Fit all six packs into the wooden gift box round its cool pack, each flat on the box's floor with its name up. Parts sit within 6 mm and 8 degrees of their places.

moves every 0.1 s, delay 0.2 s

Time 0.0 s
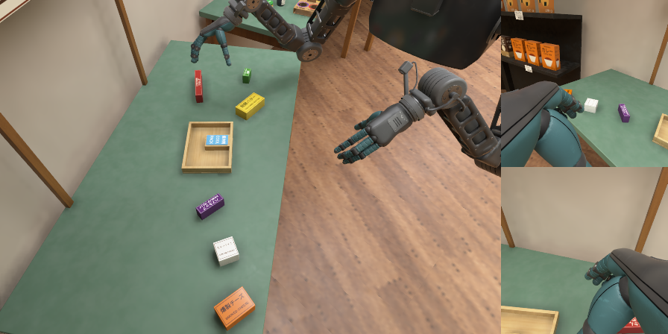C551 R469646479492587451402501518096t515488623i521606624m504606625r487607622e555665534 L563643388447580529557508582096t515512623i521394624m504394625r487393622e674665392

hold
Rm500498500
Ri498500500m500481499r500489501
Ri496500500m500456485r500458494
Ri495500500m502445462r502437467
Rm502460457r503450448
Ri498500500m502483470r502479458
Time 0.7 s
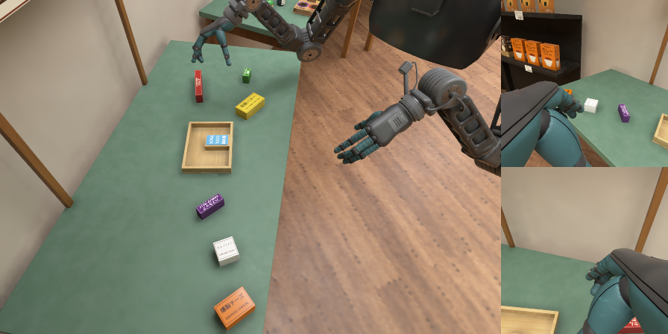C551 R469646479492587451402501518080t515488623i517606624m504560609r488562613e555665534 L563643388447580529557508582096t515512623i521394624m504394625r487393622e674665392

Rr501497480
Rm500499494r500499493
Rm500500495r500500495
Lm500502500
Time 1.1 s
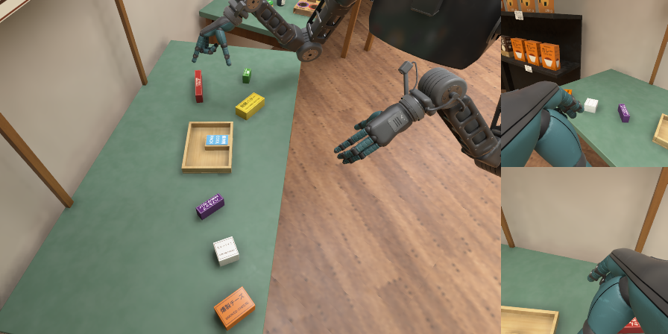C551 R469646479492587451402501518072t515488623i515605624m506543578r490540570e555665534 L563643388447580529557508582096t515512623i521394624m504394625r487393622e674665392

Li498500500m500519499r500511501
Li496500500m500544485r500542494
Li495500500m502555462r502563467
Lm502540457r503550448
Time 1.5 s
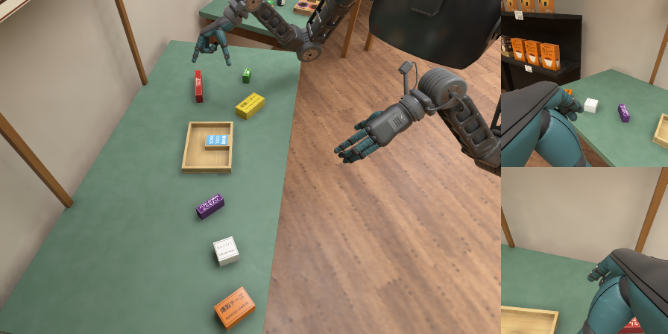C551 R469646479492587451402501518072t515488623i515606624m506544574r490540567e555665534 L563643388447580529557508582096t515512623i520394624m504407625r487401622e674665392

Li498500500m502517470r502522456
Lm501504487r501502478
Lm500501494r500500492
Lm500500495
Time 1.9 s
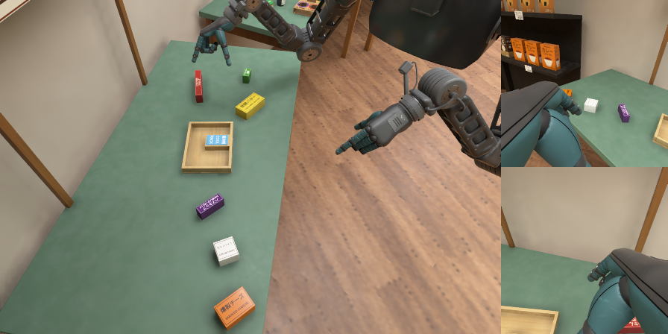C551 R469646479492587451402501518072t515488623i515606624m506544574r490540566e555665534 L563643388447580529557508582071t515512623i516395624m506456580r490460571e674665392

Lr500500498 B501500497
B503500489
B505500479
B507500468
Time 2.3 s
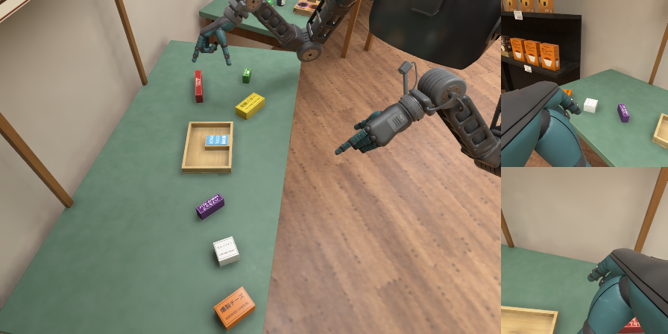C551 R469646480492587451402501518072t515488623i515605624m506544574r490540566e555665534 L562643388448580529558508581072t515512623i515395624m506457574r490460566e673665391

B510500458
B513501449
B515501441
B517502434
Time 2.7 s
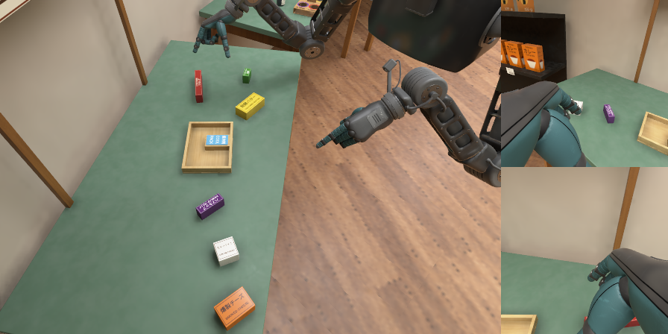C551 R468646495487587452404501529072t515488623i515605624m506544574r490540566e559665538 L551643394451580534566508575072t515512623i515394624m506457574r490460566e663665386

B518503429
B519504425
B519506422
B519507420
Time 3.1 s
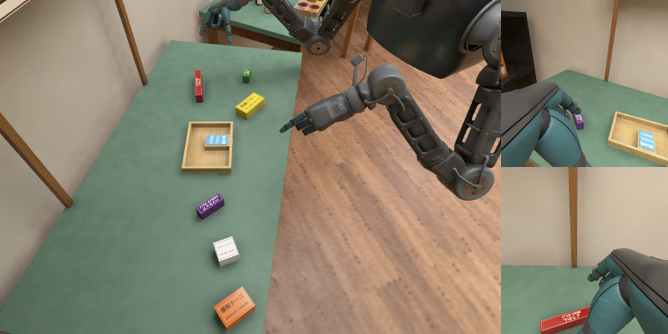C551 R470646521477587455412501547072t515488623i515606624m506544574r490540566e568665545 L531643405459580544580508560072t515512623i515394624m506457574r490460566e641665375

B519508421
B518509423
B517509426
B515509431
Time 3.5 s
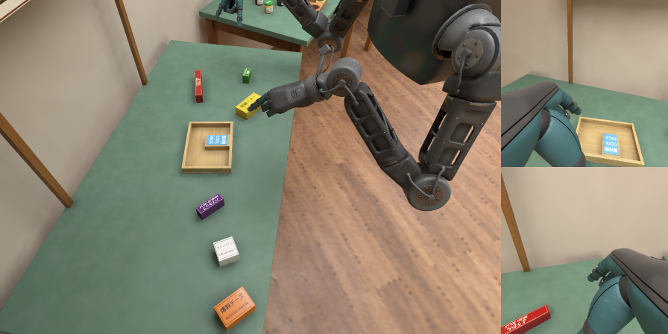C551 R483646553466587463428501569072t515488623i515606624m506544574r490540566e585665550 L511643425472580553593508536072t515512623i515394624m506457574r490460566e605665366

B512509437
B510509444
B509508453
B507506462
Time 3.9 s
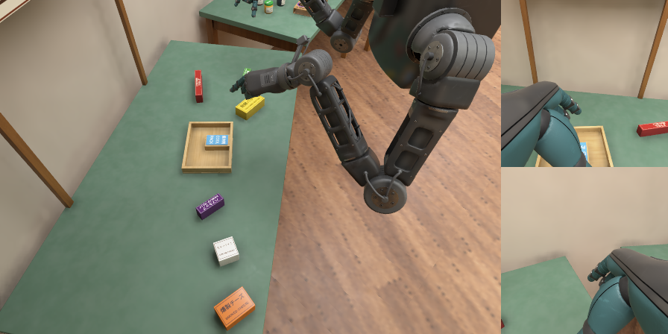C551 R497646570460587469441501581072t515488623i515606624m506544574r490540566e595665550 L502643439482580557598508519072t515512623i515394624m506457574r490460566e587665365

B505505472
B503503483
B501501493
hold
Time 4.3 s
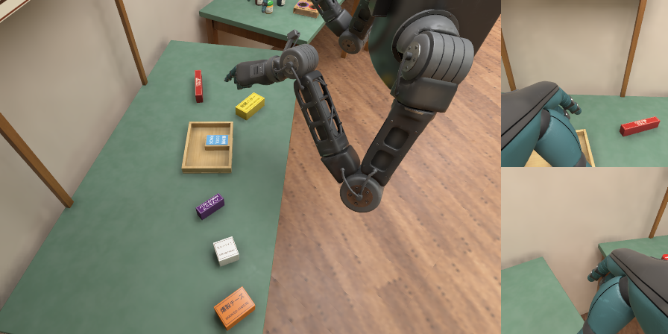C551 R507646579457587474450501587072t515488623i515606624m506544574r490540566e604665548 L498643448488580559599508509072t515512623i515394624m506457574r490460566e573665366

hold
hold
hold
R495503495t500511501i500489501 L499502493t500489501i500511501
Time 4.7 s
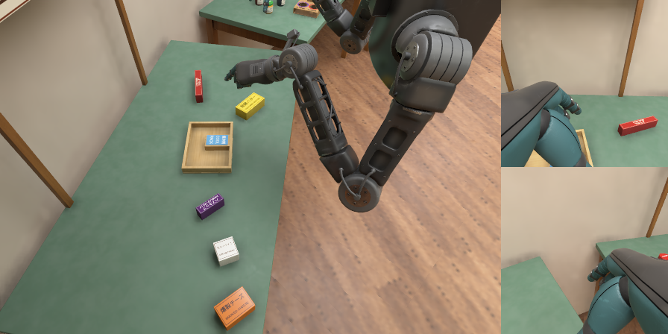C551 R508646579457587474450501587072t515488623i515606624m506544574r490540566e605665548 L498643449488580559599508508072t515512623i515394624m506457574r490460566e572665366

R488507489501498500500 L497505485499500500500
R480512481502493499500t500514501i500486501 L493510473496499498500t500486501i500514501
R474515477504489498500t500512500i500487500 L490513463493498497500t500495501i500505501
R472515476505487498500t500513500i500487500 L487515458490497496500t500485501i500516501m500500498r500500498
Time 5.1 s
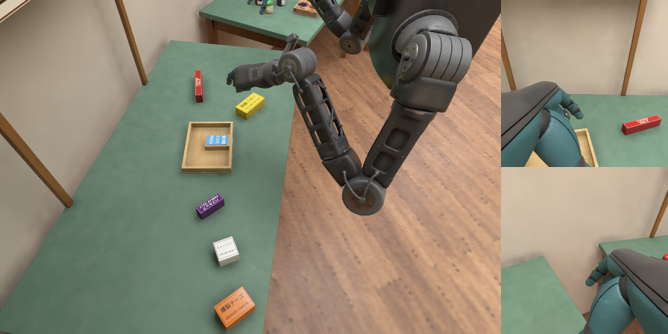C551 R504648576458587474448501586056t515498624i515595625m506544574r490540566e604665547 L497644444489581558599508508056t515502624i515405625m506457574r490460566e573664363

R474515477504485499500t500512500i500488500 L486516456487497495500t500496500i500504500m501500500r500501500
R475515477504484499500t500511500i500495500 L485516456486496494500t500486499i500513499m500500498r500500498
R474515477504484498500t500503500i500495500 L486516456486496494500t500504499i500494499m500500501r500500501
R474515478503485498500t500502500i500496500 L488517455486496495500
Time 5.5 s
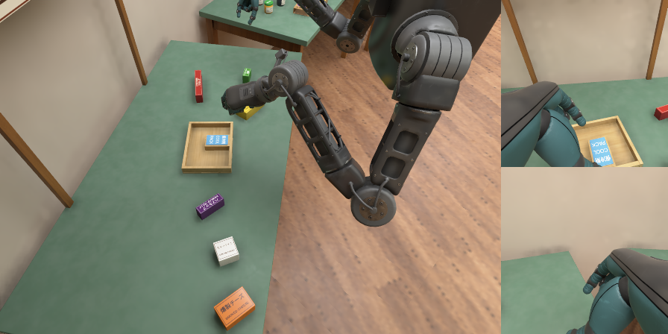C551 R493655566466590472432497573033t515513624i515579625m506544574r490540566e601665549 L492651425492590544599503512040t515491625i515417626m507457573r490460565e575660354

R474514478503485499500t500502500 L490517455486495495500
R475515477503484499500t500499500i500499500 L491517455486495495500
R474515477502484499500t500506499i500494499m500500499r500500499 L492516455486496496500
R474514478501484499500t500502500i499500500m501500500 L493516455486496496500
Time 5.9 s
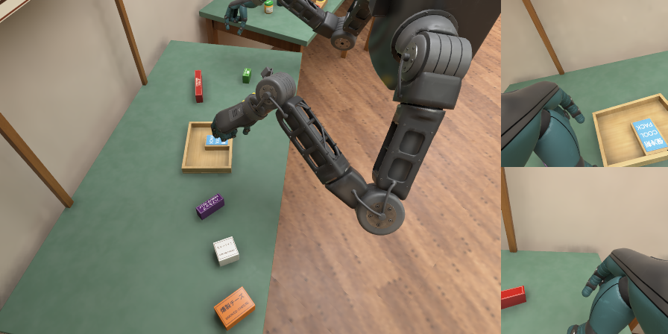C551 R482661556476592470417496555027t515517625i516575625m506543574r490540566e594663551 L487659405498597524598498518045t515494624i515412625m506457574r490460566e574654345

R474514478501484499500t500506499i500495499m500500499 L494516454486495496500e504484481
R474515478501484499500t500499500i500502500m500500501 L495517454486496497500
R474515477501484500500t500499500 L496517454486496497500
R475515477501485500500 L498517455486496497500
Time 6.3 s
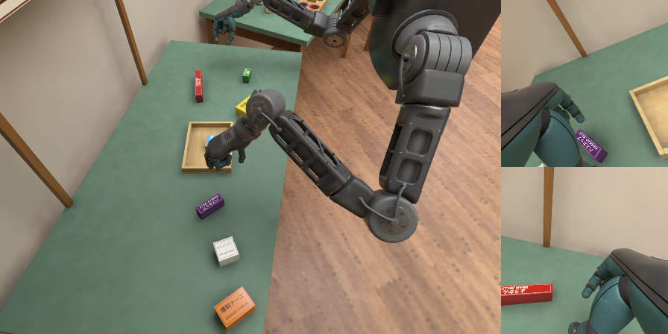C551 R469668545486593467405497530021t515521624i515571625m506543574r490540566e583660552 L484667381503600501597496526046t515495624i515412625m506457574r490460566e576646335

R475515478500485499500 L499517455486496497500
R475516478500484499500 L500518454486495497500
R475516477500484500500 L501518455486495498500
R474518477499485500500 L501518457488497499500
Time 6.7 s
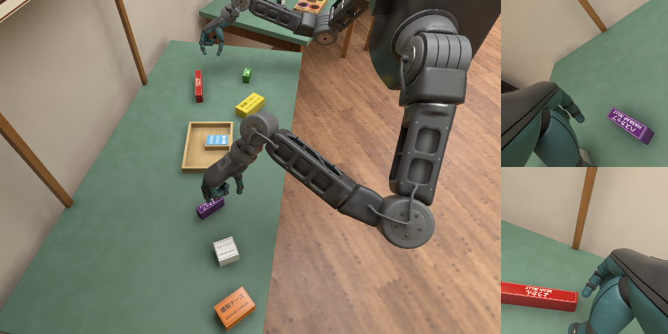C551 R459675535496594465400498506024t515519624i515574625m506543575r490540566e571657551 L484675360509598481594498533046t515495624i515412625m506457574r490460566e580641329

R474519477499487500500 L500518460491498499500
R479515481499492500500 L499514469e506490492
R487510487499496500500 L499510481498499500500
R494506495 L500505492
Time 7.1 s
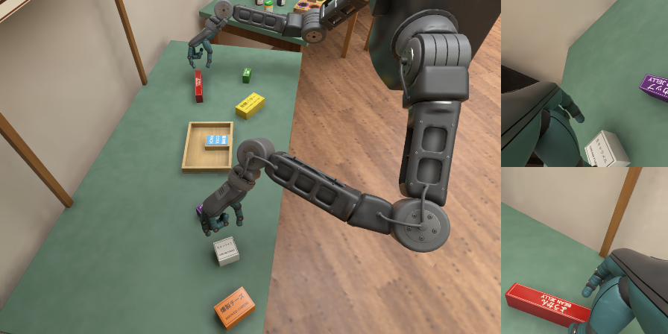C551 R449682526502593464401498489024t515519624i515574625m506543575r490540566e562653547 L485682344512594468593501536046t515495624i515412625m506457574r490460566e583638326

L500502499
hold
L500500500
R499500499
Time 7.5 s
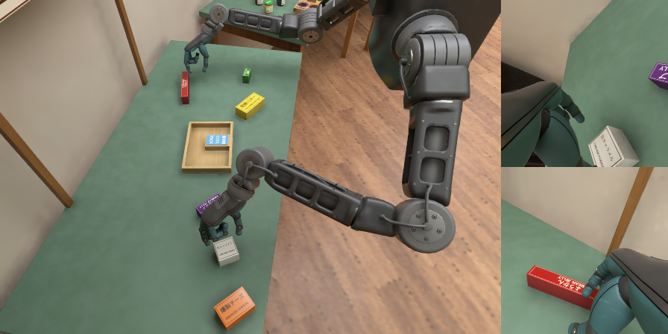C551 R447684524503593463401498487024t515519624i515574625m506543575r490540566e558652544 L484684341512594468593501537046t515495624i515412625m506457574r490460566e584636325

R494499499
R487497498501501501500
R478496497
R472496496500501501500
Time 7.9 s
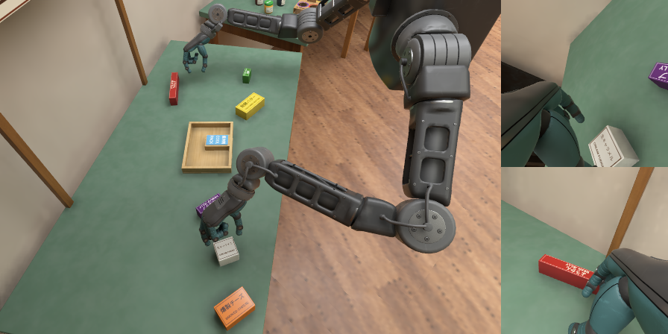C551 R444684523502593464401497487024t515519624i515574625m506543575r490540566e556651543 L485684341512594468593501537046t515495624i515412625m506457574r490460566e584636325

R475496496500501501500
R483497498
R493499499
R498499500
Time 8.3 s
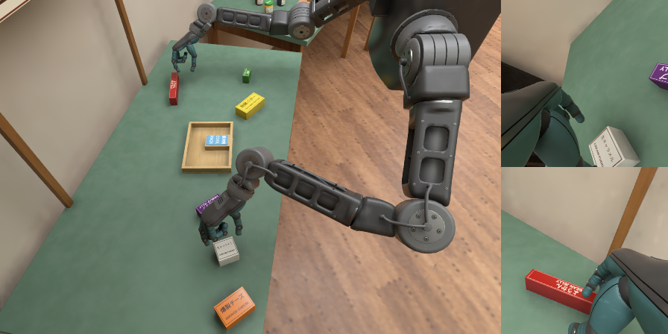C551 R434682522501593464401496488024t515519624i515574625m506543575r490540566e547644539 L484683341512594468593501537046t515495624i515412625m506457574r490460566e584636325

R500500500
hold
R500499500 L500499500
R500493500 L500493500
R500485500 L500485500
R499473500 L500475500
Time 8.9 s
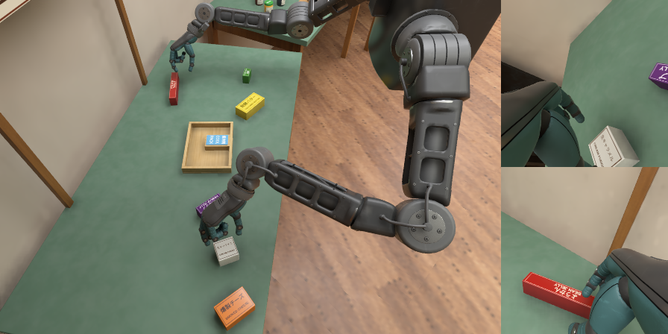C551 R433682522501593464401496488024t515519624i515574625m506543575r490540566e546644539 L485683341512594468593501537046t515495624i515412625m506457574r490460566e584636325

R499466500 L500468500
R499470500 L500472500
R500480500 L500481500
R501490500 L500490500
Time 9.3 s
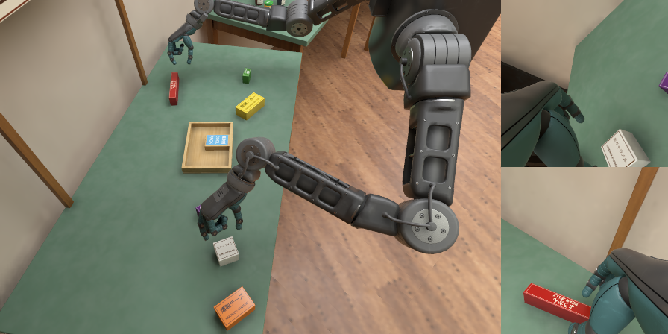C551 R433672522500593464401496489024t515519624i515574625m506543575r490540566e545642541 L485674341512594468593501537046t515495624i515412625m506457574r490460566e583633323

hold
L500500500
hold
hold
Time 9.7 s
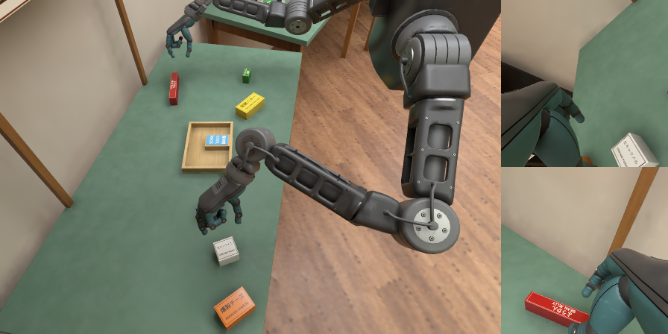C551 R433666522501593464401496488024t515519624i515574625m506543575r490540566e545641541 L484668341512594468593501537046t515495624i515412625m506457574r490460566e582632323

hold
B500500504
R500500500500501500500 B500500516
B500500533
B500500549
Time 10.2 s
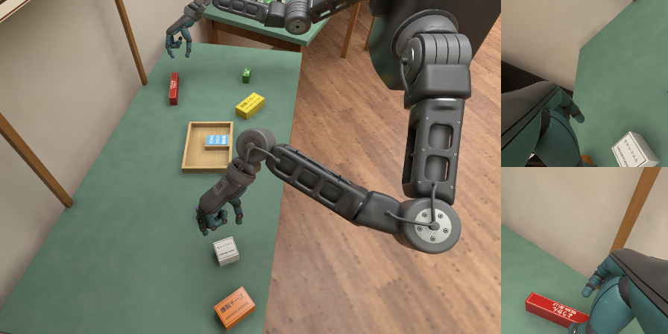C551 R433666520501593464401496488024t515519624i515574625m506543575r490540566e544641541 L486668340512594468593501538046t515495624i515412625m506457574r490460566e583632322

B500500560
B500500566
B500500566
B500500561
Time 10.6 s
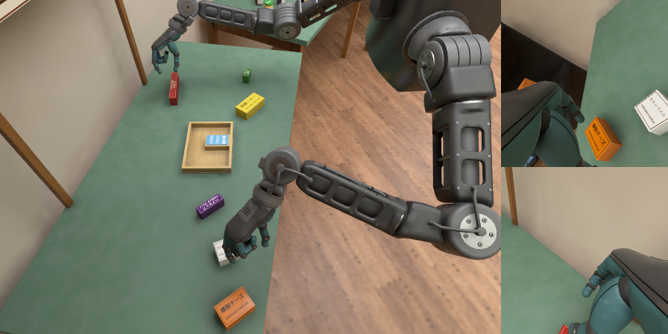C551 R423666487507593465404496471024t515519624i515574625m506543575r490540566e529641528 L508668320517594471584501554046t515495624i515412625m506457574r490460566e607632320

B500500551
B500500537
B500500520
hold
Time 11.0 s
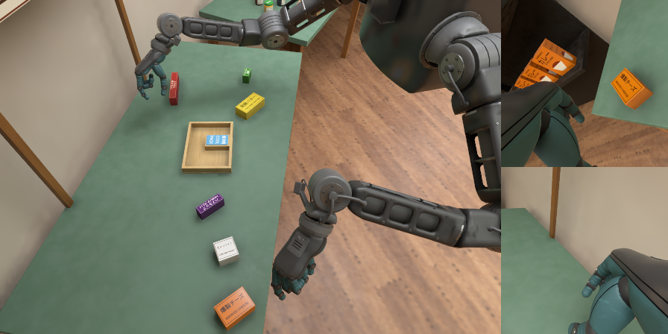C551 R420666460512593466410496457024t515519624i515574625m506543575r490540566e520641517 L528668306522594473576501565046t515495624i515412625m506457574r490460566e625632321

hold
hold
hold
hold
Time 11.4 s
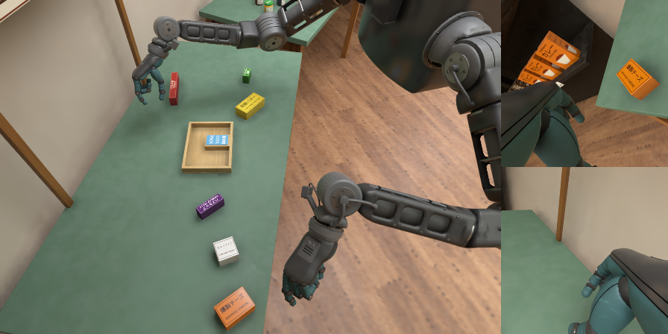C551 R420666456513593466411496455024t515519624i515574625m506543575r490540566e518641514 L531668305522594474574501567046t515495624i515412625m506457574r490460566e629632322

R500501508 L495501504501502500500
R501503518500501500500 L490503508501504500500
R501506533500504500500 L488504511502508500500
R503509544500507500500 L488504511504513500500
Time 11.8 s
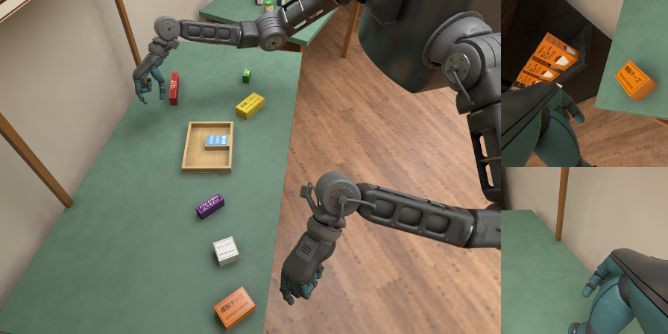C551 R420667460513593466410496456024t515519624i515574625m506543575r490540566e518642516 L529669306522594474576500565046t515495624i515412625m506457574r490460566e628633322

R504510551500509500500 L489503510504515501500
R504510553500510500500 L489503509504516501500
R503510554500510500500 L489503509504517501500
R503510554500510500500 L489503509504517501500
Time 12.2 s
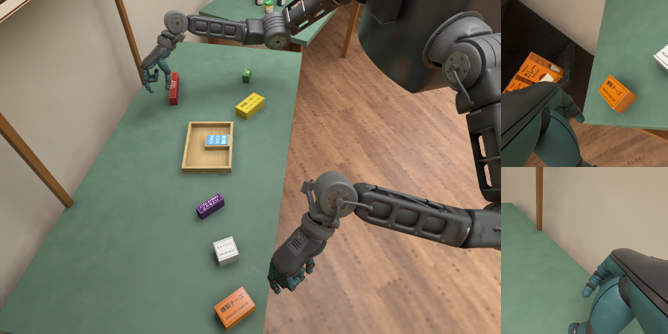C551 R421670478509593465406496465024t515519624i515574625m506543575r490540566e523646524 L524670310516595475587498550046t515495624i515412625m506457574r490460566e628633322

R503512554500510500500 L490503509503516501500
R503513553500510500500 L490503509503516501500
R503516551500509500500 L489503509503517501500
R503517546500508500500 L489503509502517501500
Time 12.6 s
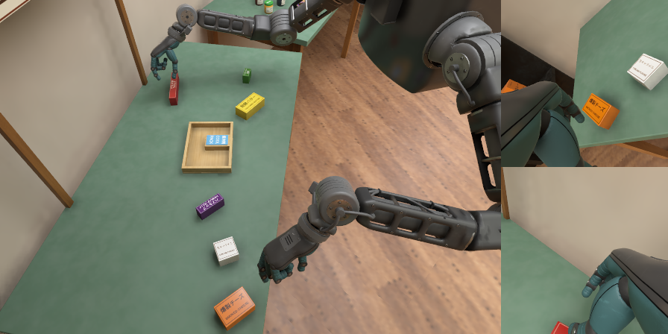C551 R422675501503593464402496480024t515519624i515574625m506543575r490540566e530649535 L519672314509597477596497527046t515495624i515412625m506457574r490460566e629631321

R502515533500506500500 L489503509502516501500
R501511521 L489503509502516501500
R500506509 L489503508501517501500
L489502508501517502500
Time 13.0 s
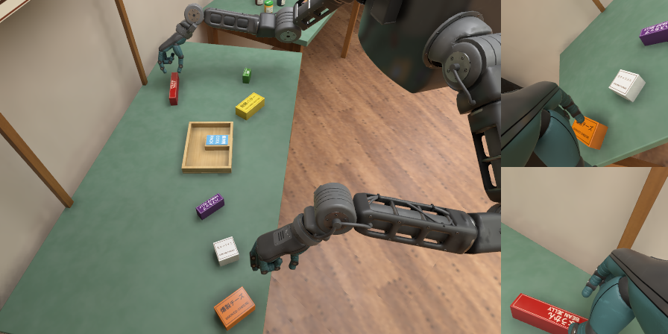C551 R423681519499593464401496490024t515519624i515574625m506543575r490540566e536650542 L514673319502598479600498502046t515495624i515412625m506457574r490460566e628629320

L490503508501516502500
L490503509501516501500
L490504510501517501500
L489503509500517502500
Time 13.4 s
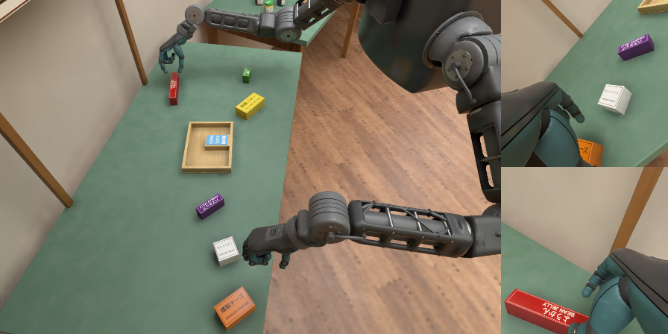C551 R423682520499593464401496490024t515519624i515574625m506543575r490540566e536650543 L510674322495598481597501477046t515495624i515412625m506457574r490460566e625629319

L489504509499517502500
L489504509499516502500
L490504509499516502500
L490504509499517502500
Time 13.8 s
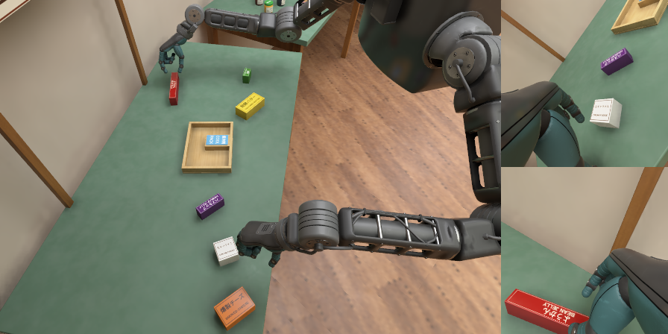C551 R423682520499593464401496490024t515519624i515574625m506543575r490540566e536650543 L504676326488598483588503453046t515495624i515412625m506457574r490460566e621630319

L490504508499517502500
L490505508498516502500
L490505509498516502500
L490505509498516502500
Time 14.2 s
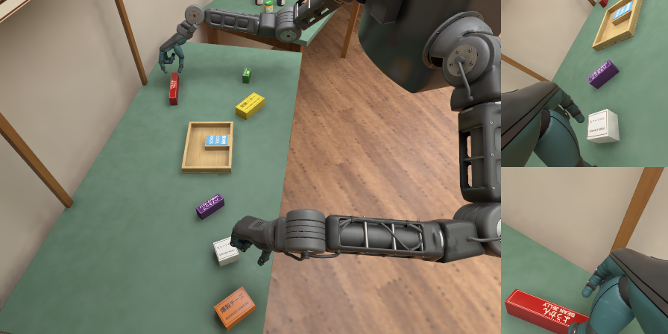C551 R423682520499593464401496490024t515519624i515574625m506543575r490540566e536650543 L499678331479597485571504430046t515495624i515412625m506457574r490460566e613634321

L489505508497516502500
L489505508496516502500
L489506509497516503500
L489507510497515502500
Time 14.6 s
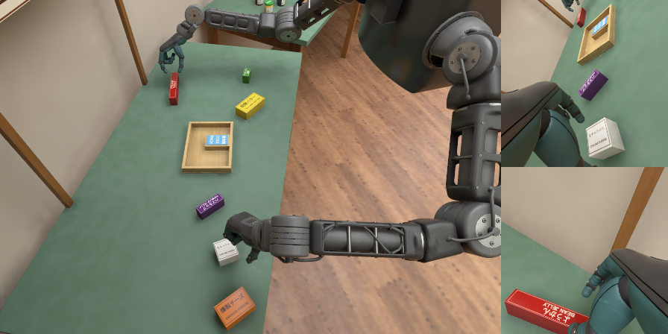C551 R423682520499593464401496490024t515519624i515574625m506543575r490540566e536650543 L494680335473595487552503415046t515495624i515412625m506457574r490460566e606636324

L489507510498510501500
L490507508498505501500
L494505504499502501500
hold
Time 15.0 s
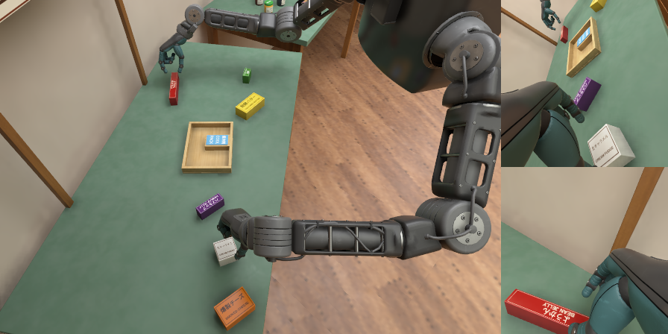C551 R423682520499593464401496490024t515519624i515574625m506543575r490540566e536650543 L490683339469594489538502407046t515495624i515412625m506457574r490460566e600638326

hold
hold
R501504495t500503500i500499500m500500499
R501510488t500507499i500494499m500500498r500500499
R501518482499499500500t500502500i500499500m500500499r500500501
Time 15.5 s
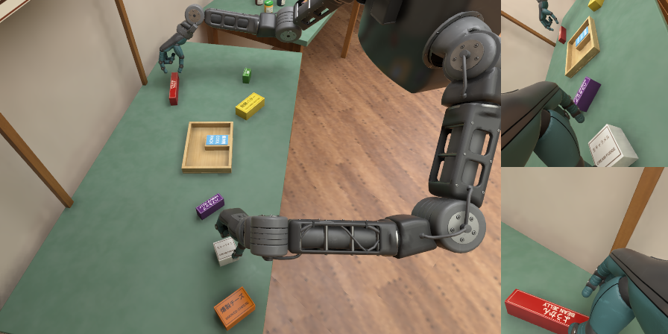C551 R423682520499593464401496490024t515519624i515574625m506543575r490540566e536650542 L489683339468594489537501407046t515495624i515412625m506457574r490460566e598639327

R501524480t500498501m500500501r500500501
R501521486
R501516494t500498500
R500508499
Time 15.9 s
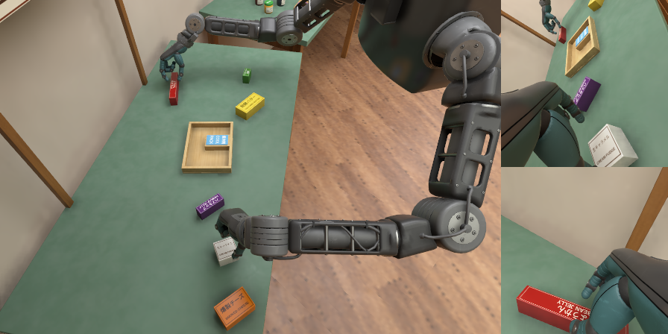C551 R423689513500593463401496490020t515522624i515572625m506543574r490540566e537652539 L489683339468594489537501407046t515495624i515412625m506457574r490460566e599639327

hold
hold
Rt500505500i500497500
hold
hold
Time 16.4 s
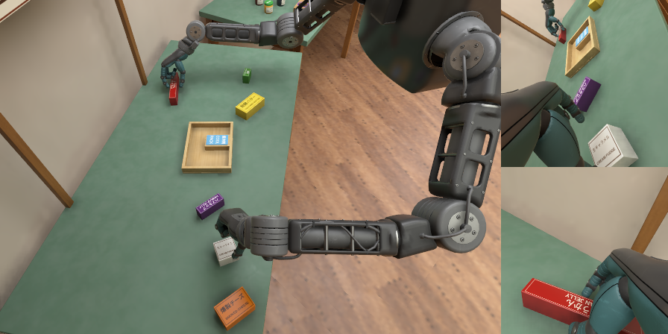C551 R424693512500593463401496490022t515521624i515573625m506543574r490540566e537653538 L489683339468594489537501407046t515495624i515412625m506457574r490460566e599639327

Rt500504500i500497500
hold
Rt500503500i500497500
Rt500503500i500497500
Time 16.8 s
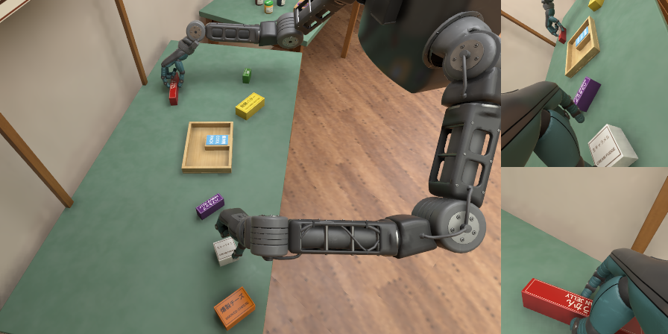C551 R424693512500593463401496490015t515527624i516569625m506543574r490540566e537653538 L489683339468594489537501407046t515495624i515412625m506457574r490460566e599639327

Rt500504500i499500500
Rt500499500
Rt500505499i500495499m500500499r500500499
Rt501510497i502489498m500500497r500500497
Rt501514496i502487497
R500499500m500500497r500500497
R500493499t501513496i501487496m500500497r500500497
R500485498m500500497
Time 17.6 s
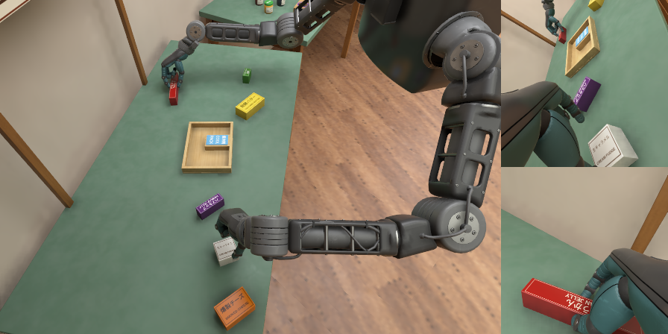C551 R424693512500593463401496490010t515530624i516567625m506543571r490540563e537653538 L489683339468594489537501407046t515495624i515412625m506457574r490460566e599639327

R502474490m500500497r500500497
R506467480500501500500m500500497
R512471466m500500497r500501497
R517480455500502500500
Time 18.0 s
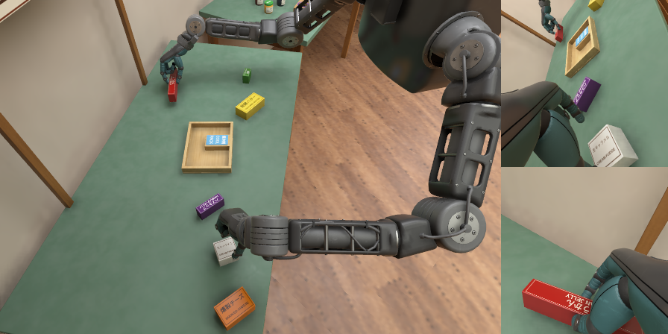C551 R425685508500593463401496490010t515530624i515566625m507544568r490540560e537653538 L489683339468594489537502407046t515495624i515412625m506457574r490460566e599639327

R520489449m500500497r500501498
R520495448500502500500
R519498448m500501498r500501498
R519499448499501500500
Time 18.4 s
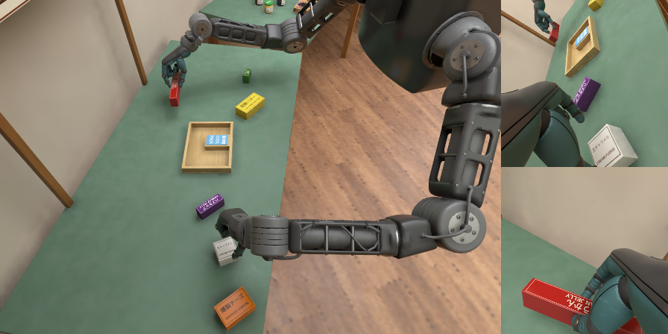C551 R432678489499593464400496493010t515530624i515566625m507544564r490541557e541656535 L489683339468594489537501407046t515495624i515412625m506457574r490460566e599639327

R519499448499501501500
R520500448500502501500
R520500448500502500500
R519501449e503505477
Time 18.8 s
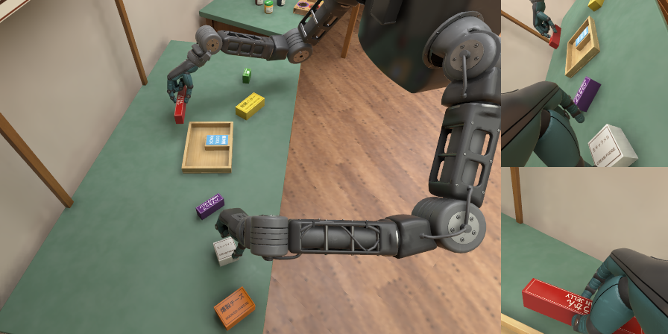C551 R441678467497593463400495495010t515530624i515566625m507544563r490542556e544661525 L489683339468594489537501407046t515495624i515412625m506457574r490460566e599639327

R518504451500501500500e499501486
R517509455500502500500e495498494
R512510467e496498496
R507508481
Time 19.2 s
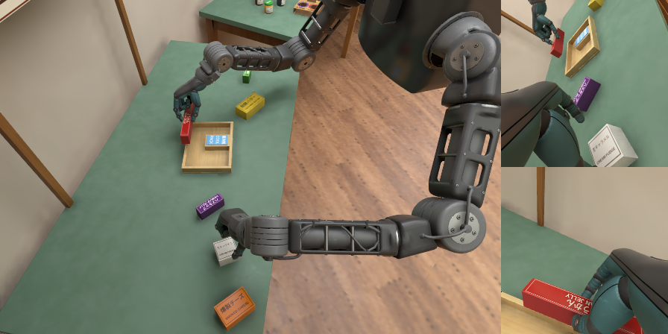C551 R449680445497593463400496498010t515530624i515566625m507544563r490542556e545663516 L489683339468594489537501407046t515495624i515412625m506457574r490460566e599639327

R503504492
R502502498
R500500500
hold
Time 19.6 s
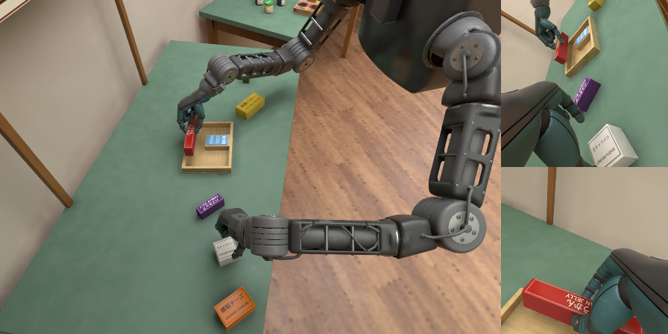C551 R452683437497593463400496499010t515530624i515566625m507544563r490542556e545663513 L489683339468594489537501407046t515495624i515412625m506457574r490460566e599639327

hold
hold
R501503501
R501507502500500501500
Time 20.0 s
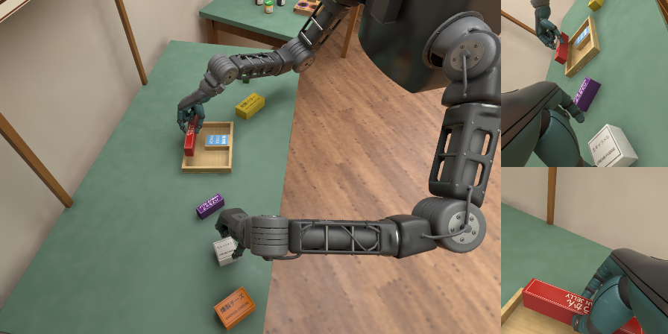C551 R452683437497593463400496499010t515530624i515566625m507544563r490542556e545663513 L489683339468594489537501407046t515495624i515412625m506457574r490460566e599639327

R501509502
R500509501
R499510500
R499510500
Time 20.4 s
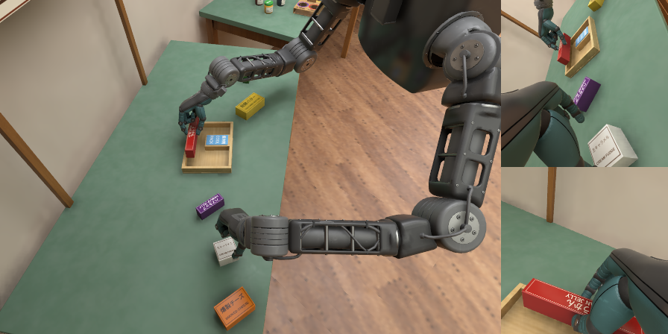C551 R453686438496593463400495499010t515530624i515566625m507544563r490542556e546664514 L489683339468594489537501407046t515495624i515412625m506457574r490460566e599639327

R499510501
R499510501
R499508501
R499505500
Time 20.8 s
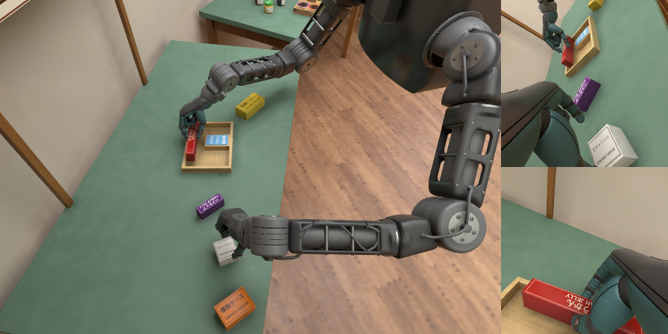C551 R452690438496593463400495499010t515530624i515566625m507544563r490542556e547664514 L489683339468594489537501407046t515495624i515412625m506457574r490460566e599639327

R499502500
hold
R500500500
hold
Rt501510498i502490498r500501500
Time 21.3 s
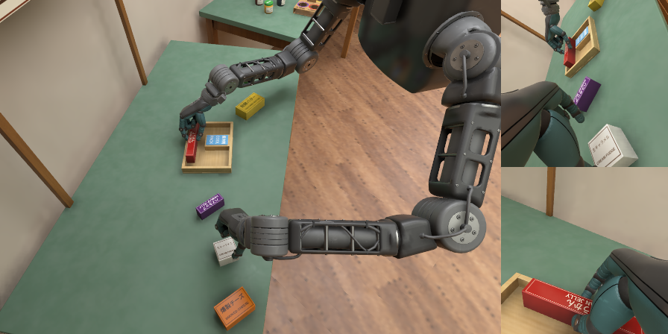C551 R452692438496593463400495499010t515530624i515567625m507544563r490543556e547664514 L489683339468594489537501407046t515495624i515412625m506457574r490460566e599639327

Rt500503499i500497499r500501500
Rt500499500i500501500r500499500
Rt500497500i500503500r500499500
Rt500495500i500504500
Rt500486500i500512500m500499505r500499504
Rt500488500i500509500m500500506r500499506
Ri500505500m500500506r500500507
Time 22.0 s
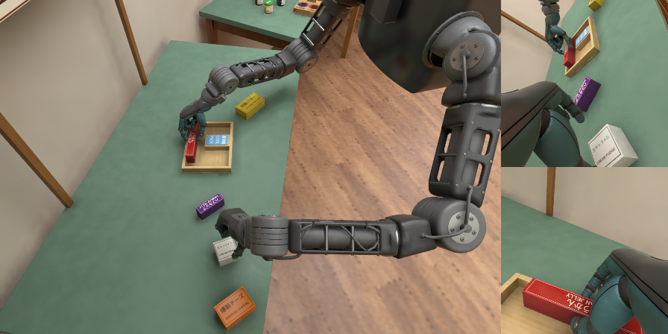C551 R452692438496593463400495499020t515523624i515573625m507544564r490542556e547664514 L489683339468594489537501407046t515495624i515412625m506457574r490460566e599639327

Rm500500506r500499506
Rm500499505r500499504
R500499500
R500493500r500500501
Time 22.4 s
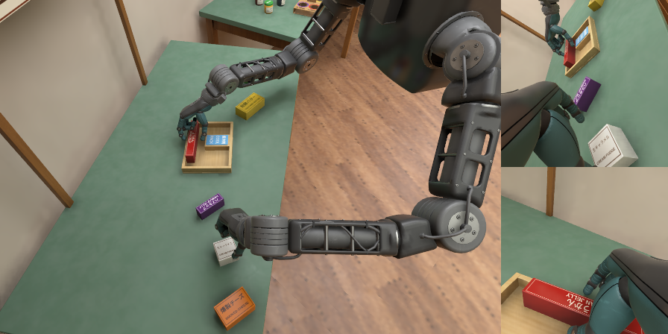C551 R452692438496593463400495499031t515515624i515578625m507544572r490541564e547664514 L489683339468594489537501407046t515495624i515412625m506457574r490460566e599639327

R500484502500499500500r500500501
R503473510501498500500
R507467520501495500500
R510475529502490500500
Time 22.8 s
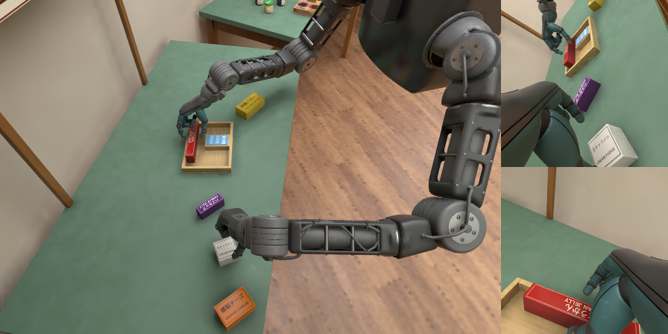C551 R452686440496593464400495497031t515515624i515578625m507543574r490540566e546664516 L489683339468594489537501407046t515495624i515412625m506457574r490460566e599639327

R512486536503486501500
R513493537503485501500
R514497536503484500500
R513499536503484500500
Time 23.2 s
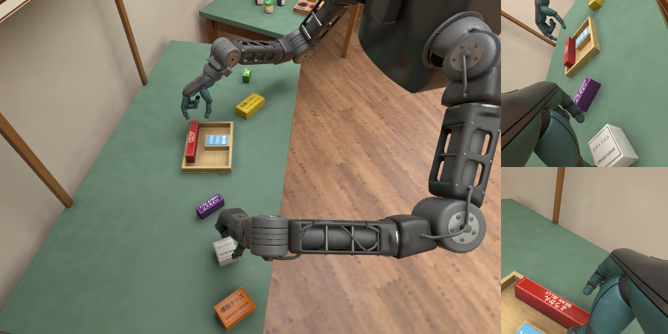C551 R458678454501594467403494479031t515515624i515578625m507543574r490540566e547661531 L489683339468594489537502407046t515495624i515412625m506457574r490460566e599639327

R512499536503484500500
R513500536502484500500
R513500536502484500500
R513500536502484500500
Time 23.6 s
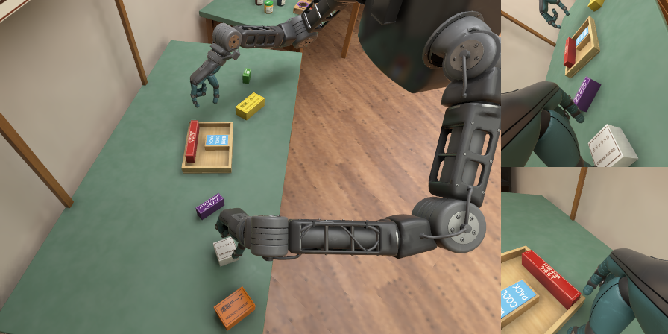C551 R463677468507596472409494458031t515515624i515578625m507543574r490540566e550657544 L489683339468594489537502407046t515495624i515412625m506457574r490460566e599639327

R513499536502484499500
R513500536501483498500
R513500536501483498500
R513500535501484499500
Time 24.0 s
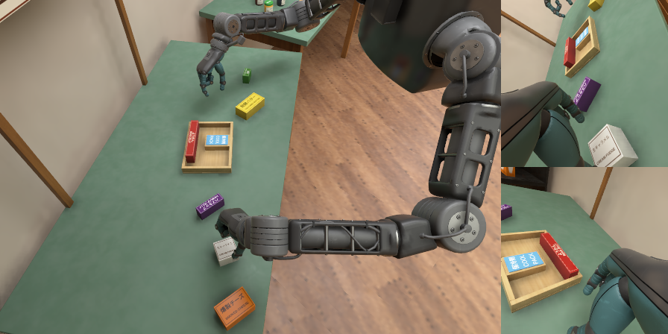C551 R470677485514596478425496434031t515515624i515578625m507543574r490540566e554647561 L489683339468594489537502407046t515495624i515412625m506457574r490460566e599639327

R513500535500484499500
R514500536500484498500
R513500536500484498500
R513500535500483497500
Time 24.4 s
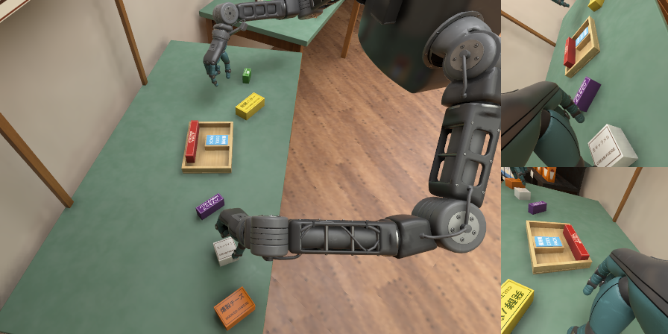C551 R476677501521596482443497418031t515515624i515578625m507543574r490540566e557640569 L489683339468594489537502407046t515495624i515412625m506457574r490460566e599639327

R513501535500483497500
R513502536500484497500
R514505536500484497500
R515509537499485497500
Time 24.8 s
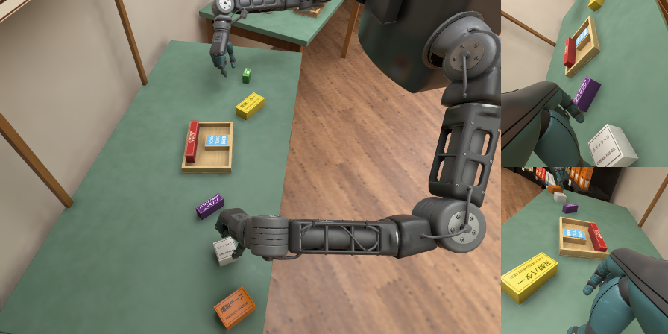C551 R481677515527596487462498408031t515515624i515578625m507543574r490540566e558637573 L489683339468594489537502407046t515495624i515412625m506457574r490460566e599639327

R515512537499488497500
R511511529500492498500
R507509518
R503505508
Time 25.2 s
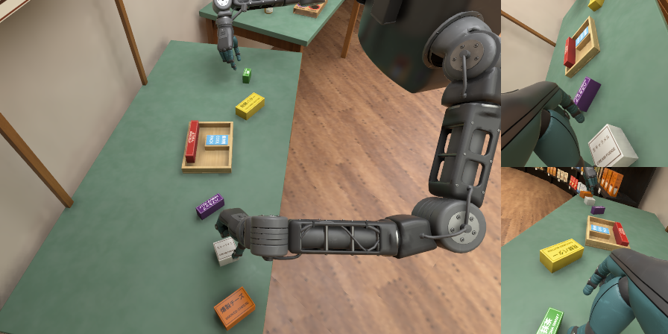C551 R487681531532594491481498402031t515515624i515578625m507543574r490540566e559633575 L489683339468594489537502407046t515495624i515412625m506457574r490460566e599639327

R501502502500500500500
hold
hold
R505504498t500494500i500506500
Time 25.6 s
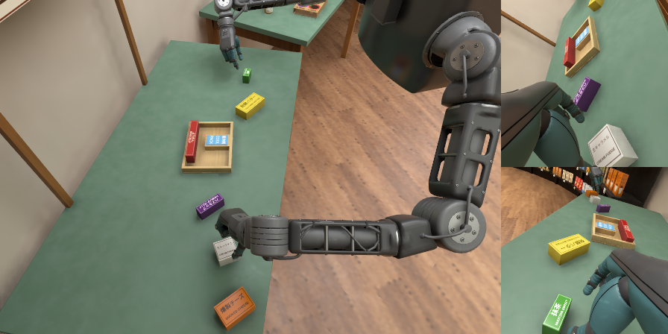C551 R488683534532594492482498402031t515515624i515578625m507543574r490540566e560633576 L489683339468594489537501407046t515495624i515412625m506457574r490460566e599639327

R511510496t500491500i500509500
R516518494500499500500
R518523494
R513521496
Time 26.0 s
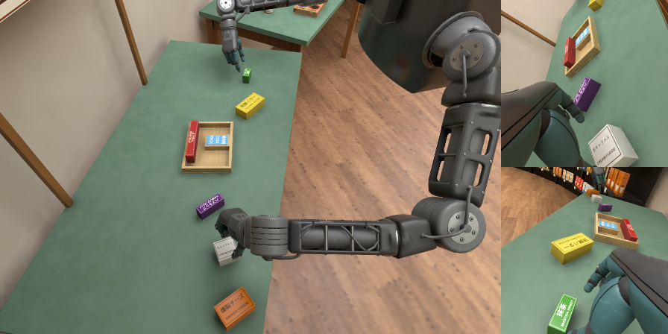C551 R491686533532594492483498402040t515509624i515585625m507543574r490540566e562633576 L489683339468594489537501407046t515495624i515412625m506457574r490460566e599639327

R506515499500500501500
R501508500
R500502500
hold
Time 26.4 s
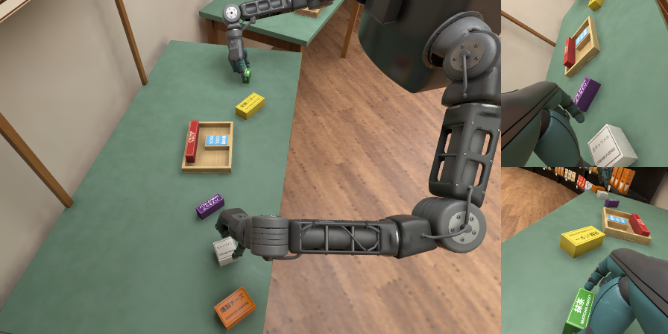C551 R496694532532594492483498401044t515506624i515587625m507543574r490540566e567636575 L489683339468594489537501407046t515495624i515412625m506457574r490460566e599639327

hold
Rt500507500i500494500
hold
Ri500494500
Rt500504500i500495500
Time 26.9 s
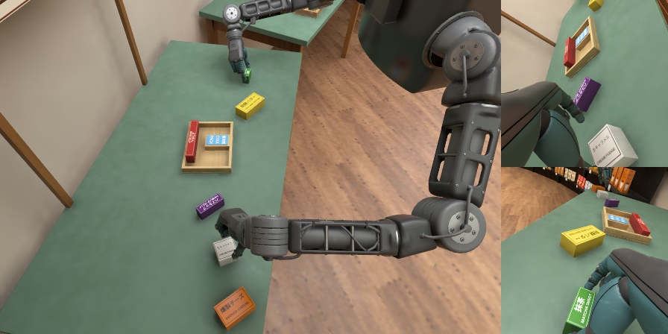C551 R496694532532594492483498401039t515509624i515584625m507543574r490540566e567636575 L489683339468594489537501407046t515495624i515412625m506457574r490460566e599639327

Rt500503500i500495500
Rt500499500i500499500
Rt501505500i501495500r500500499
Rt501511499i502489499m500500497r500500497
R500499500t501515498i502486498
R500493500i501487498m500500497r500500497
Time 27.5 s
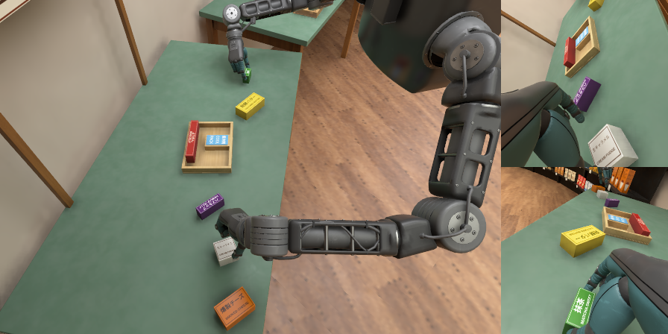C551 R496694532532595493483498401032t515513624i515579625m507543573r490540565e567636575 L489683339468594489537501407046t515495624i515412625m506457574r490460566e599639327

R499485499t501516498i501485498m500500497r500500497
R496474493m500500497
R493466483m500500497r500500497
R487469469500498500500m500500497r500501497
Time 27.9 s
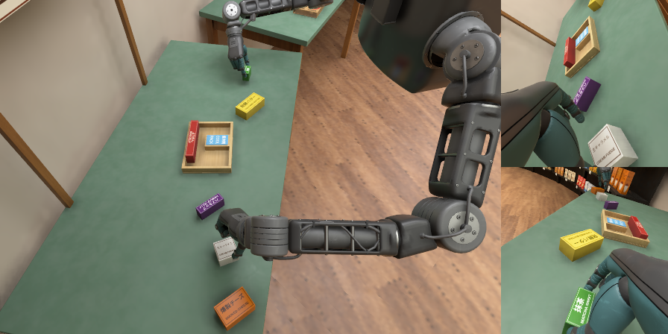C551 R495689531532595493483498401031t515514624i515578625m507543569r490540561e567635576 L489683339468594489537501407046t515495624i515412625m506457574r490460566e599639327

R482478458499497500500
R479487451499497500500m500500497r500501498
R479494448500497500500
R479498448500497500500
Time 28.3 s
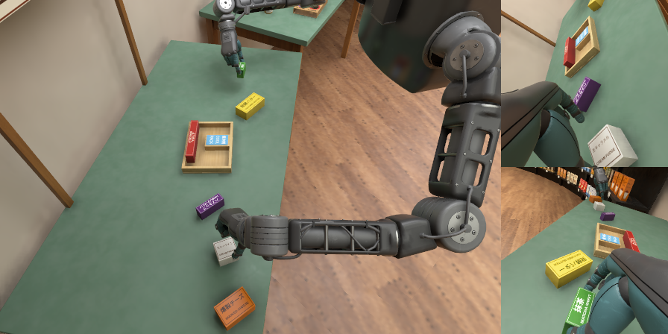C551 R488677514532594494487498401031t515515624i515578625m507543565r490541558e556636572 L489683339468594489537501407046t515495624i515412625m506457574r490460566e599639327

R480500449500497500500m500501499r500501499
R479500449500497501500
R479500448500497501500
R479500448500497500500
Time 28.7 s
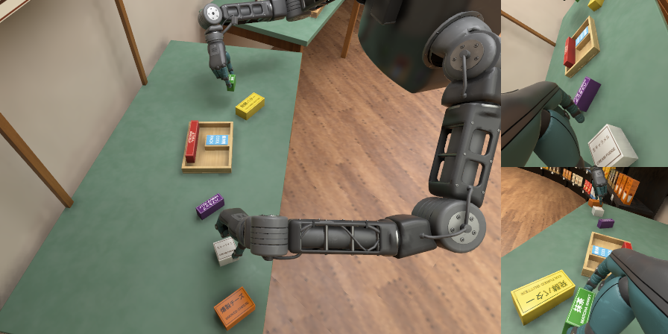C551 R481677494533594495491498400031t515515624i515578625m507544564r490542557e545641562 L489683339468594489537501407046t515495624i515412625m506457574r490460566e599639327

R480500449500497500500
R480499449499497501500
R480500449500497501500
R479501449500497501500
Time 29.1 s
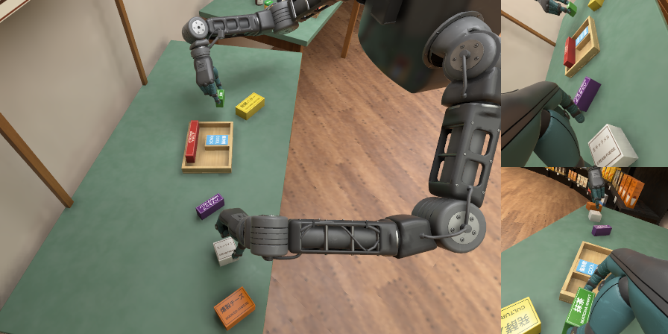C551 R472677472533594497496498400032t515515624i515578625m507544563r490542556e531644544 L489683339468594489537501407046t515495624i515412625m506457574r490460566e599639327

R479501450500497501500
R480503452500497501500
R482505456500498500500
R487506467500499500500
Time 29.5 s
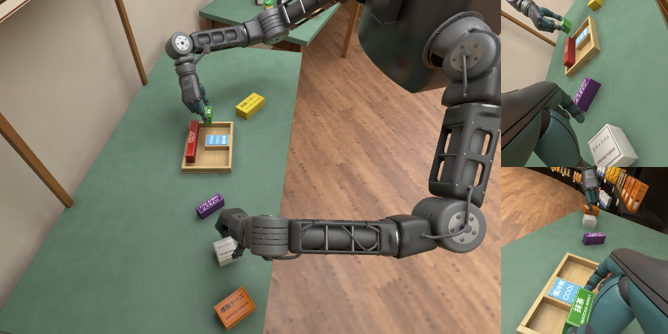C551 R463678450533594498501498400032t515515624i515578625m507544563r490542556e520642524 L489683339468594489537501407046t515495624i515412625m506457574r490460566e599639327

R492505479
R496504492500500501500
hold
hold
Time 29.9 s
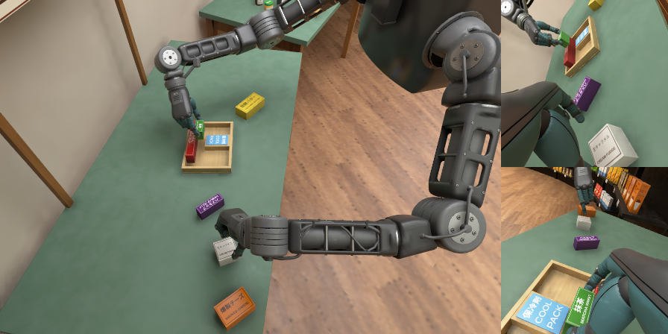C551 R458680437534594499502498400032t515515624i515578625m507544563r490542556e514636508 L489683339468594489537501407046t515495624i515412625m506457574r490460566e599639327

R500500500
hold
R500502500
R500505500499501500500
R500510500
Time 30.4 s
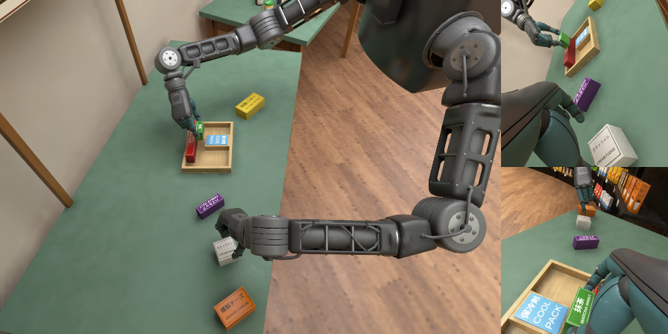C551 R458680437533594499502498400032t515515624i515578625m507544563r490542556e514636507 L489683339468594489537501407046t515495624i515412625m506457574r490460566e599639327

R500514500
R500515500
R500515499
R500515500
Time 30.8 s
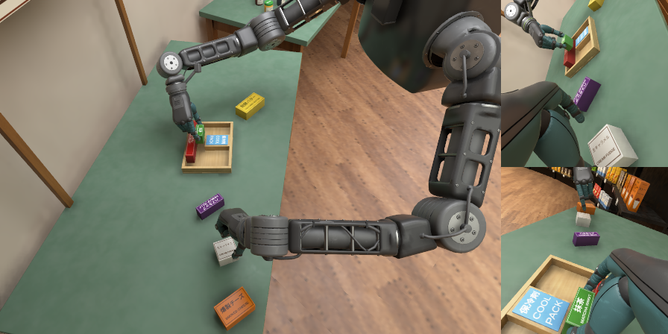C551 R458685437533594498501497400032t515515624i515578625m507544563r490542556e514637507 L489683339468594489537501407046t515495624i515412625m506457574r490460566e599639327

R500514500
R500510500
R500507500
hold
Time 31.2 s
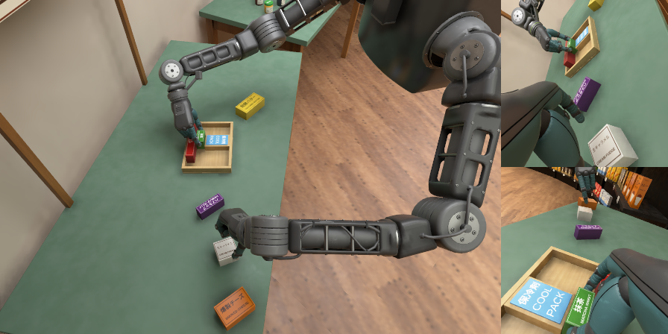C551 R458691437533594498501497400032t515515624i515578625m507544563r490542556e515638505 L489683339468594489537501407046t515495624i515412625m506457574r490460566e599639327

hold
hold
L499506500t500499500i500501500
L498512500500501500500
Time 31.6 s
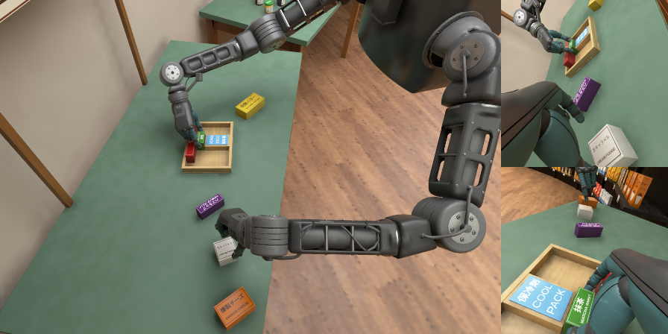C551 R458693437533594498501497400032t515515624i515578625m507544563r490542556e515638504 L489683339468594489537501407046t515495624i515412625m506457574r490460566e599639327

L498520501
L499523501
L502520501
L503513501
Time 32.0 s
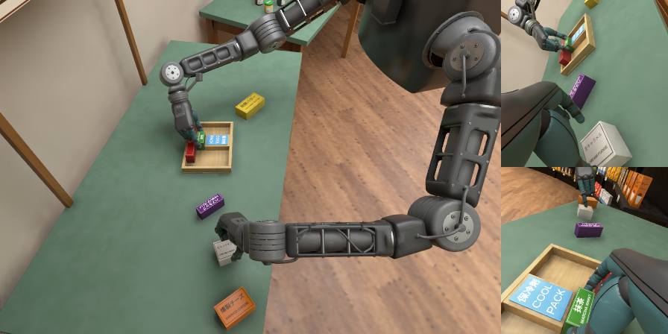C551 R458693437533594498501497400032t515515624i515578625m507544563r490542556e515638504 L488691339468594489536502407044t515494624i515413625m506457574r490460566e597641329

L502507501
L500502500
hold
hold
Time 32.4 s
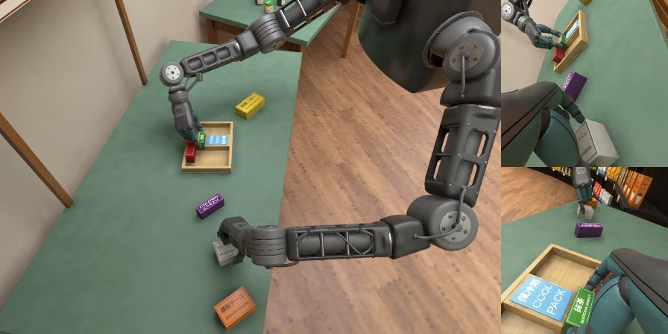C551 R458693437533594498501497400032t515515624i515578625m507544563r490542556e515638504 L489695340468594489536502407044t515494624i515413625m506457574r490460566e598642330

Rt501511499i501489499m500501499r500501499 Lt500495500i500506500
Rt500504500i500496500m500501500r500501500
Rt500499500i500501500m500499500r500499500 Li500506500
Rt500497500i500503500m500499501r500499501 Lt500496500i500505500
Rt500495500i500505500 Lt500496500i500505500
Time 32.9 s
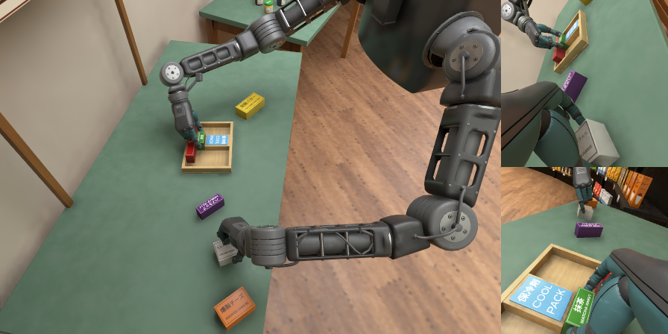C551 R458692437533594498501497400034t515513624i515579626m507545563r490543556e515638504 L489695340468594489536502407037t515489624i515418625m506457574r490460566e598642330

Rt500492500i500508500m500499505r500499504 Li500505500
Rt500494500i500506500m500500506r500499505 Li500503500
Rt500497500i500503500m500500506r500499506 Lt501489499i501510499m500500498r500500498
Rm500500506r500499505 Lt501482497i501518497m500500497r500500497
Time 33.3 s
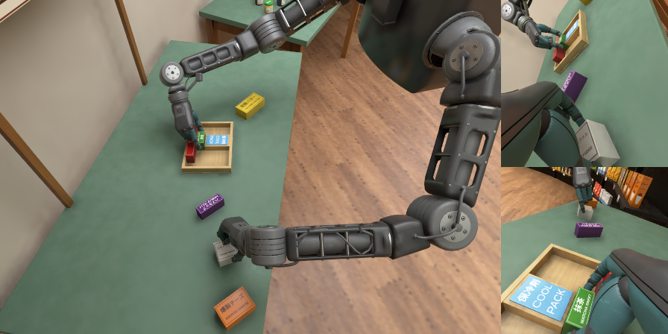C551 R458693437533594498501497400042t515507624i515586626m507543566r490541559e515638504 L489695340468594489536502407034t515488624i515421625m506457574r490460566e598642330

Rt500501500r500499504 Lt501480497i502519496m500500497r500500497
R500499500 L500499500t501479497i502521496m500500497r500500497
R500493500m500500501 L500494500t501479497i502521496m500500497r500500497
R500485501500499501500 L499486501m500500497r500500497
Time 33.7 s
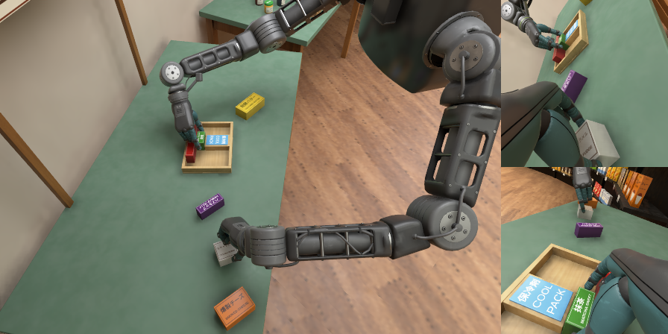C551 R458693437533594498501497400044t515506624i515588626m507543573r490540565e515638504 L489695340468594489536501407031t515486624i515423625m506456571r490460563e598642330

R505474505498497502500 L498474507500501500500m500500497r500499497
R511467512497495503500 L496466515500502500500
R517474518495492505500 L492469529500504500500m500500497r500499497
R520484522493489507500 L489477542501506500500
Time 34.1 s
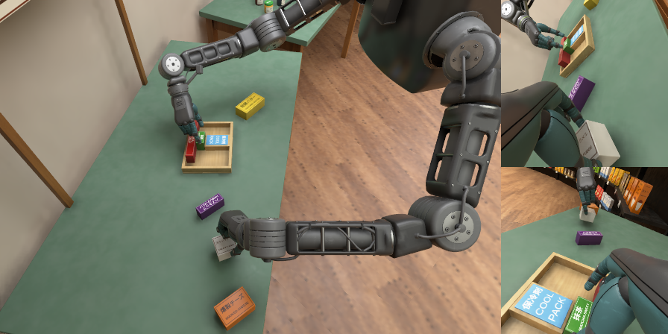C551 R460682439530595497506495400044t515506624i515588626m507543574r490540566e516640511 L488684343468594489535501406031t515485624i515423625m506456567r490459559e597640328

R522492524493488508500 L487487549501507500500
R522495524493487508500 L487494551500507500500m500499498r500499499
R523498524494487508500 L486497552500506501500
R523499524494487509500e517506532 L486499551500506501500
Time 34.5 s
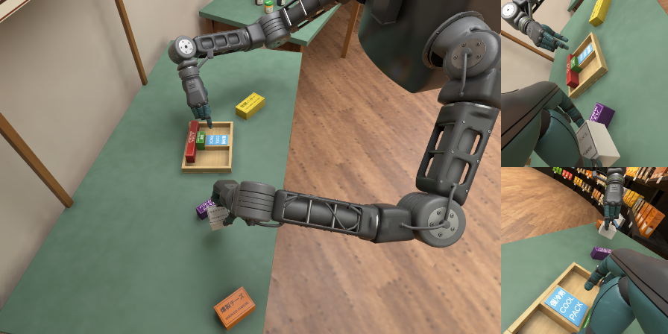C551 R469677449519598491524487404044t515506624i515588626m507543574r490540566e523645525 L482678363467594493526502403031t515485624i515423625m506456564r490458556e589641332

R523500524495487509500 L486500551500507501500
R522499524495487509500 L486500551500507501500
R522499524495487509500 L486499551500507501500
R523500524496487509500 L486499551500507501500
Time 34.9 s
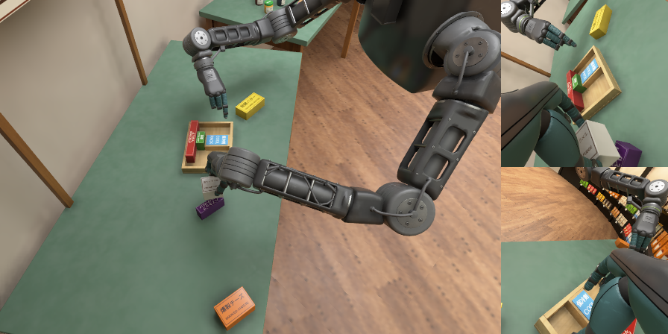C551 R478677459507599486544484412044t515506624i515588626m507543574r490540566e531647538 L476678385465594496516502401031t515485624i515423625m506455563r490458556e579644341

R523501525496488510500 L487501551500507501500
R522502525497488510500 L487501550500506501500
R523503524497487510500 L487503549500506501500t500479496r500499500
R522504524498487510500 L487505545500505501500
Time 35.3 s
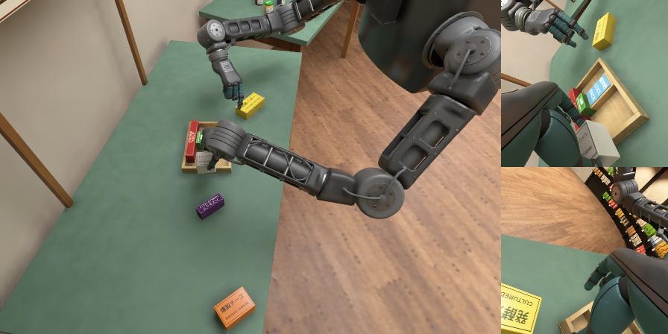C551 R488677470494598480562488423044t515506624i515588626m507543574r490540566e540647551 L470678407464593499506502400031t515485624i515423625m506455563r490458556e568644352

R523506525498488510500 L491506534
R522508524498489509500 L495505521
R519509519499493506500 L498503509
R512508513500497503500
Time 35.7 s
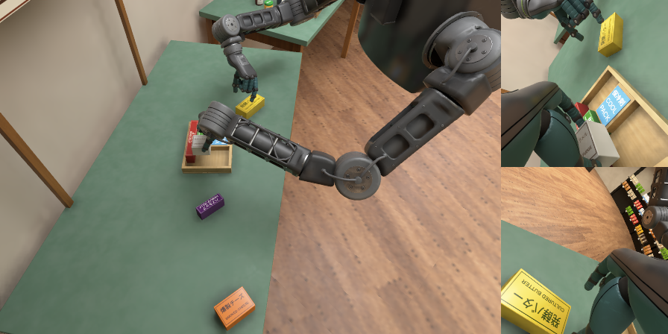C551 R496679479485596475575495434044t515506624i515588626m507543574r490540566e547644560 L466680422463593501501502400031t515485624i515423625m506455563r490457556e562644361

R505505506
R501501502
hold
R500500500
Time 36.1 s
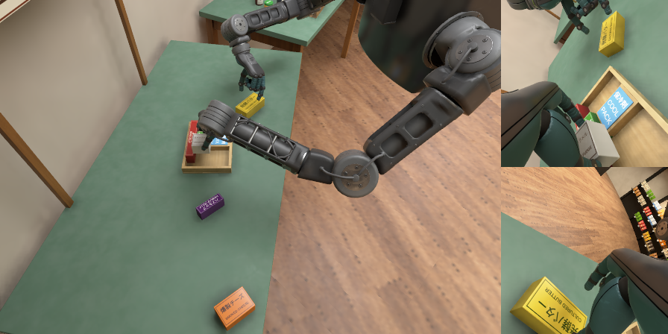C551 R501682484482595474578498438044t515506624i515588626m507543574r490540566e553641567 L466680423463593501502502400031t515485624i515423625m506455563r490457556e561644362

L500500500500501500500
L501502500501501501500
L502505500501501501500
L503510500
L501514500
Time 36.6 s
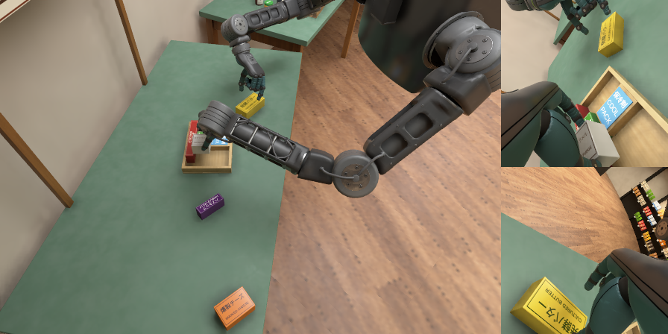C551 R501682484482595474578498438044t515506624i515588626m507543574r490540566e553641567 L466681423463593502501502400031t515485624i515423625m506455563r490457556e562644362

L500515500
L500515501
L499515501
L499514502
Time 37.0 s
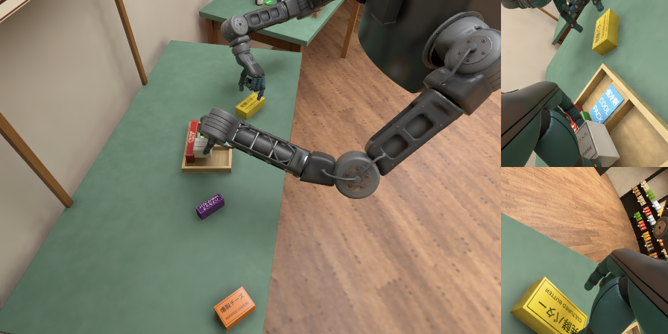C551 R501682484482595474578498438044t515506624i515588626m507543574r490540566e553641567 L466687423463593502500503400031t515485624i515423625m506455563r490457556e563646363

L499511501
L499507501
hold
hold
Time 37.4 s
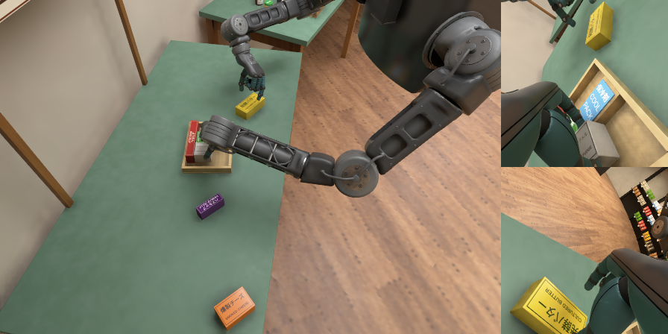C551 R501682484482595474578498438044t515506624i515588626m507543574r490540566e553641567 L466692424462593502500503400031t515485624i515423625m506455563r490457556e563647365

hold
R499506499
R499513499
R500520499
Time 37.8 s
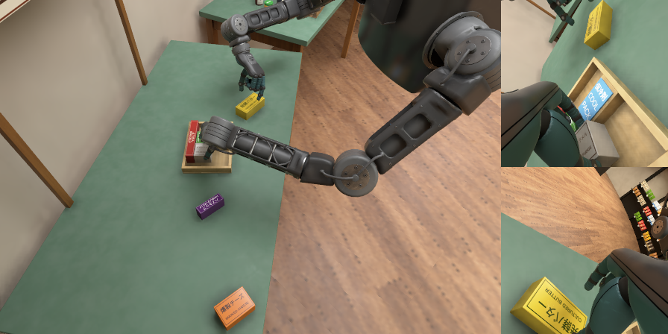C551 R500682484482595474578498438044t515506624i515588626m507543574r490540566e553641567 L466693424462593502500503400031t514485624i515423625m506455563r490457556e563647365

R502524501
R502520502
R501513502
R501507501 L500500500
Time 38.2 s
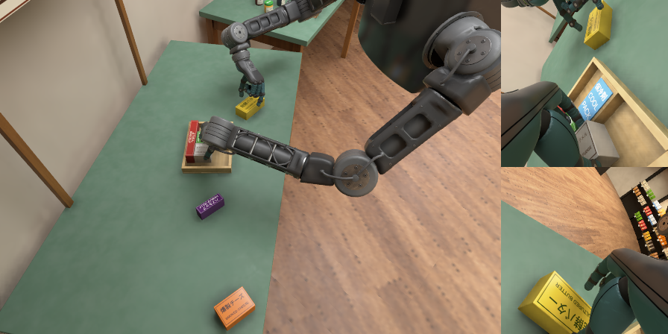C551 R501691484482595474578498438044t515506624i515588626m507543574r490540566e555643566 L466693424463593502500503400031t514485624i515423625m506455563r490457556e563647365

hold
hold
hold
Rt500505500i500496500 Lt500490499i501511499
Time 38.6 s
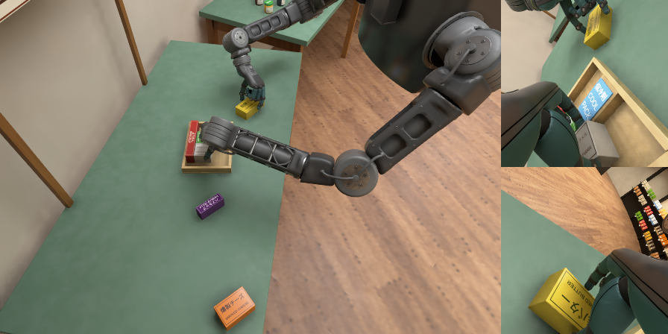C551 R501693484482595474578498438044t515506624i515588626m507543574r490540566e556644566 L466693424462593502500503400031t514485624i515423625m506455563r490457556e563647365

Lt501500500i500501500
Ri500496500 Lt500502500i500498500
Rt500504500i500496500 Lt500504500i500496500
Ri500496500 Lt500508500i500491500m500501503r500501502
Rt500503500i500495500 Li500491500m500500506r500502506
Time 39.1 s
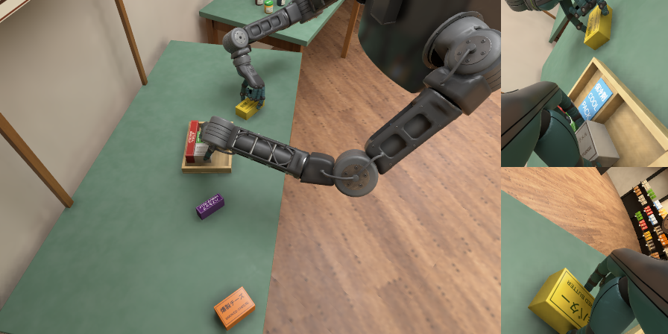C551 R501693484482595474578498438036t515512624i515583626m507543574r490540566e555644566 L466693424462593502500503400036t514488624i515420625m506455563r490457556e563647365

Rt500499500i500495500 Lt501504500i500495500m500500506r500503507
Rt500501500i500498500 Lm500500506r500502506
Rt500508499i500493499m500500499r500500499 Lm500501505r500501504
Rt501514498i501489498m500500497r500500497
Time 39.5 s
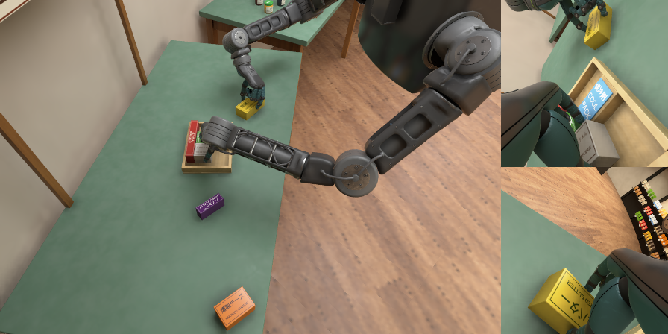C551 R501693484482595474578498438034t515512624i515579626m507543574r490540566e555644566 L466693424462593502500503400046t515494624i515412625m506456569r490460562e563647365

R500496500t500515498i501487498 L500496500i500501500m500500502r500500502
R500489500t501516498i502485498m500500497r500500497 L500489500
R497479498500502500500m500500497r500500497 L500481496501498500500m500500501
R493470494501506499500t500515498m500500497 L501475491504493499500
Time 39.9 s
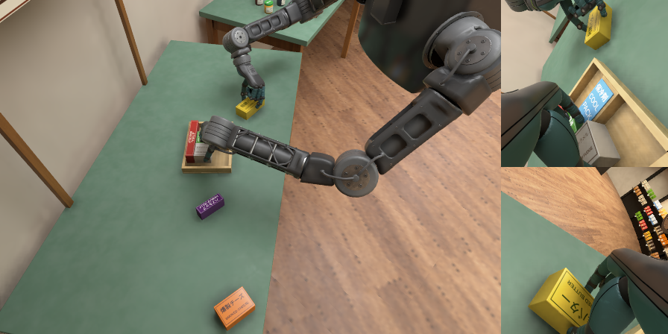C551 R501691484482595474578498438031t516515624i515578625m507543571r490540562e555643566 L466691424462593502500503400045t515494624i515413626m506456574r490460566e563647365

R490468489501511499500m500500497r500501497 L502477486506488499500
R486474484500515499500 L503485485508486498500
R483483480500517499500m500500497r500501497 L503491486508485498500
R480489478501517499500 L503494487508484498500
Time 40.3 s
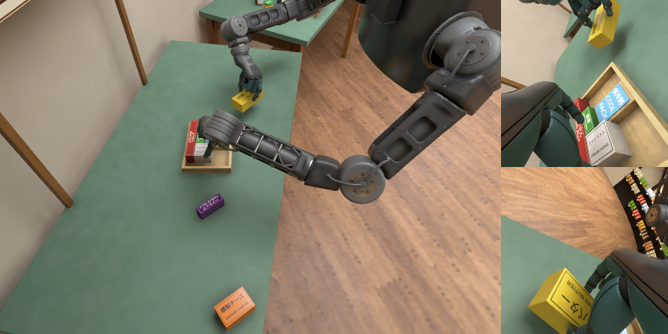C551 R498680481480595478570498429031t515515624i516578625m507543567r490541559e553642566 L467682420463593504513509401045t515494624i515413626m506457574r490460566e566647361

R479493477501517500500 L502495485508484498500
R478496477500517500500t501515498m500501498r500501499 L502497485508484498500
R479499477500517500500 L503498485508484498500
R479500476500517501500 L503497486508484497500
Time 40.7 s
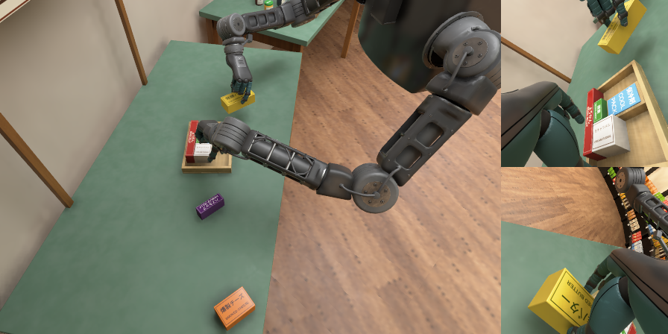C551 R488676471476596485547498412031t515515624i516578625m507544564r490542557e547646558 L468680413465594507539521410045t515494624i515413626m506457574r490460566e574652356

R479500476499518502500 L503498485508484497500
R478500477499518502500 L502499485508484497500
R479502477499517502500 L503500485508484497500
R479503477499516502500e495512475 L503499485507484497500
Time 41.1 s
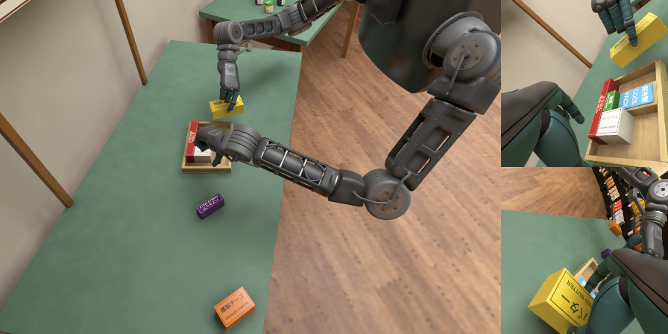C551 R478677461472596492522498402031t515515624i516578625m507544563r490542556e543650550 L469679406468594510560529426045t515494624i515413626m506457574r490460566e581655355

R482504480500513502500 L503500485507483497500
R486505484500508501500 L502500485507483497500
R491504490 L502500486507484497500
R495501496 L502500486507484497500
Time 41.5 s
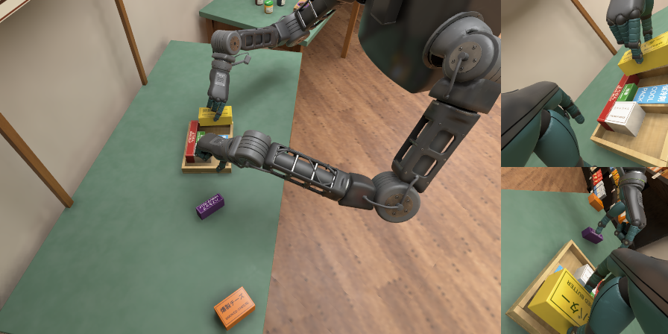C551 R470679452469595497503498400031t515515624i516578625m507544563r490542556e541654540 L471679400469594513578532447045t515494624i515413626m506457574r490460566e588659356

L503500485507484496500
L503500485507484496500
L503499486506484496500
L503500485506484496500
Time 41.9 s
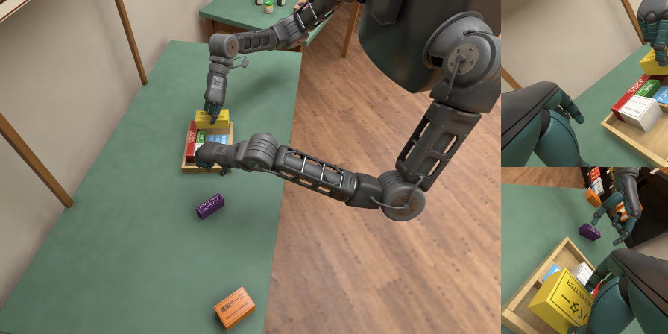C551 R469679451469595497502498400031t515515624i516578625m507544563r490542556e540654539 L472679394471594516590532471045t515494624i515413626m506457574r490460566e593662359

L502500485506484496500
L502501485506483496500
R500500500 L502501486506483496500
Rt502515498i500486498m500501499r500501499 L503501486506484496500
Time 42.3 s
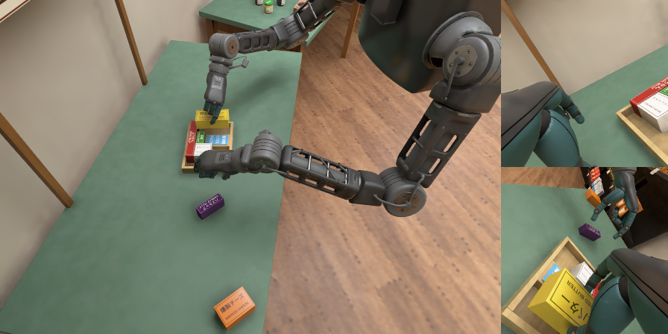C551 R469679451469595497502498400031t515515624i516578625m507544563r490542556e540654539 L473679388473595517596528493045t515494624i515413626m506457574r490460566e595664363

L503501485506484495500e502502506
L503502485506484495500e501499498
L502502484506484495500e499499498
L502502485506484495500e498500501
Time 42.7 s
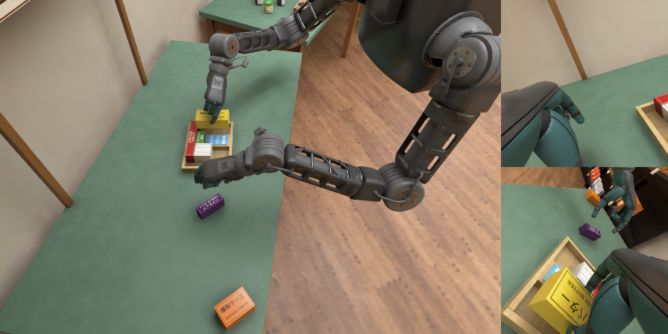C551 R469679451469595497502498400032t517515624i514578625m507545562r490543555e540654539 L475679382475595520596521520045t515494624i515413626m506457574r490460566e596666368

L502503486506483495500e498499498
L503503486506483495500e497499498
L503504485506484495500e496500503
Rt499515498i502485498 L503505484505485495500e496500502
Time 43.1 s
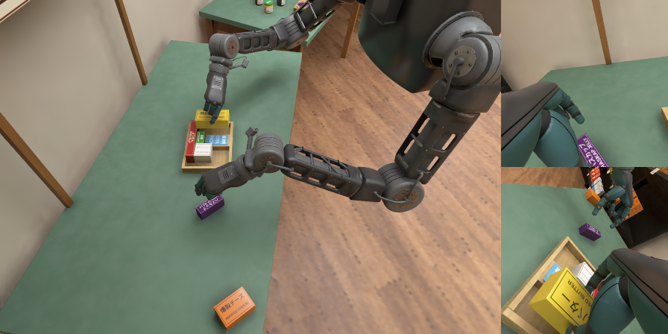C551 R469679451469595497502498400032t517515624i514578625m507545562r490543555e540654539 L476681374477594523587510548045t515494624i515413626m506457574r490460566e595666367

L503507485504488496500e497498498
R500499500 L502508485502492497500
L502506488501496498500
hold
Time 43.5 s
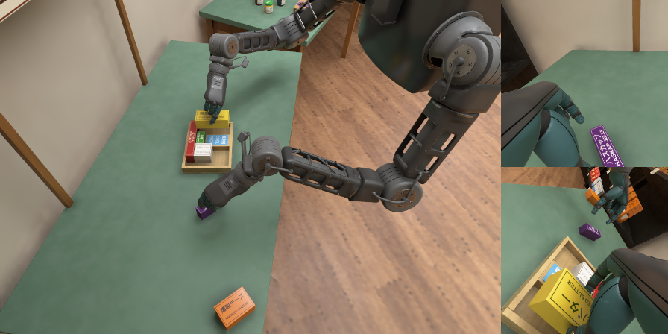C551 R469679451469595497502498400032t516515624i515578625m507545562r490543555e540654539 L477683369478594525578502562045t515494624i515413626m506457574r490460566e595666367

hold
hold
hold
R501502501500500501500
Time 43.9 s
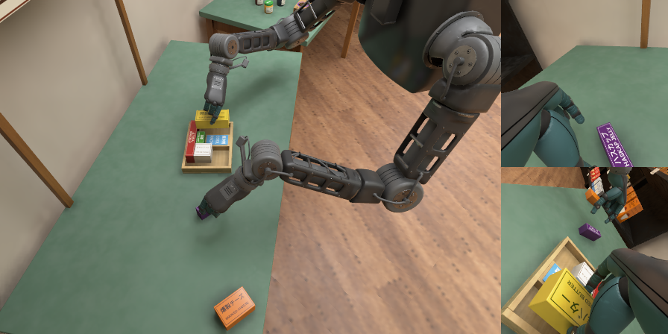C551 R469679451469595497502498400032t516515624i515578625m507545562r490543555e540654539 L478684366479594525577500564045t515494624i515413626m506457574r490460566e595665367

R502506502499500502500
R502510502
R500513501
R499514499
R500515499
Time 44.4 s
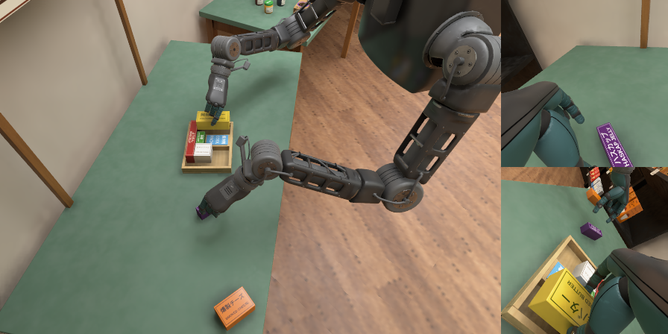C551 R470682452468595496502497400032t516515624i515578625m507545562r490543555e542655540 L478684367479594525577500564045t515494624i515413626m506457574r490460566e595665367

R501514500
R501514501
R500510500
R500506499
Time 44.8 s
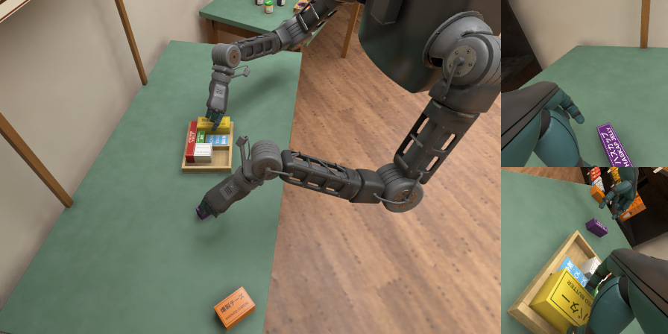C551 R470688451468595496502497400032t516515624i515578625m507545562r490543555e544656540 L478684366479594525577500564045t515494624i515413626m506457574r490460566e595665367

R500503500
hold
hold
hold
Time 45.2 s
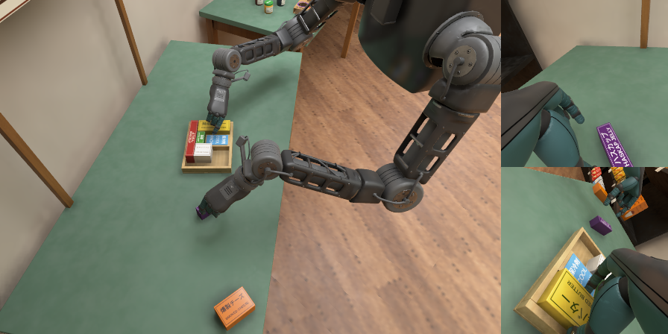C551 R470692451468595496502497400032t516515624i515578625m507545562r490543555e544657539 L478684366479594525577500564045t515494624i515413626m506457574r490460566e595665367

L497503503t500512500i500488500
L495507507t500513500i501489500
L491511511i501489499
L489515513500501500500e494498499
L491517511t500501500e496496492
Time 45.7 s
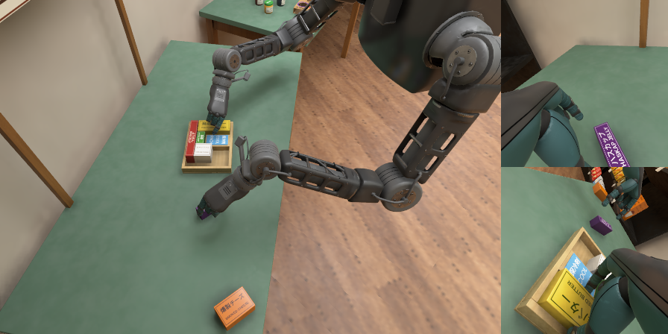C551 R470692452468595496502497400032t515515624i515578625m507545562r490543555e545657539 L477686368479594525577500564059t515504625i515403626m506457574r490460566e594665368

L494517506e498498494
L496514504
L498510503
L500505502
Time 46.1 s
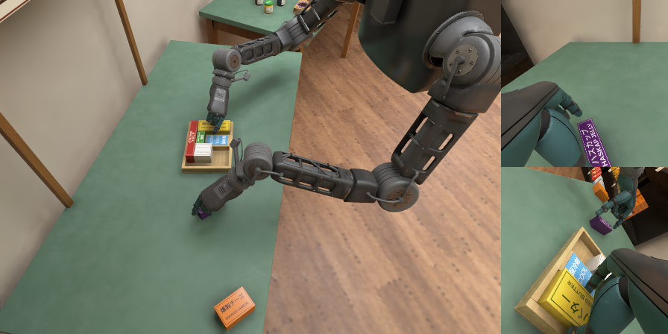C551 R470692451468595496502497400031t515515624i515578625m507545562r490543555e545657539 L473693372479594525577500563065t515508624i515398625m506457574r490460566e592664367

hold
L500500500
hold
R500500500t500511499i501489499 Lt500496500i500507500
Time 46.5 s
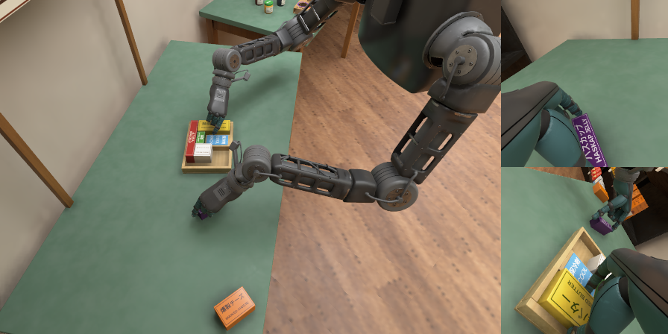C551 R470692452468595496502497400031t515515624i515578625m507545562r490543555e544657539 L472695373479594525577500563065t515508624i515398625m506457574r490460566e592665367

Rt500504500i500496500
Rt500499500i500501500 Lt500496500i500506500
Rt500497500i500503500 Lt500496500i500506500
Rt500495500i500505500 Lt500496500i500507500
Rt500491500i500510500m500499505r500498504 Lt499500500i500502500
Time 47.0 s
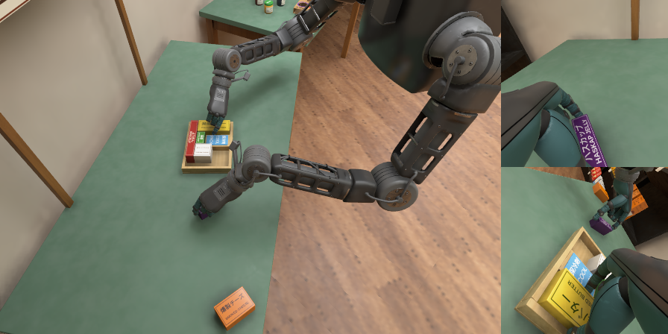C551 R470692452468595496502497400034t515513624i515579625m507545562r490543555e544657539 L472695373479594525577500563056t515503625i515407625m506457574r490460566e592665367

Rt500494500i500511500m500498507r500497506 L500500500t500494501i500506501m500500499r500500499
Ri500511499m500499508r500498508 Lt501487501i500511501m500500497r500500497
Ri501509499m500500506 Lt501483502i500515501
Ri500499500m500500505r500500504 Lm500500497r500500497
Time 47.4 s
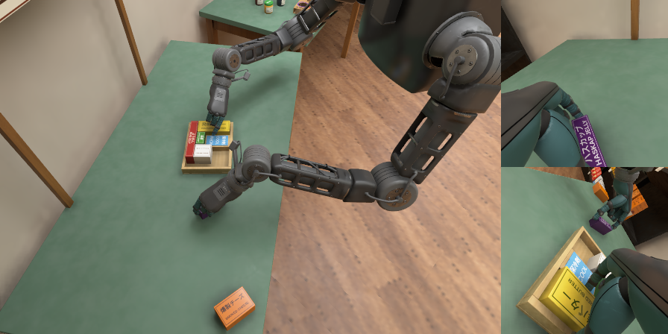C551 R470692452468595496502497400044t515506624i515587626m507543568r490541560e544657540 L472695373479594525577500563055t515503624i515409625m506457574r490460566e592665367

R499499500 L500499500t501484501i501516500m500500497r500500497
R499493500i500496500r500500502 L500494500m500500497
R500484500i500498500 L500486500t500485500m500500497r500500497
R497471504 L498475504500503500500
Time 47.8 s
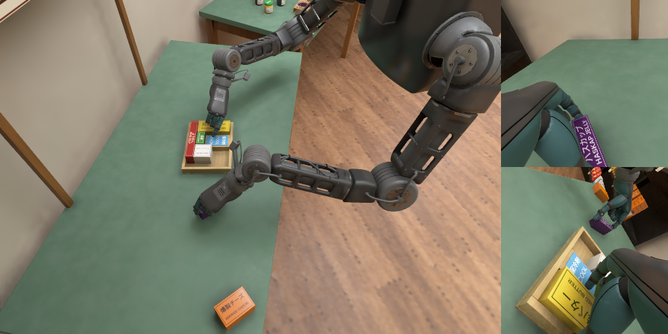C551 R470691451468595496502497400045t515506624i515588625m507543574r490540565e544657539 L472695373479594525577500563053t515501625i515409625m506457569r490460561e592665367

R493462510499500500500 L496468509500507500500m500500497r500499497
R486464522497500500500 L493470517499511500500
R481472532496500500500e497489515 L491477523499515499500m500500497r500499498
R478482538497500500500e499490515 L490486529499516499500
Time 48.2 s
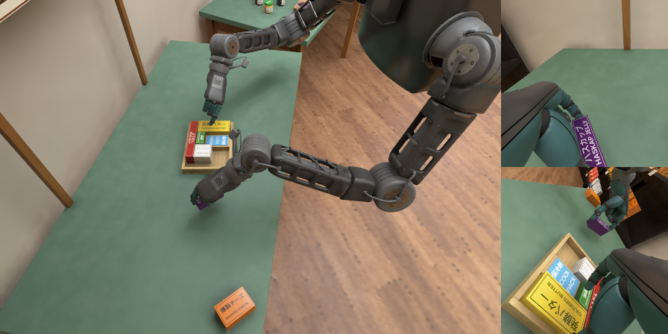C551 R467677456467594494502495400045t515506624i515587625m507543574r490540566e541653543 L471683377481595527583501556053t515501624i515410625m506457566r490459558e588663366

R478492538497499500500 L490492531500516500500
R483498530 L489497533500516500500t501484501m500499499r500499499
R489500519 L489499533500517500500e483490496
R495500508 L489501532501517500500e482487491
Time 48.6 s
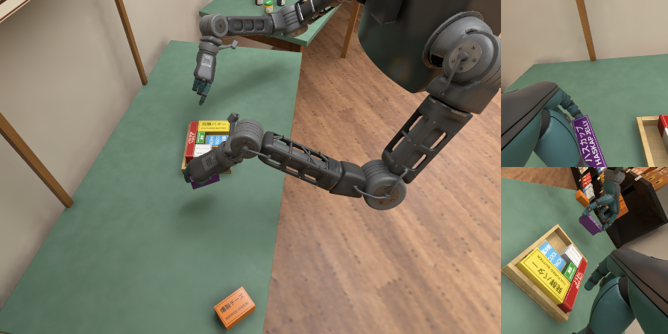C551 R458672471467594490503490401045t515506624i515587625m507543574r490540566e540649549 L467679390489595529594500534053t515501624i515410625m506456564r490458557e581660366

R498500501 L489502530501516500500e482488495
L489503531501515500500e482487496
L490504531502514501500e482487497
L491505524501510501500e486489498
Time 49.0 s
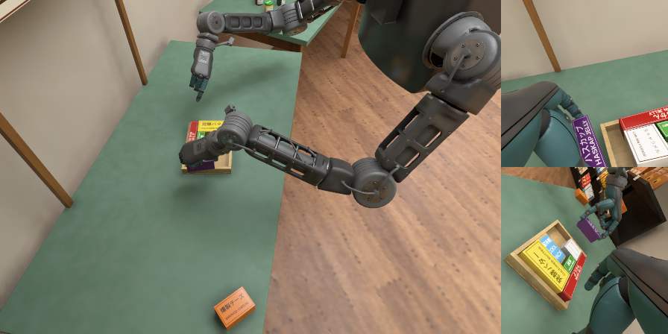C551 R456672473467594490503490401045t515506624i515587625m507543574r490540566e540648550 L462680405497595532600500510053t515501624i515410625m506456563r490458556e573654364

L494505517501505500500e489491498
L497503509e494494498
hold
hold
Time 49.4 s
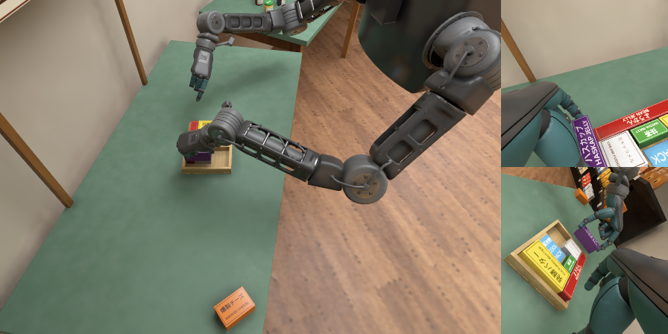C551 R456672473467594490503491401045t515506624i515587625m507543574r490540566e540648550 L460681412500594533600500500053t515501624i515410625m506456563r490458556e568651363

hold
L499501499499500501500
L499504498
L499508498499500501500
L500510499
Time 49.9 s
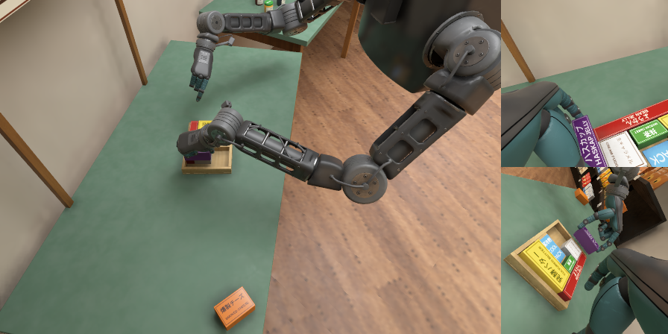C551 R456672473467594490503490401045t515506624i515587625m507543574r490540566e540648550 L459682412499594533600501500053t515501624i515410625m506456563r490458556e568650363

L500509501
L500507502
L500509501
L500512500
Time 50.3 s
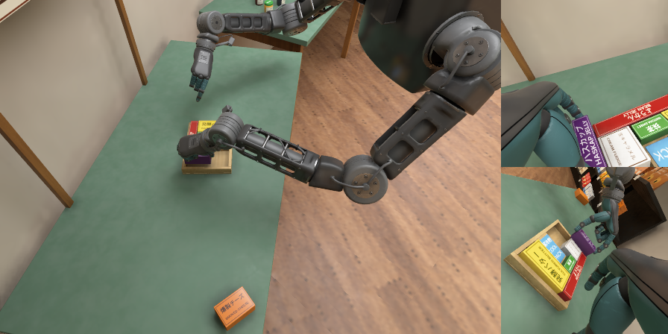C551 R457672473467594490503490401045t515506624i515587625m507543574r490540566e540648550 L459685412498595532600502500053t515501624i515410625m506456563r490458556e569651363

L499514500
L499514500
L499510500
L499506499
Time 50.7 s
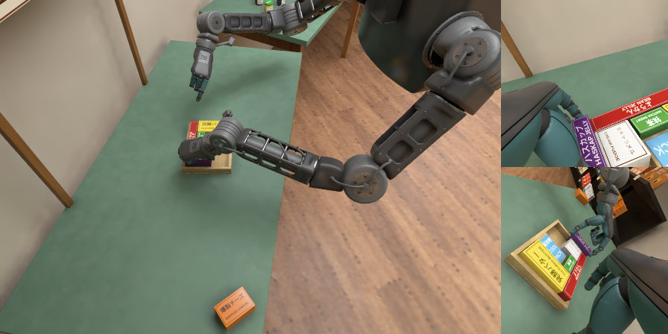C551 R457672473467594490503490401045t515506624i515587625m507543574r490540566e540648550 L459691412498595532600502500053t515501624i515410625m506456563r490458556e569652365

L499503500
hold
hold
hold
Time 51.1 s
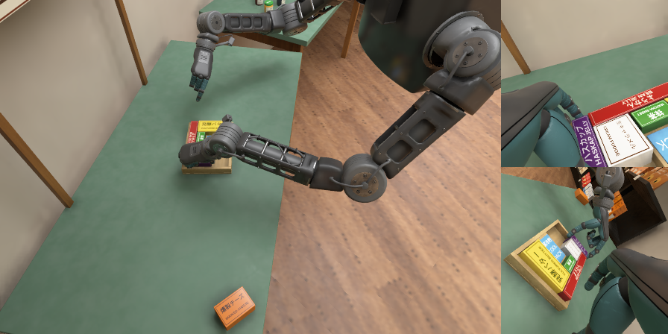C551 R456672473467594490503490401045t515506624i515587625m507543574r490540566e540648550 L459694412498595532600502500053t515501624i515410625m506456563r490458556e569652365

Lt501492501i500507500
Lt499500500i500501500
Lt500502500i500498500
Lt500504500i500496500
Lt500507500i500489500m500501503r500501502
Lt500507499m500500506r500501505
Lt500502500i500495500m500501507r500501505
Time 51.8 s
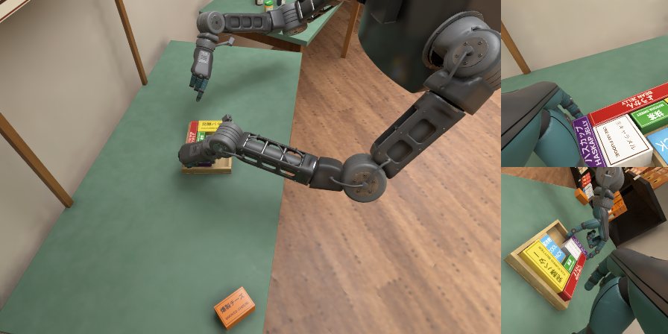C551 R456672473467594490503490401045t515506624i515587625m507543574r490540566e540648550 L458694412498595532600502500058t514504624i515407625m506456563r490458556e569652365

Lm500500506r500501506
Lm500500505r500501505
hold
L500496500t501500500m500500502r500500502
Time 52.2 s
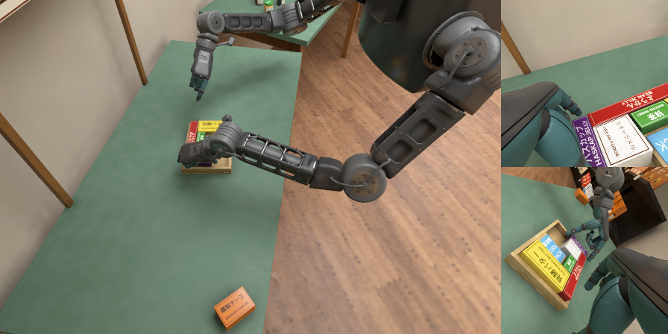C551 R456672473467594490503490401045t515506624i515587625m507543574r490540566e540648550 L458694412498595532600502500067t514509624i515397625m506457571r490459562e569652365

L500489500
L502479494500499500500
L505469484499498499500
R500500500 L508469471496497497500
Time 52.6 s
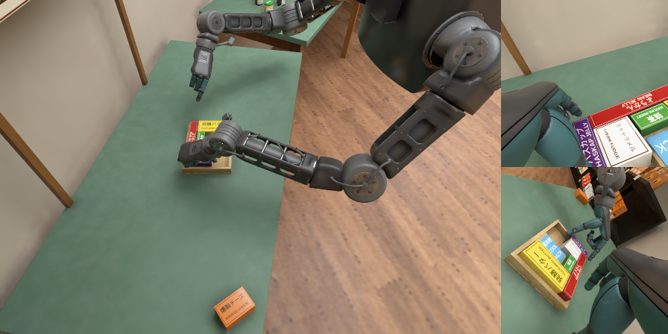C551 R456672473467594490503490401045t515506624i515587625m507543574r490540566e540648550 L459690412498595532600502501066t515508624i515398625m506457574r490460566e569652364

L512479460493495495500
L514489453492493495500
L515495450491492495500
L516499450490491494500e510492476
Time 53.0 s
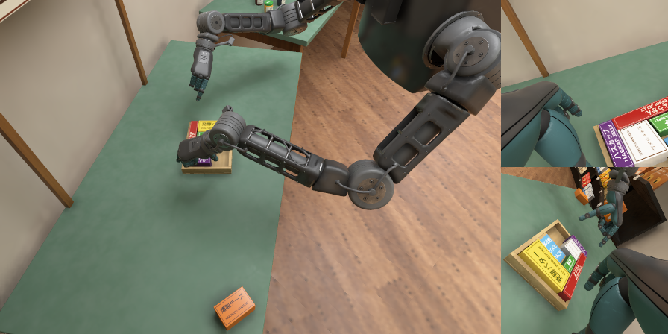C551 R456672473467594490503490401045t515506624i515587625m507543574r490540566e540648550 L463679398501597525600498507067t515509624i515398625m506457574r490460566e572649355

L515500450490491494500
L514499450490491495500
L515499450490491496500
L515500450490491496500
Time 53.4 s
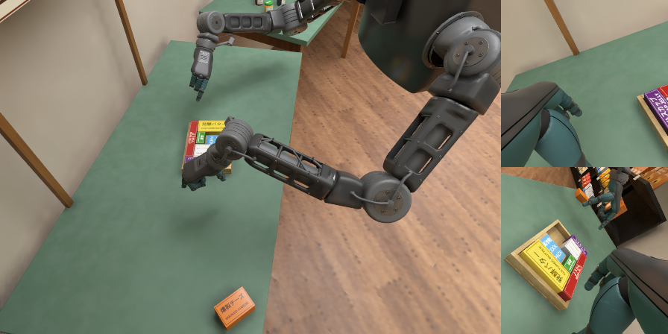C551 R456672473467594490503490401045t515506624i515587625m507543574r490540566e540648550 L469679378505599513598492519067t515509624i515398625m506457574r490460566e575647347

L515500450490492496500
L515499450489492496500
L515500450489491497500
L515500451489491497500
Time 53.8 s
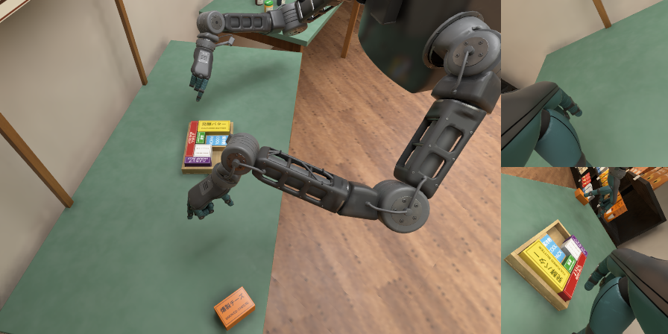C551 R456672473467594490503490401045t515506624i515587625m507543574r490540566e540648550 L477679353511599498593490535067t515509624i515398625m506457574r490460566e582643338

L516500451489491497500
L515501450489491498500e511490485
L515503449489492498500
L515505450489493499500
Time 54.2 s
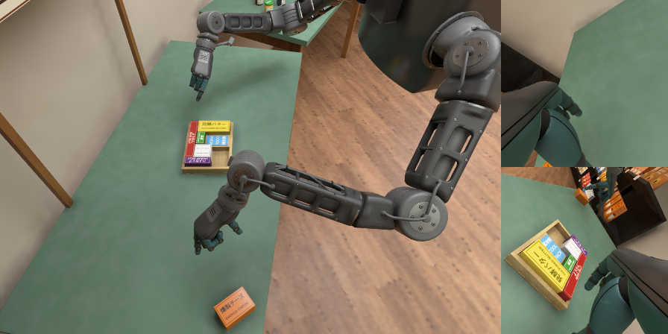C551 R456672473467594490503490401045t515506624i515587625m507543574r490540566e540648550 L484679331517597484587493549067t515509624i515398625m506457574r490460566e587640332

L514509454491494499500
L512510462494495499500
L508509474
L504506486
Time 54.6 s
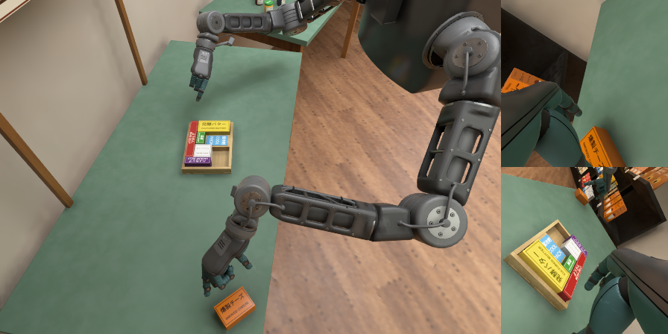C551 R456672473467594490503490401045t515506624i515587625m507543574r490540566e540648550 L490681309521594472582499558067t515509624i515398625m506457574r490460566e592637328

L501503495
hold
hold
hold
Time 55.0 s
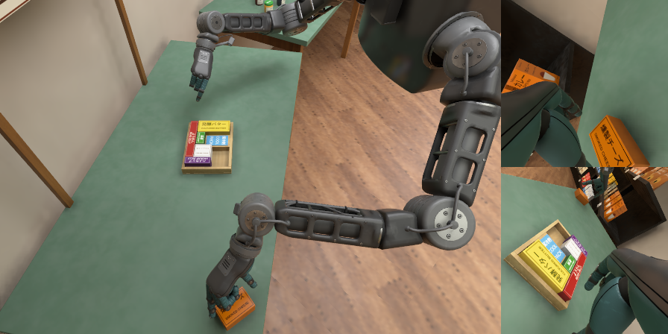C551 R456672473467594490503490401045t515506624i515587625m507543574r490540566e540648550 L492684304522593471581500559067t515509624i515398625m506457574r490460566e593637328

hold
L501506499t500499500i500501500
L502512497
L501520498
L500523499
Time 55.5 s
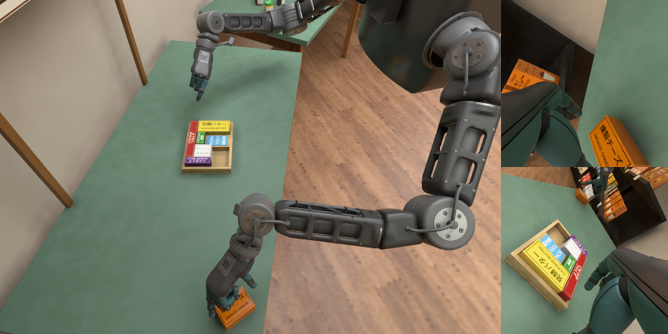C551 R456672473467594490503490401045t515506624i515587625m507543574r490540566e540648550 L492685303521593471581500559065t515508624i515399625m506457574r490460566e593638328

L499520501
L499514502
L499507501
hold
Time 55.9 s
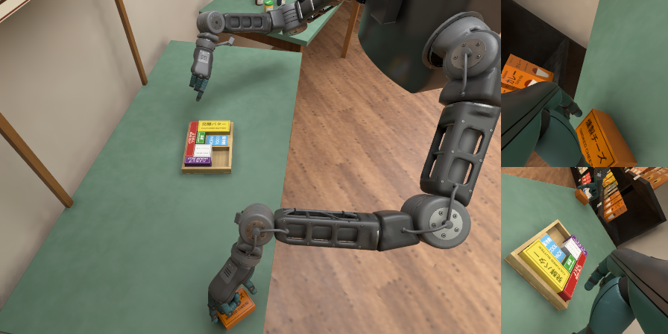C551 R456672473467594490503491401045t515506624i515587625m507543574r490540566e540648550 L492694303522593471581500559065t515508624i515399625m506457574r490460566e593640330

hold
hold
Lt500494500i500507500
hold
Lt500494500i500506500
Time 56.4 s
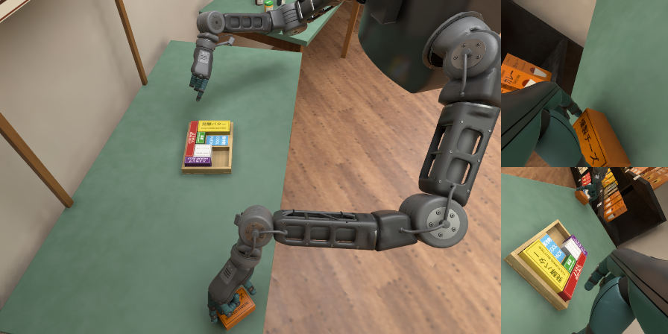C551 R456672473467594490503490401045t515506624i515587625m507543574r490540566e540648550 L492695303521593471581500559062t515506624i515401625m506457574r490460566e593640330

Lt500495500i500506500
Lt500498500i500502500
Lt500493501i500507501
Lt500487501i500512501m500500497r500500497
Lt500483501i501517501
L500497500m500500497r500500497
L500490500m500500497r500500497
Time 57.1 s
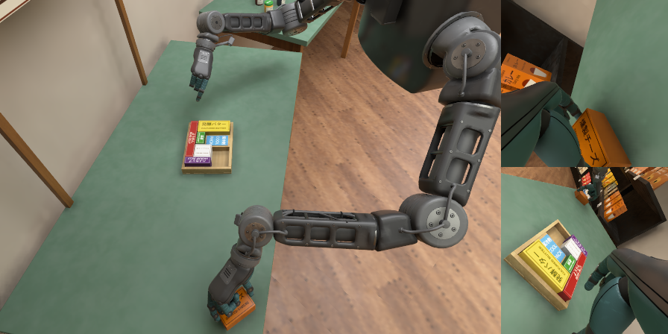C551 R456672473467594490503490401045t515506624i515587625m507543574r490540566e540648550 L492695303521593471581500559053t515500624i515407625m506456572r490460564e593640330

L499479504500501500500m500500497
L498468511501503500500m500500497r500500497e502490492
L497467520502507500500
L497474526504512500500m500500497r500499497
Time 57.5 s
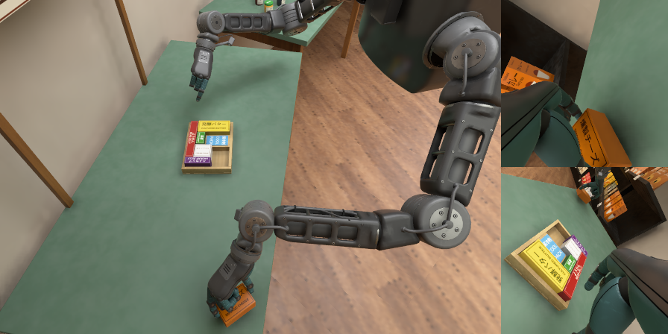C551 R456672473467594490503490401045t515506624i515587625m507543574r490540566e540648550 L492689305521593471582500558053t515500624i516408625m506456568r490460561e593639329

L497484530505515499500
L497491529505517499500m500500497r500499498
L497495528505517500500
L497496527505516500500m500499498r500499499
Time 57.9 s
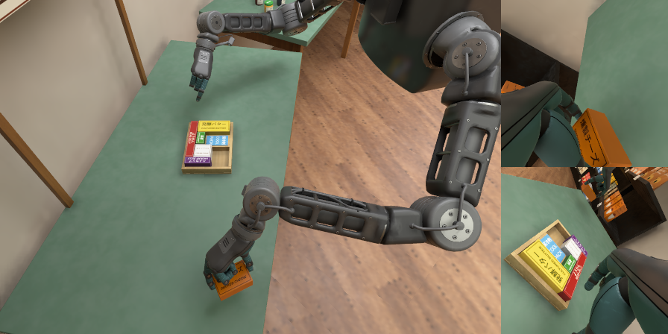C551 R457672473467594490503490401045t515506624i515587625m507543574r490540566e540648550 L490679316516595473591496541053t515500624i516408625m506456565r490459557e595636326

L497498528505516500500
L497499528505517501500
L497499528504517501500
L498499527503517500500
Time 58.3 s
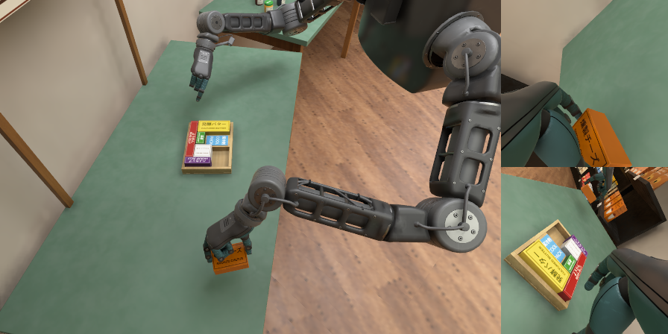C551 R456672473467594490503490401045t515506624i515587625m507543574r490540566e540648550 L489678329509597477598495517054t515500624i516408625m506455563r490458556e597636325

L497499528503517501500
L497499528503516501500
L497500528503516501500
L497500528503517501500
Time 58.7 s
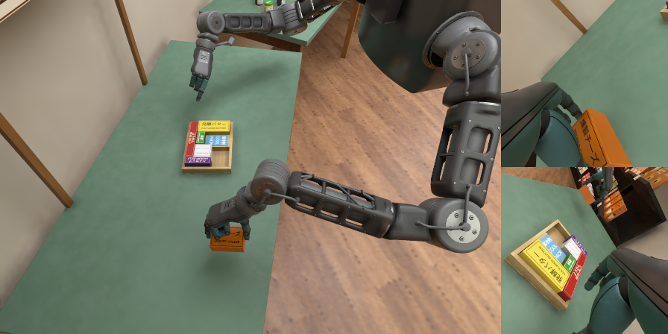C551 R456672473467594490503490401045t515506624i515587625m507543574r490540566e540648550 L487678342502598480599496488054t515500624i516408625m506455563r490458556e597636325

L497499527503517501500
L497499527502517502500
L497499528501517502500
L497500528501517502500
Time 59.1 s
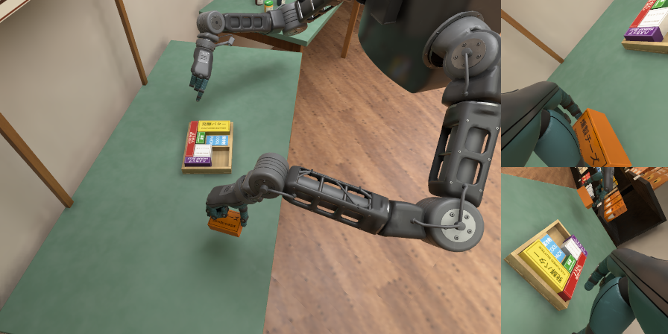C551 R456672473467594490503490401045t515506624i515587625m507543574r490540566e540648550 L485678355495599484593499463054t515500624i516408625m506455563r490458556e596637326

L497500528501517502500
L497500527501517502500
L497499528501517502500t501483500i500516500r500499499
L497500528500516502500
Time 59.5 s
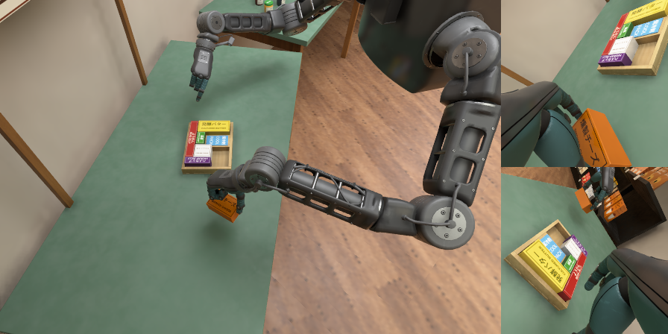C551 R456672473467594490503491401045t515506624i515587625m507543574r490540566e540648550 L484678366489598487582502443054t515500624i516408625m506455563r490458556e593637328

L497500528500516503500
L498500528500517503500
L498499527499517503500
L497499528499517503500
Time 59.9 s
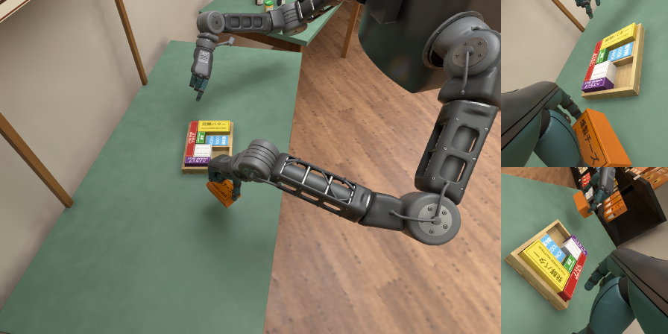C551 R456672473467594490503491401045t515506624i515587625m507543574r490540566e540648550 L482678380481598491563505422053t516500624i515408625m506455563r490457555e588639331

L497500528499517503500
L497500528499516503500
L497500528498516503500
L497500528498516504500
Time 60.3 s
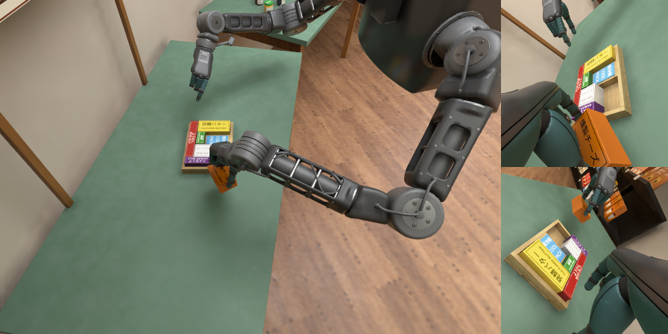C551 R456672473467594490503491401045t515506624i515587625m507543574r490540566e540648550 L481678392475597495541506409053t516500624i515408625m506455563r490457555e582640336

L497500528498516504500
L497500528497516504500
L497502531497516504500
L496505536497515504500
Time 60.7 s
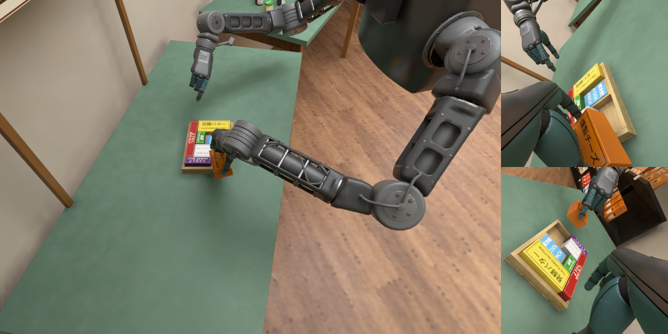C551 R456672473467594490503491401045t515506624i515587625m507543574r490540566e540648550 L479678404468595498517504402053t516500624i515408625m506455563r490457555e575641341

L496506534498511503500
L497505526499505502500
L498503515499502501500
hold
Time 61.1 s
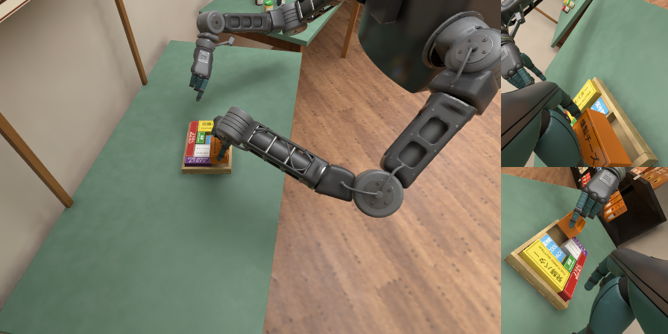C551 R456672473467594490503491401045t515506624i515587625m507543574r490540566e540648550 L478680418464593501500501400053t516500624i515408625m506455563r490457555e568642348

L500500501
hold
Lt499483501
L500501499
L500504499501500501500
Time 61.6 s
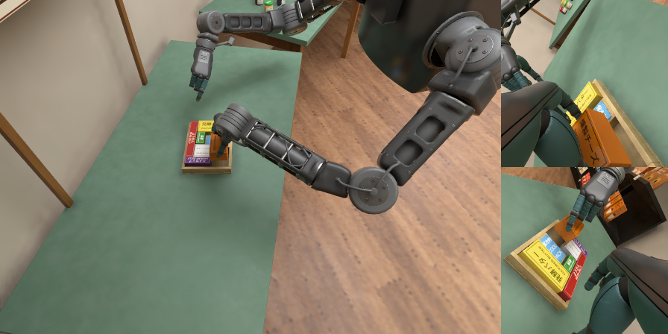C551 R456672473467594490503490401045t515506624i515587625m507543574r490540566e540648550 L477681420464593501500501400053t516500624i515408625m506455563r490457555e568642349

L500508499
L500511500
L500513501
L500515500
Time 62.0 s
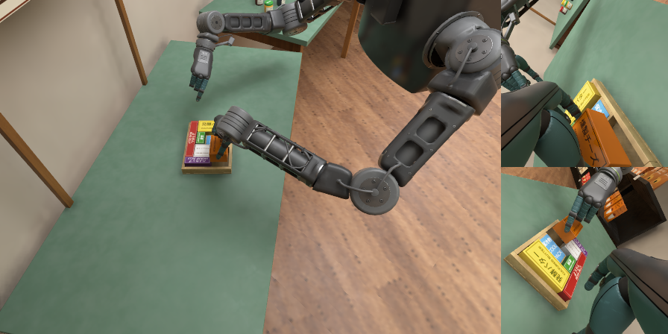C551 R456672473467594490503490401045t515506624i515587625m507543574r490540566e540648550 L477683419463593501500501400054t515500624i515408625m506455563r490457555e569643349

L500515500
L500514500
L500512500
L500509500
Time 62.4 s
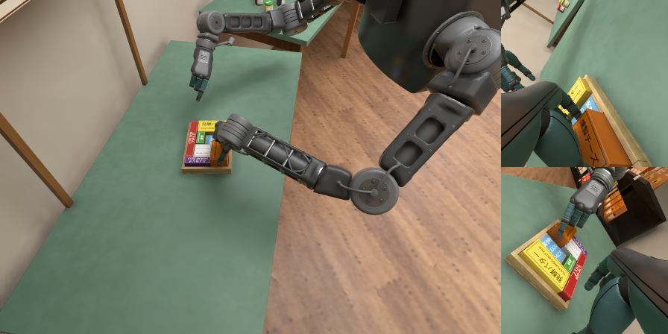C551 R456672473467594490503490401045t515506624i515587625m507543574r490540566e540648550 L477689420463593502500502400054t515500624i515408625m506455563r490457555e570645351

L500505500
hold
hold
Lt500492501i500508501
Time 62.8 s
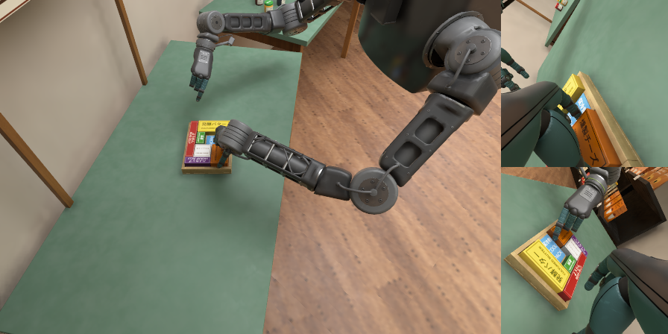C551 R456672473467594490503490401045t515506624i515587625m507543574r490540566e540648550 L477693420463593501500502400054t515500624i515408625m506455563r490457555e570646352

Lt501500500i500501500
Lt500502500i500498500
Lt500504500i500496500
Lt500507500i500492500m500501503r500501503
Li500493500m500500506r500501505
Lt500502500m500500506r500501505
Lm500500506r500501505
R504498501 L500496500i500501500m500501505r500501505e497496497
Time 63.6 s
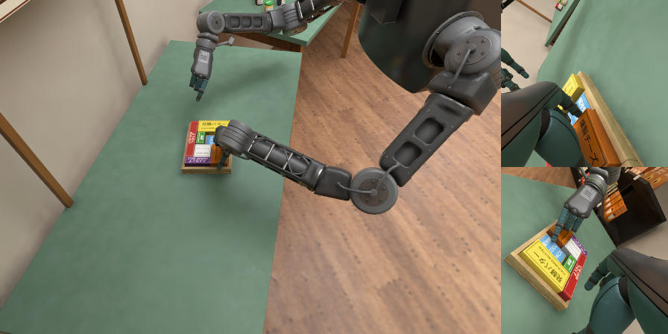C551 R456672473467594490503490401045t515506624i515587625m507543574r490540566e540648550 L477693420463593501500501400066t515508624i515398625m506456566r490458558e570646352

R511496503 L500489500m500501504r500501504
R523492507 L502476499r500501503
R537488511 L507462499i500497499
R546485513 L516455497
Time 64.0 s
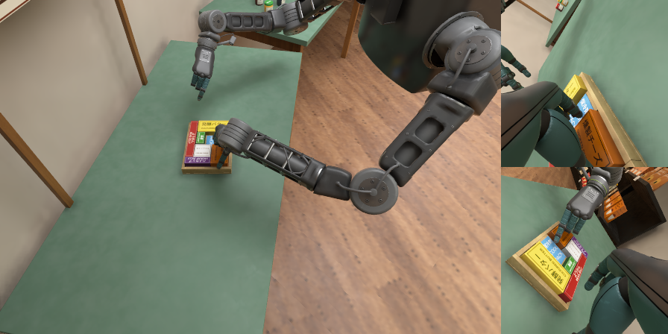C551 R458671474467594490503490401045t515506624i515587625m507543574r490540566e542648551 L477691420463593501500501400063t515508624i515402626m506457573r490459564e570644351

R549484514499500500500e535492529 L528457494
R542486512e532493523 L540466491
R530490507 L548477489
R516494504 L550485489
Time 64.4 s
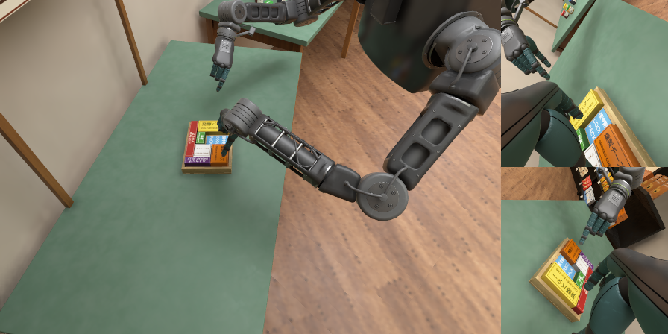C551 R479664480466594489504490401045t515506624i515587625m507543574r490540566e558645566 L486671418462593501500501400063t515508624i515403626m506457574r490460566e575640340

L549488489
L542491491
L530495493
L516498496
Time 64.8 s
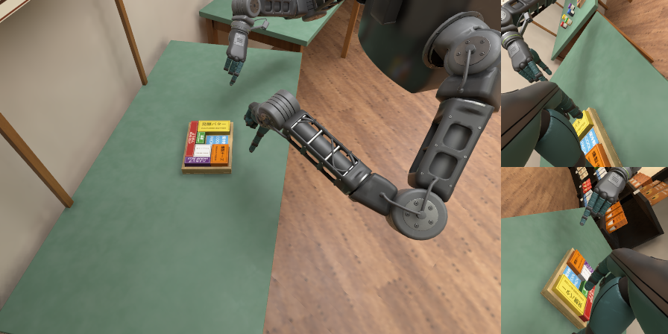C551 R485662481467594489504490401045t515506624i515587625m507543574r490540566e561643568 L505665414462593501500501400063t515508624i515402626m506457574r490460566e586638331

L505499499
hold
R500500500
hold
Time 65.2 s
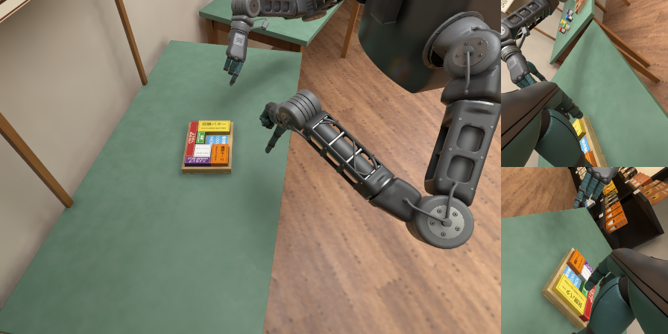C551 R485662481467594489504490401045t515506624i515587625m507543574r490540566e560643568 L514663412463593501500502400063t515508624i515402626m506457574r490460566e593636327

hold
hold
hold
hold
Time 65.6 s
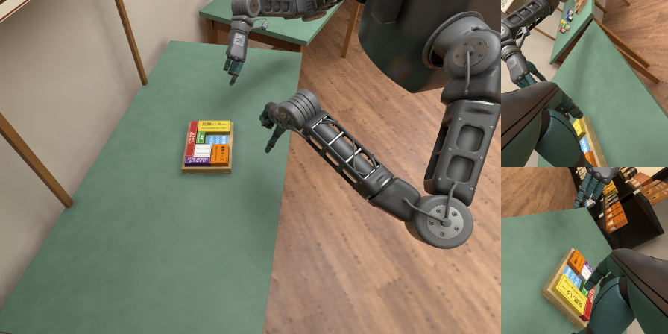C551 R485662481467594489504490401045t515506624i515587625m507543574r490540566e560643568 L514663412463593501500501400063t515508624i515402626m506457574r490460566e592636327

hold
hold
hold
hold
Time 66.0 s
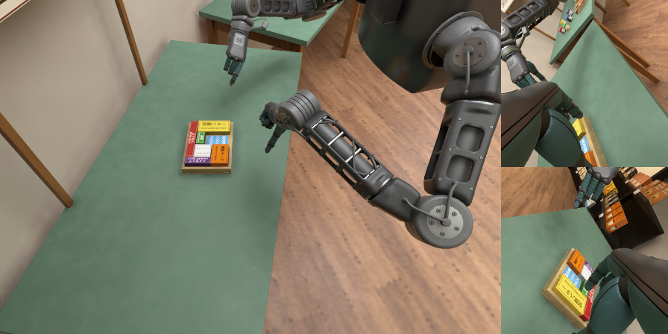C551 R485662481467594489504490401045t515506624i515587625m507543574r490540566e560643568 L514663412463593501500501400063t515508624i515402626m506457574r490460566e592636327

done
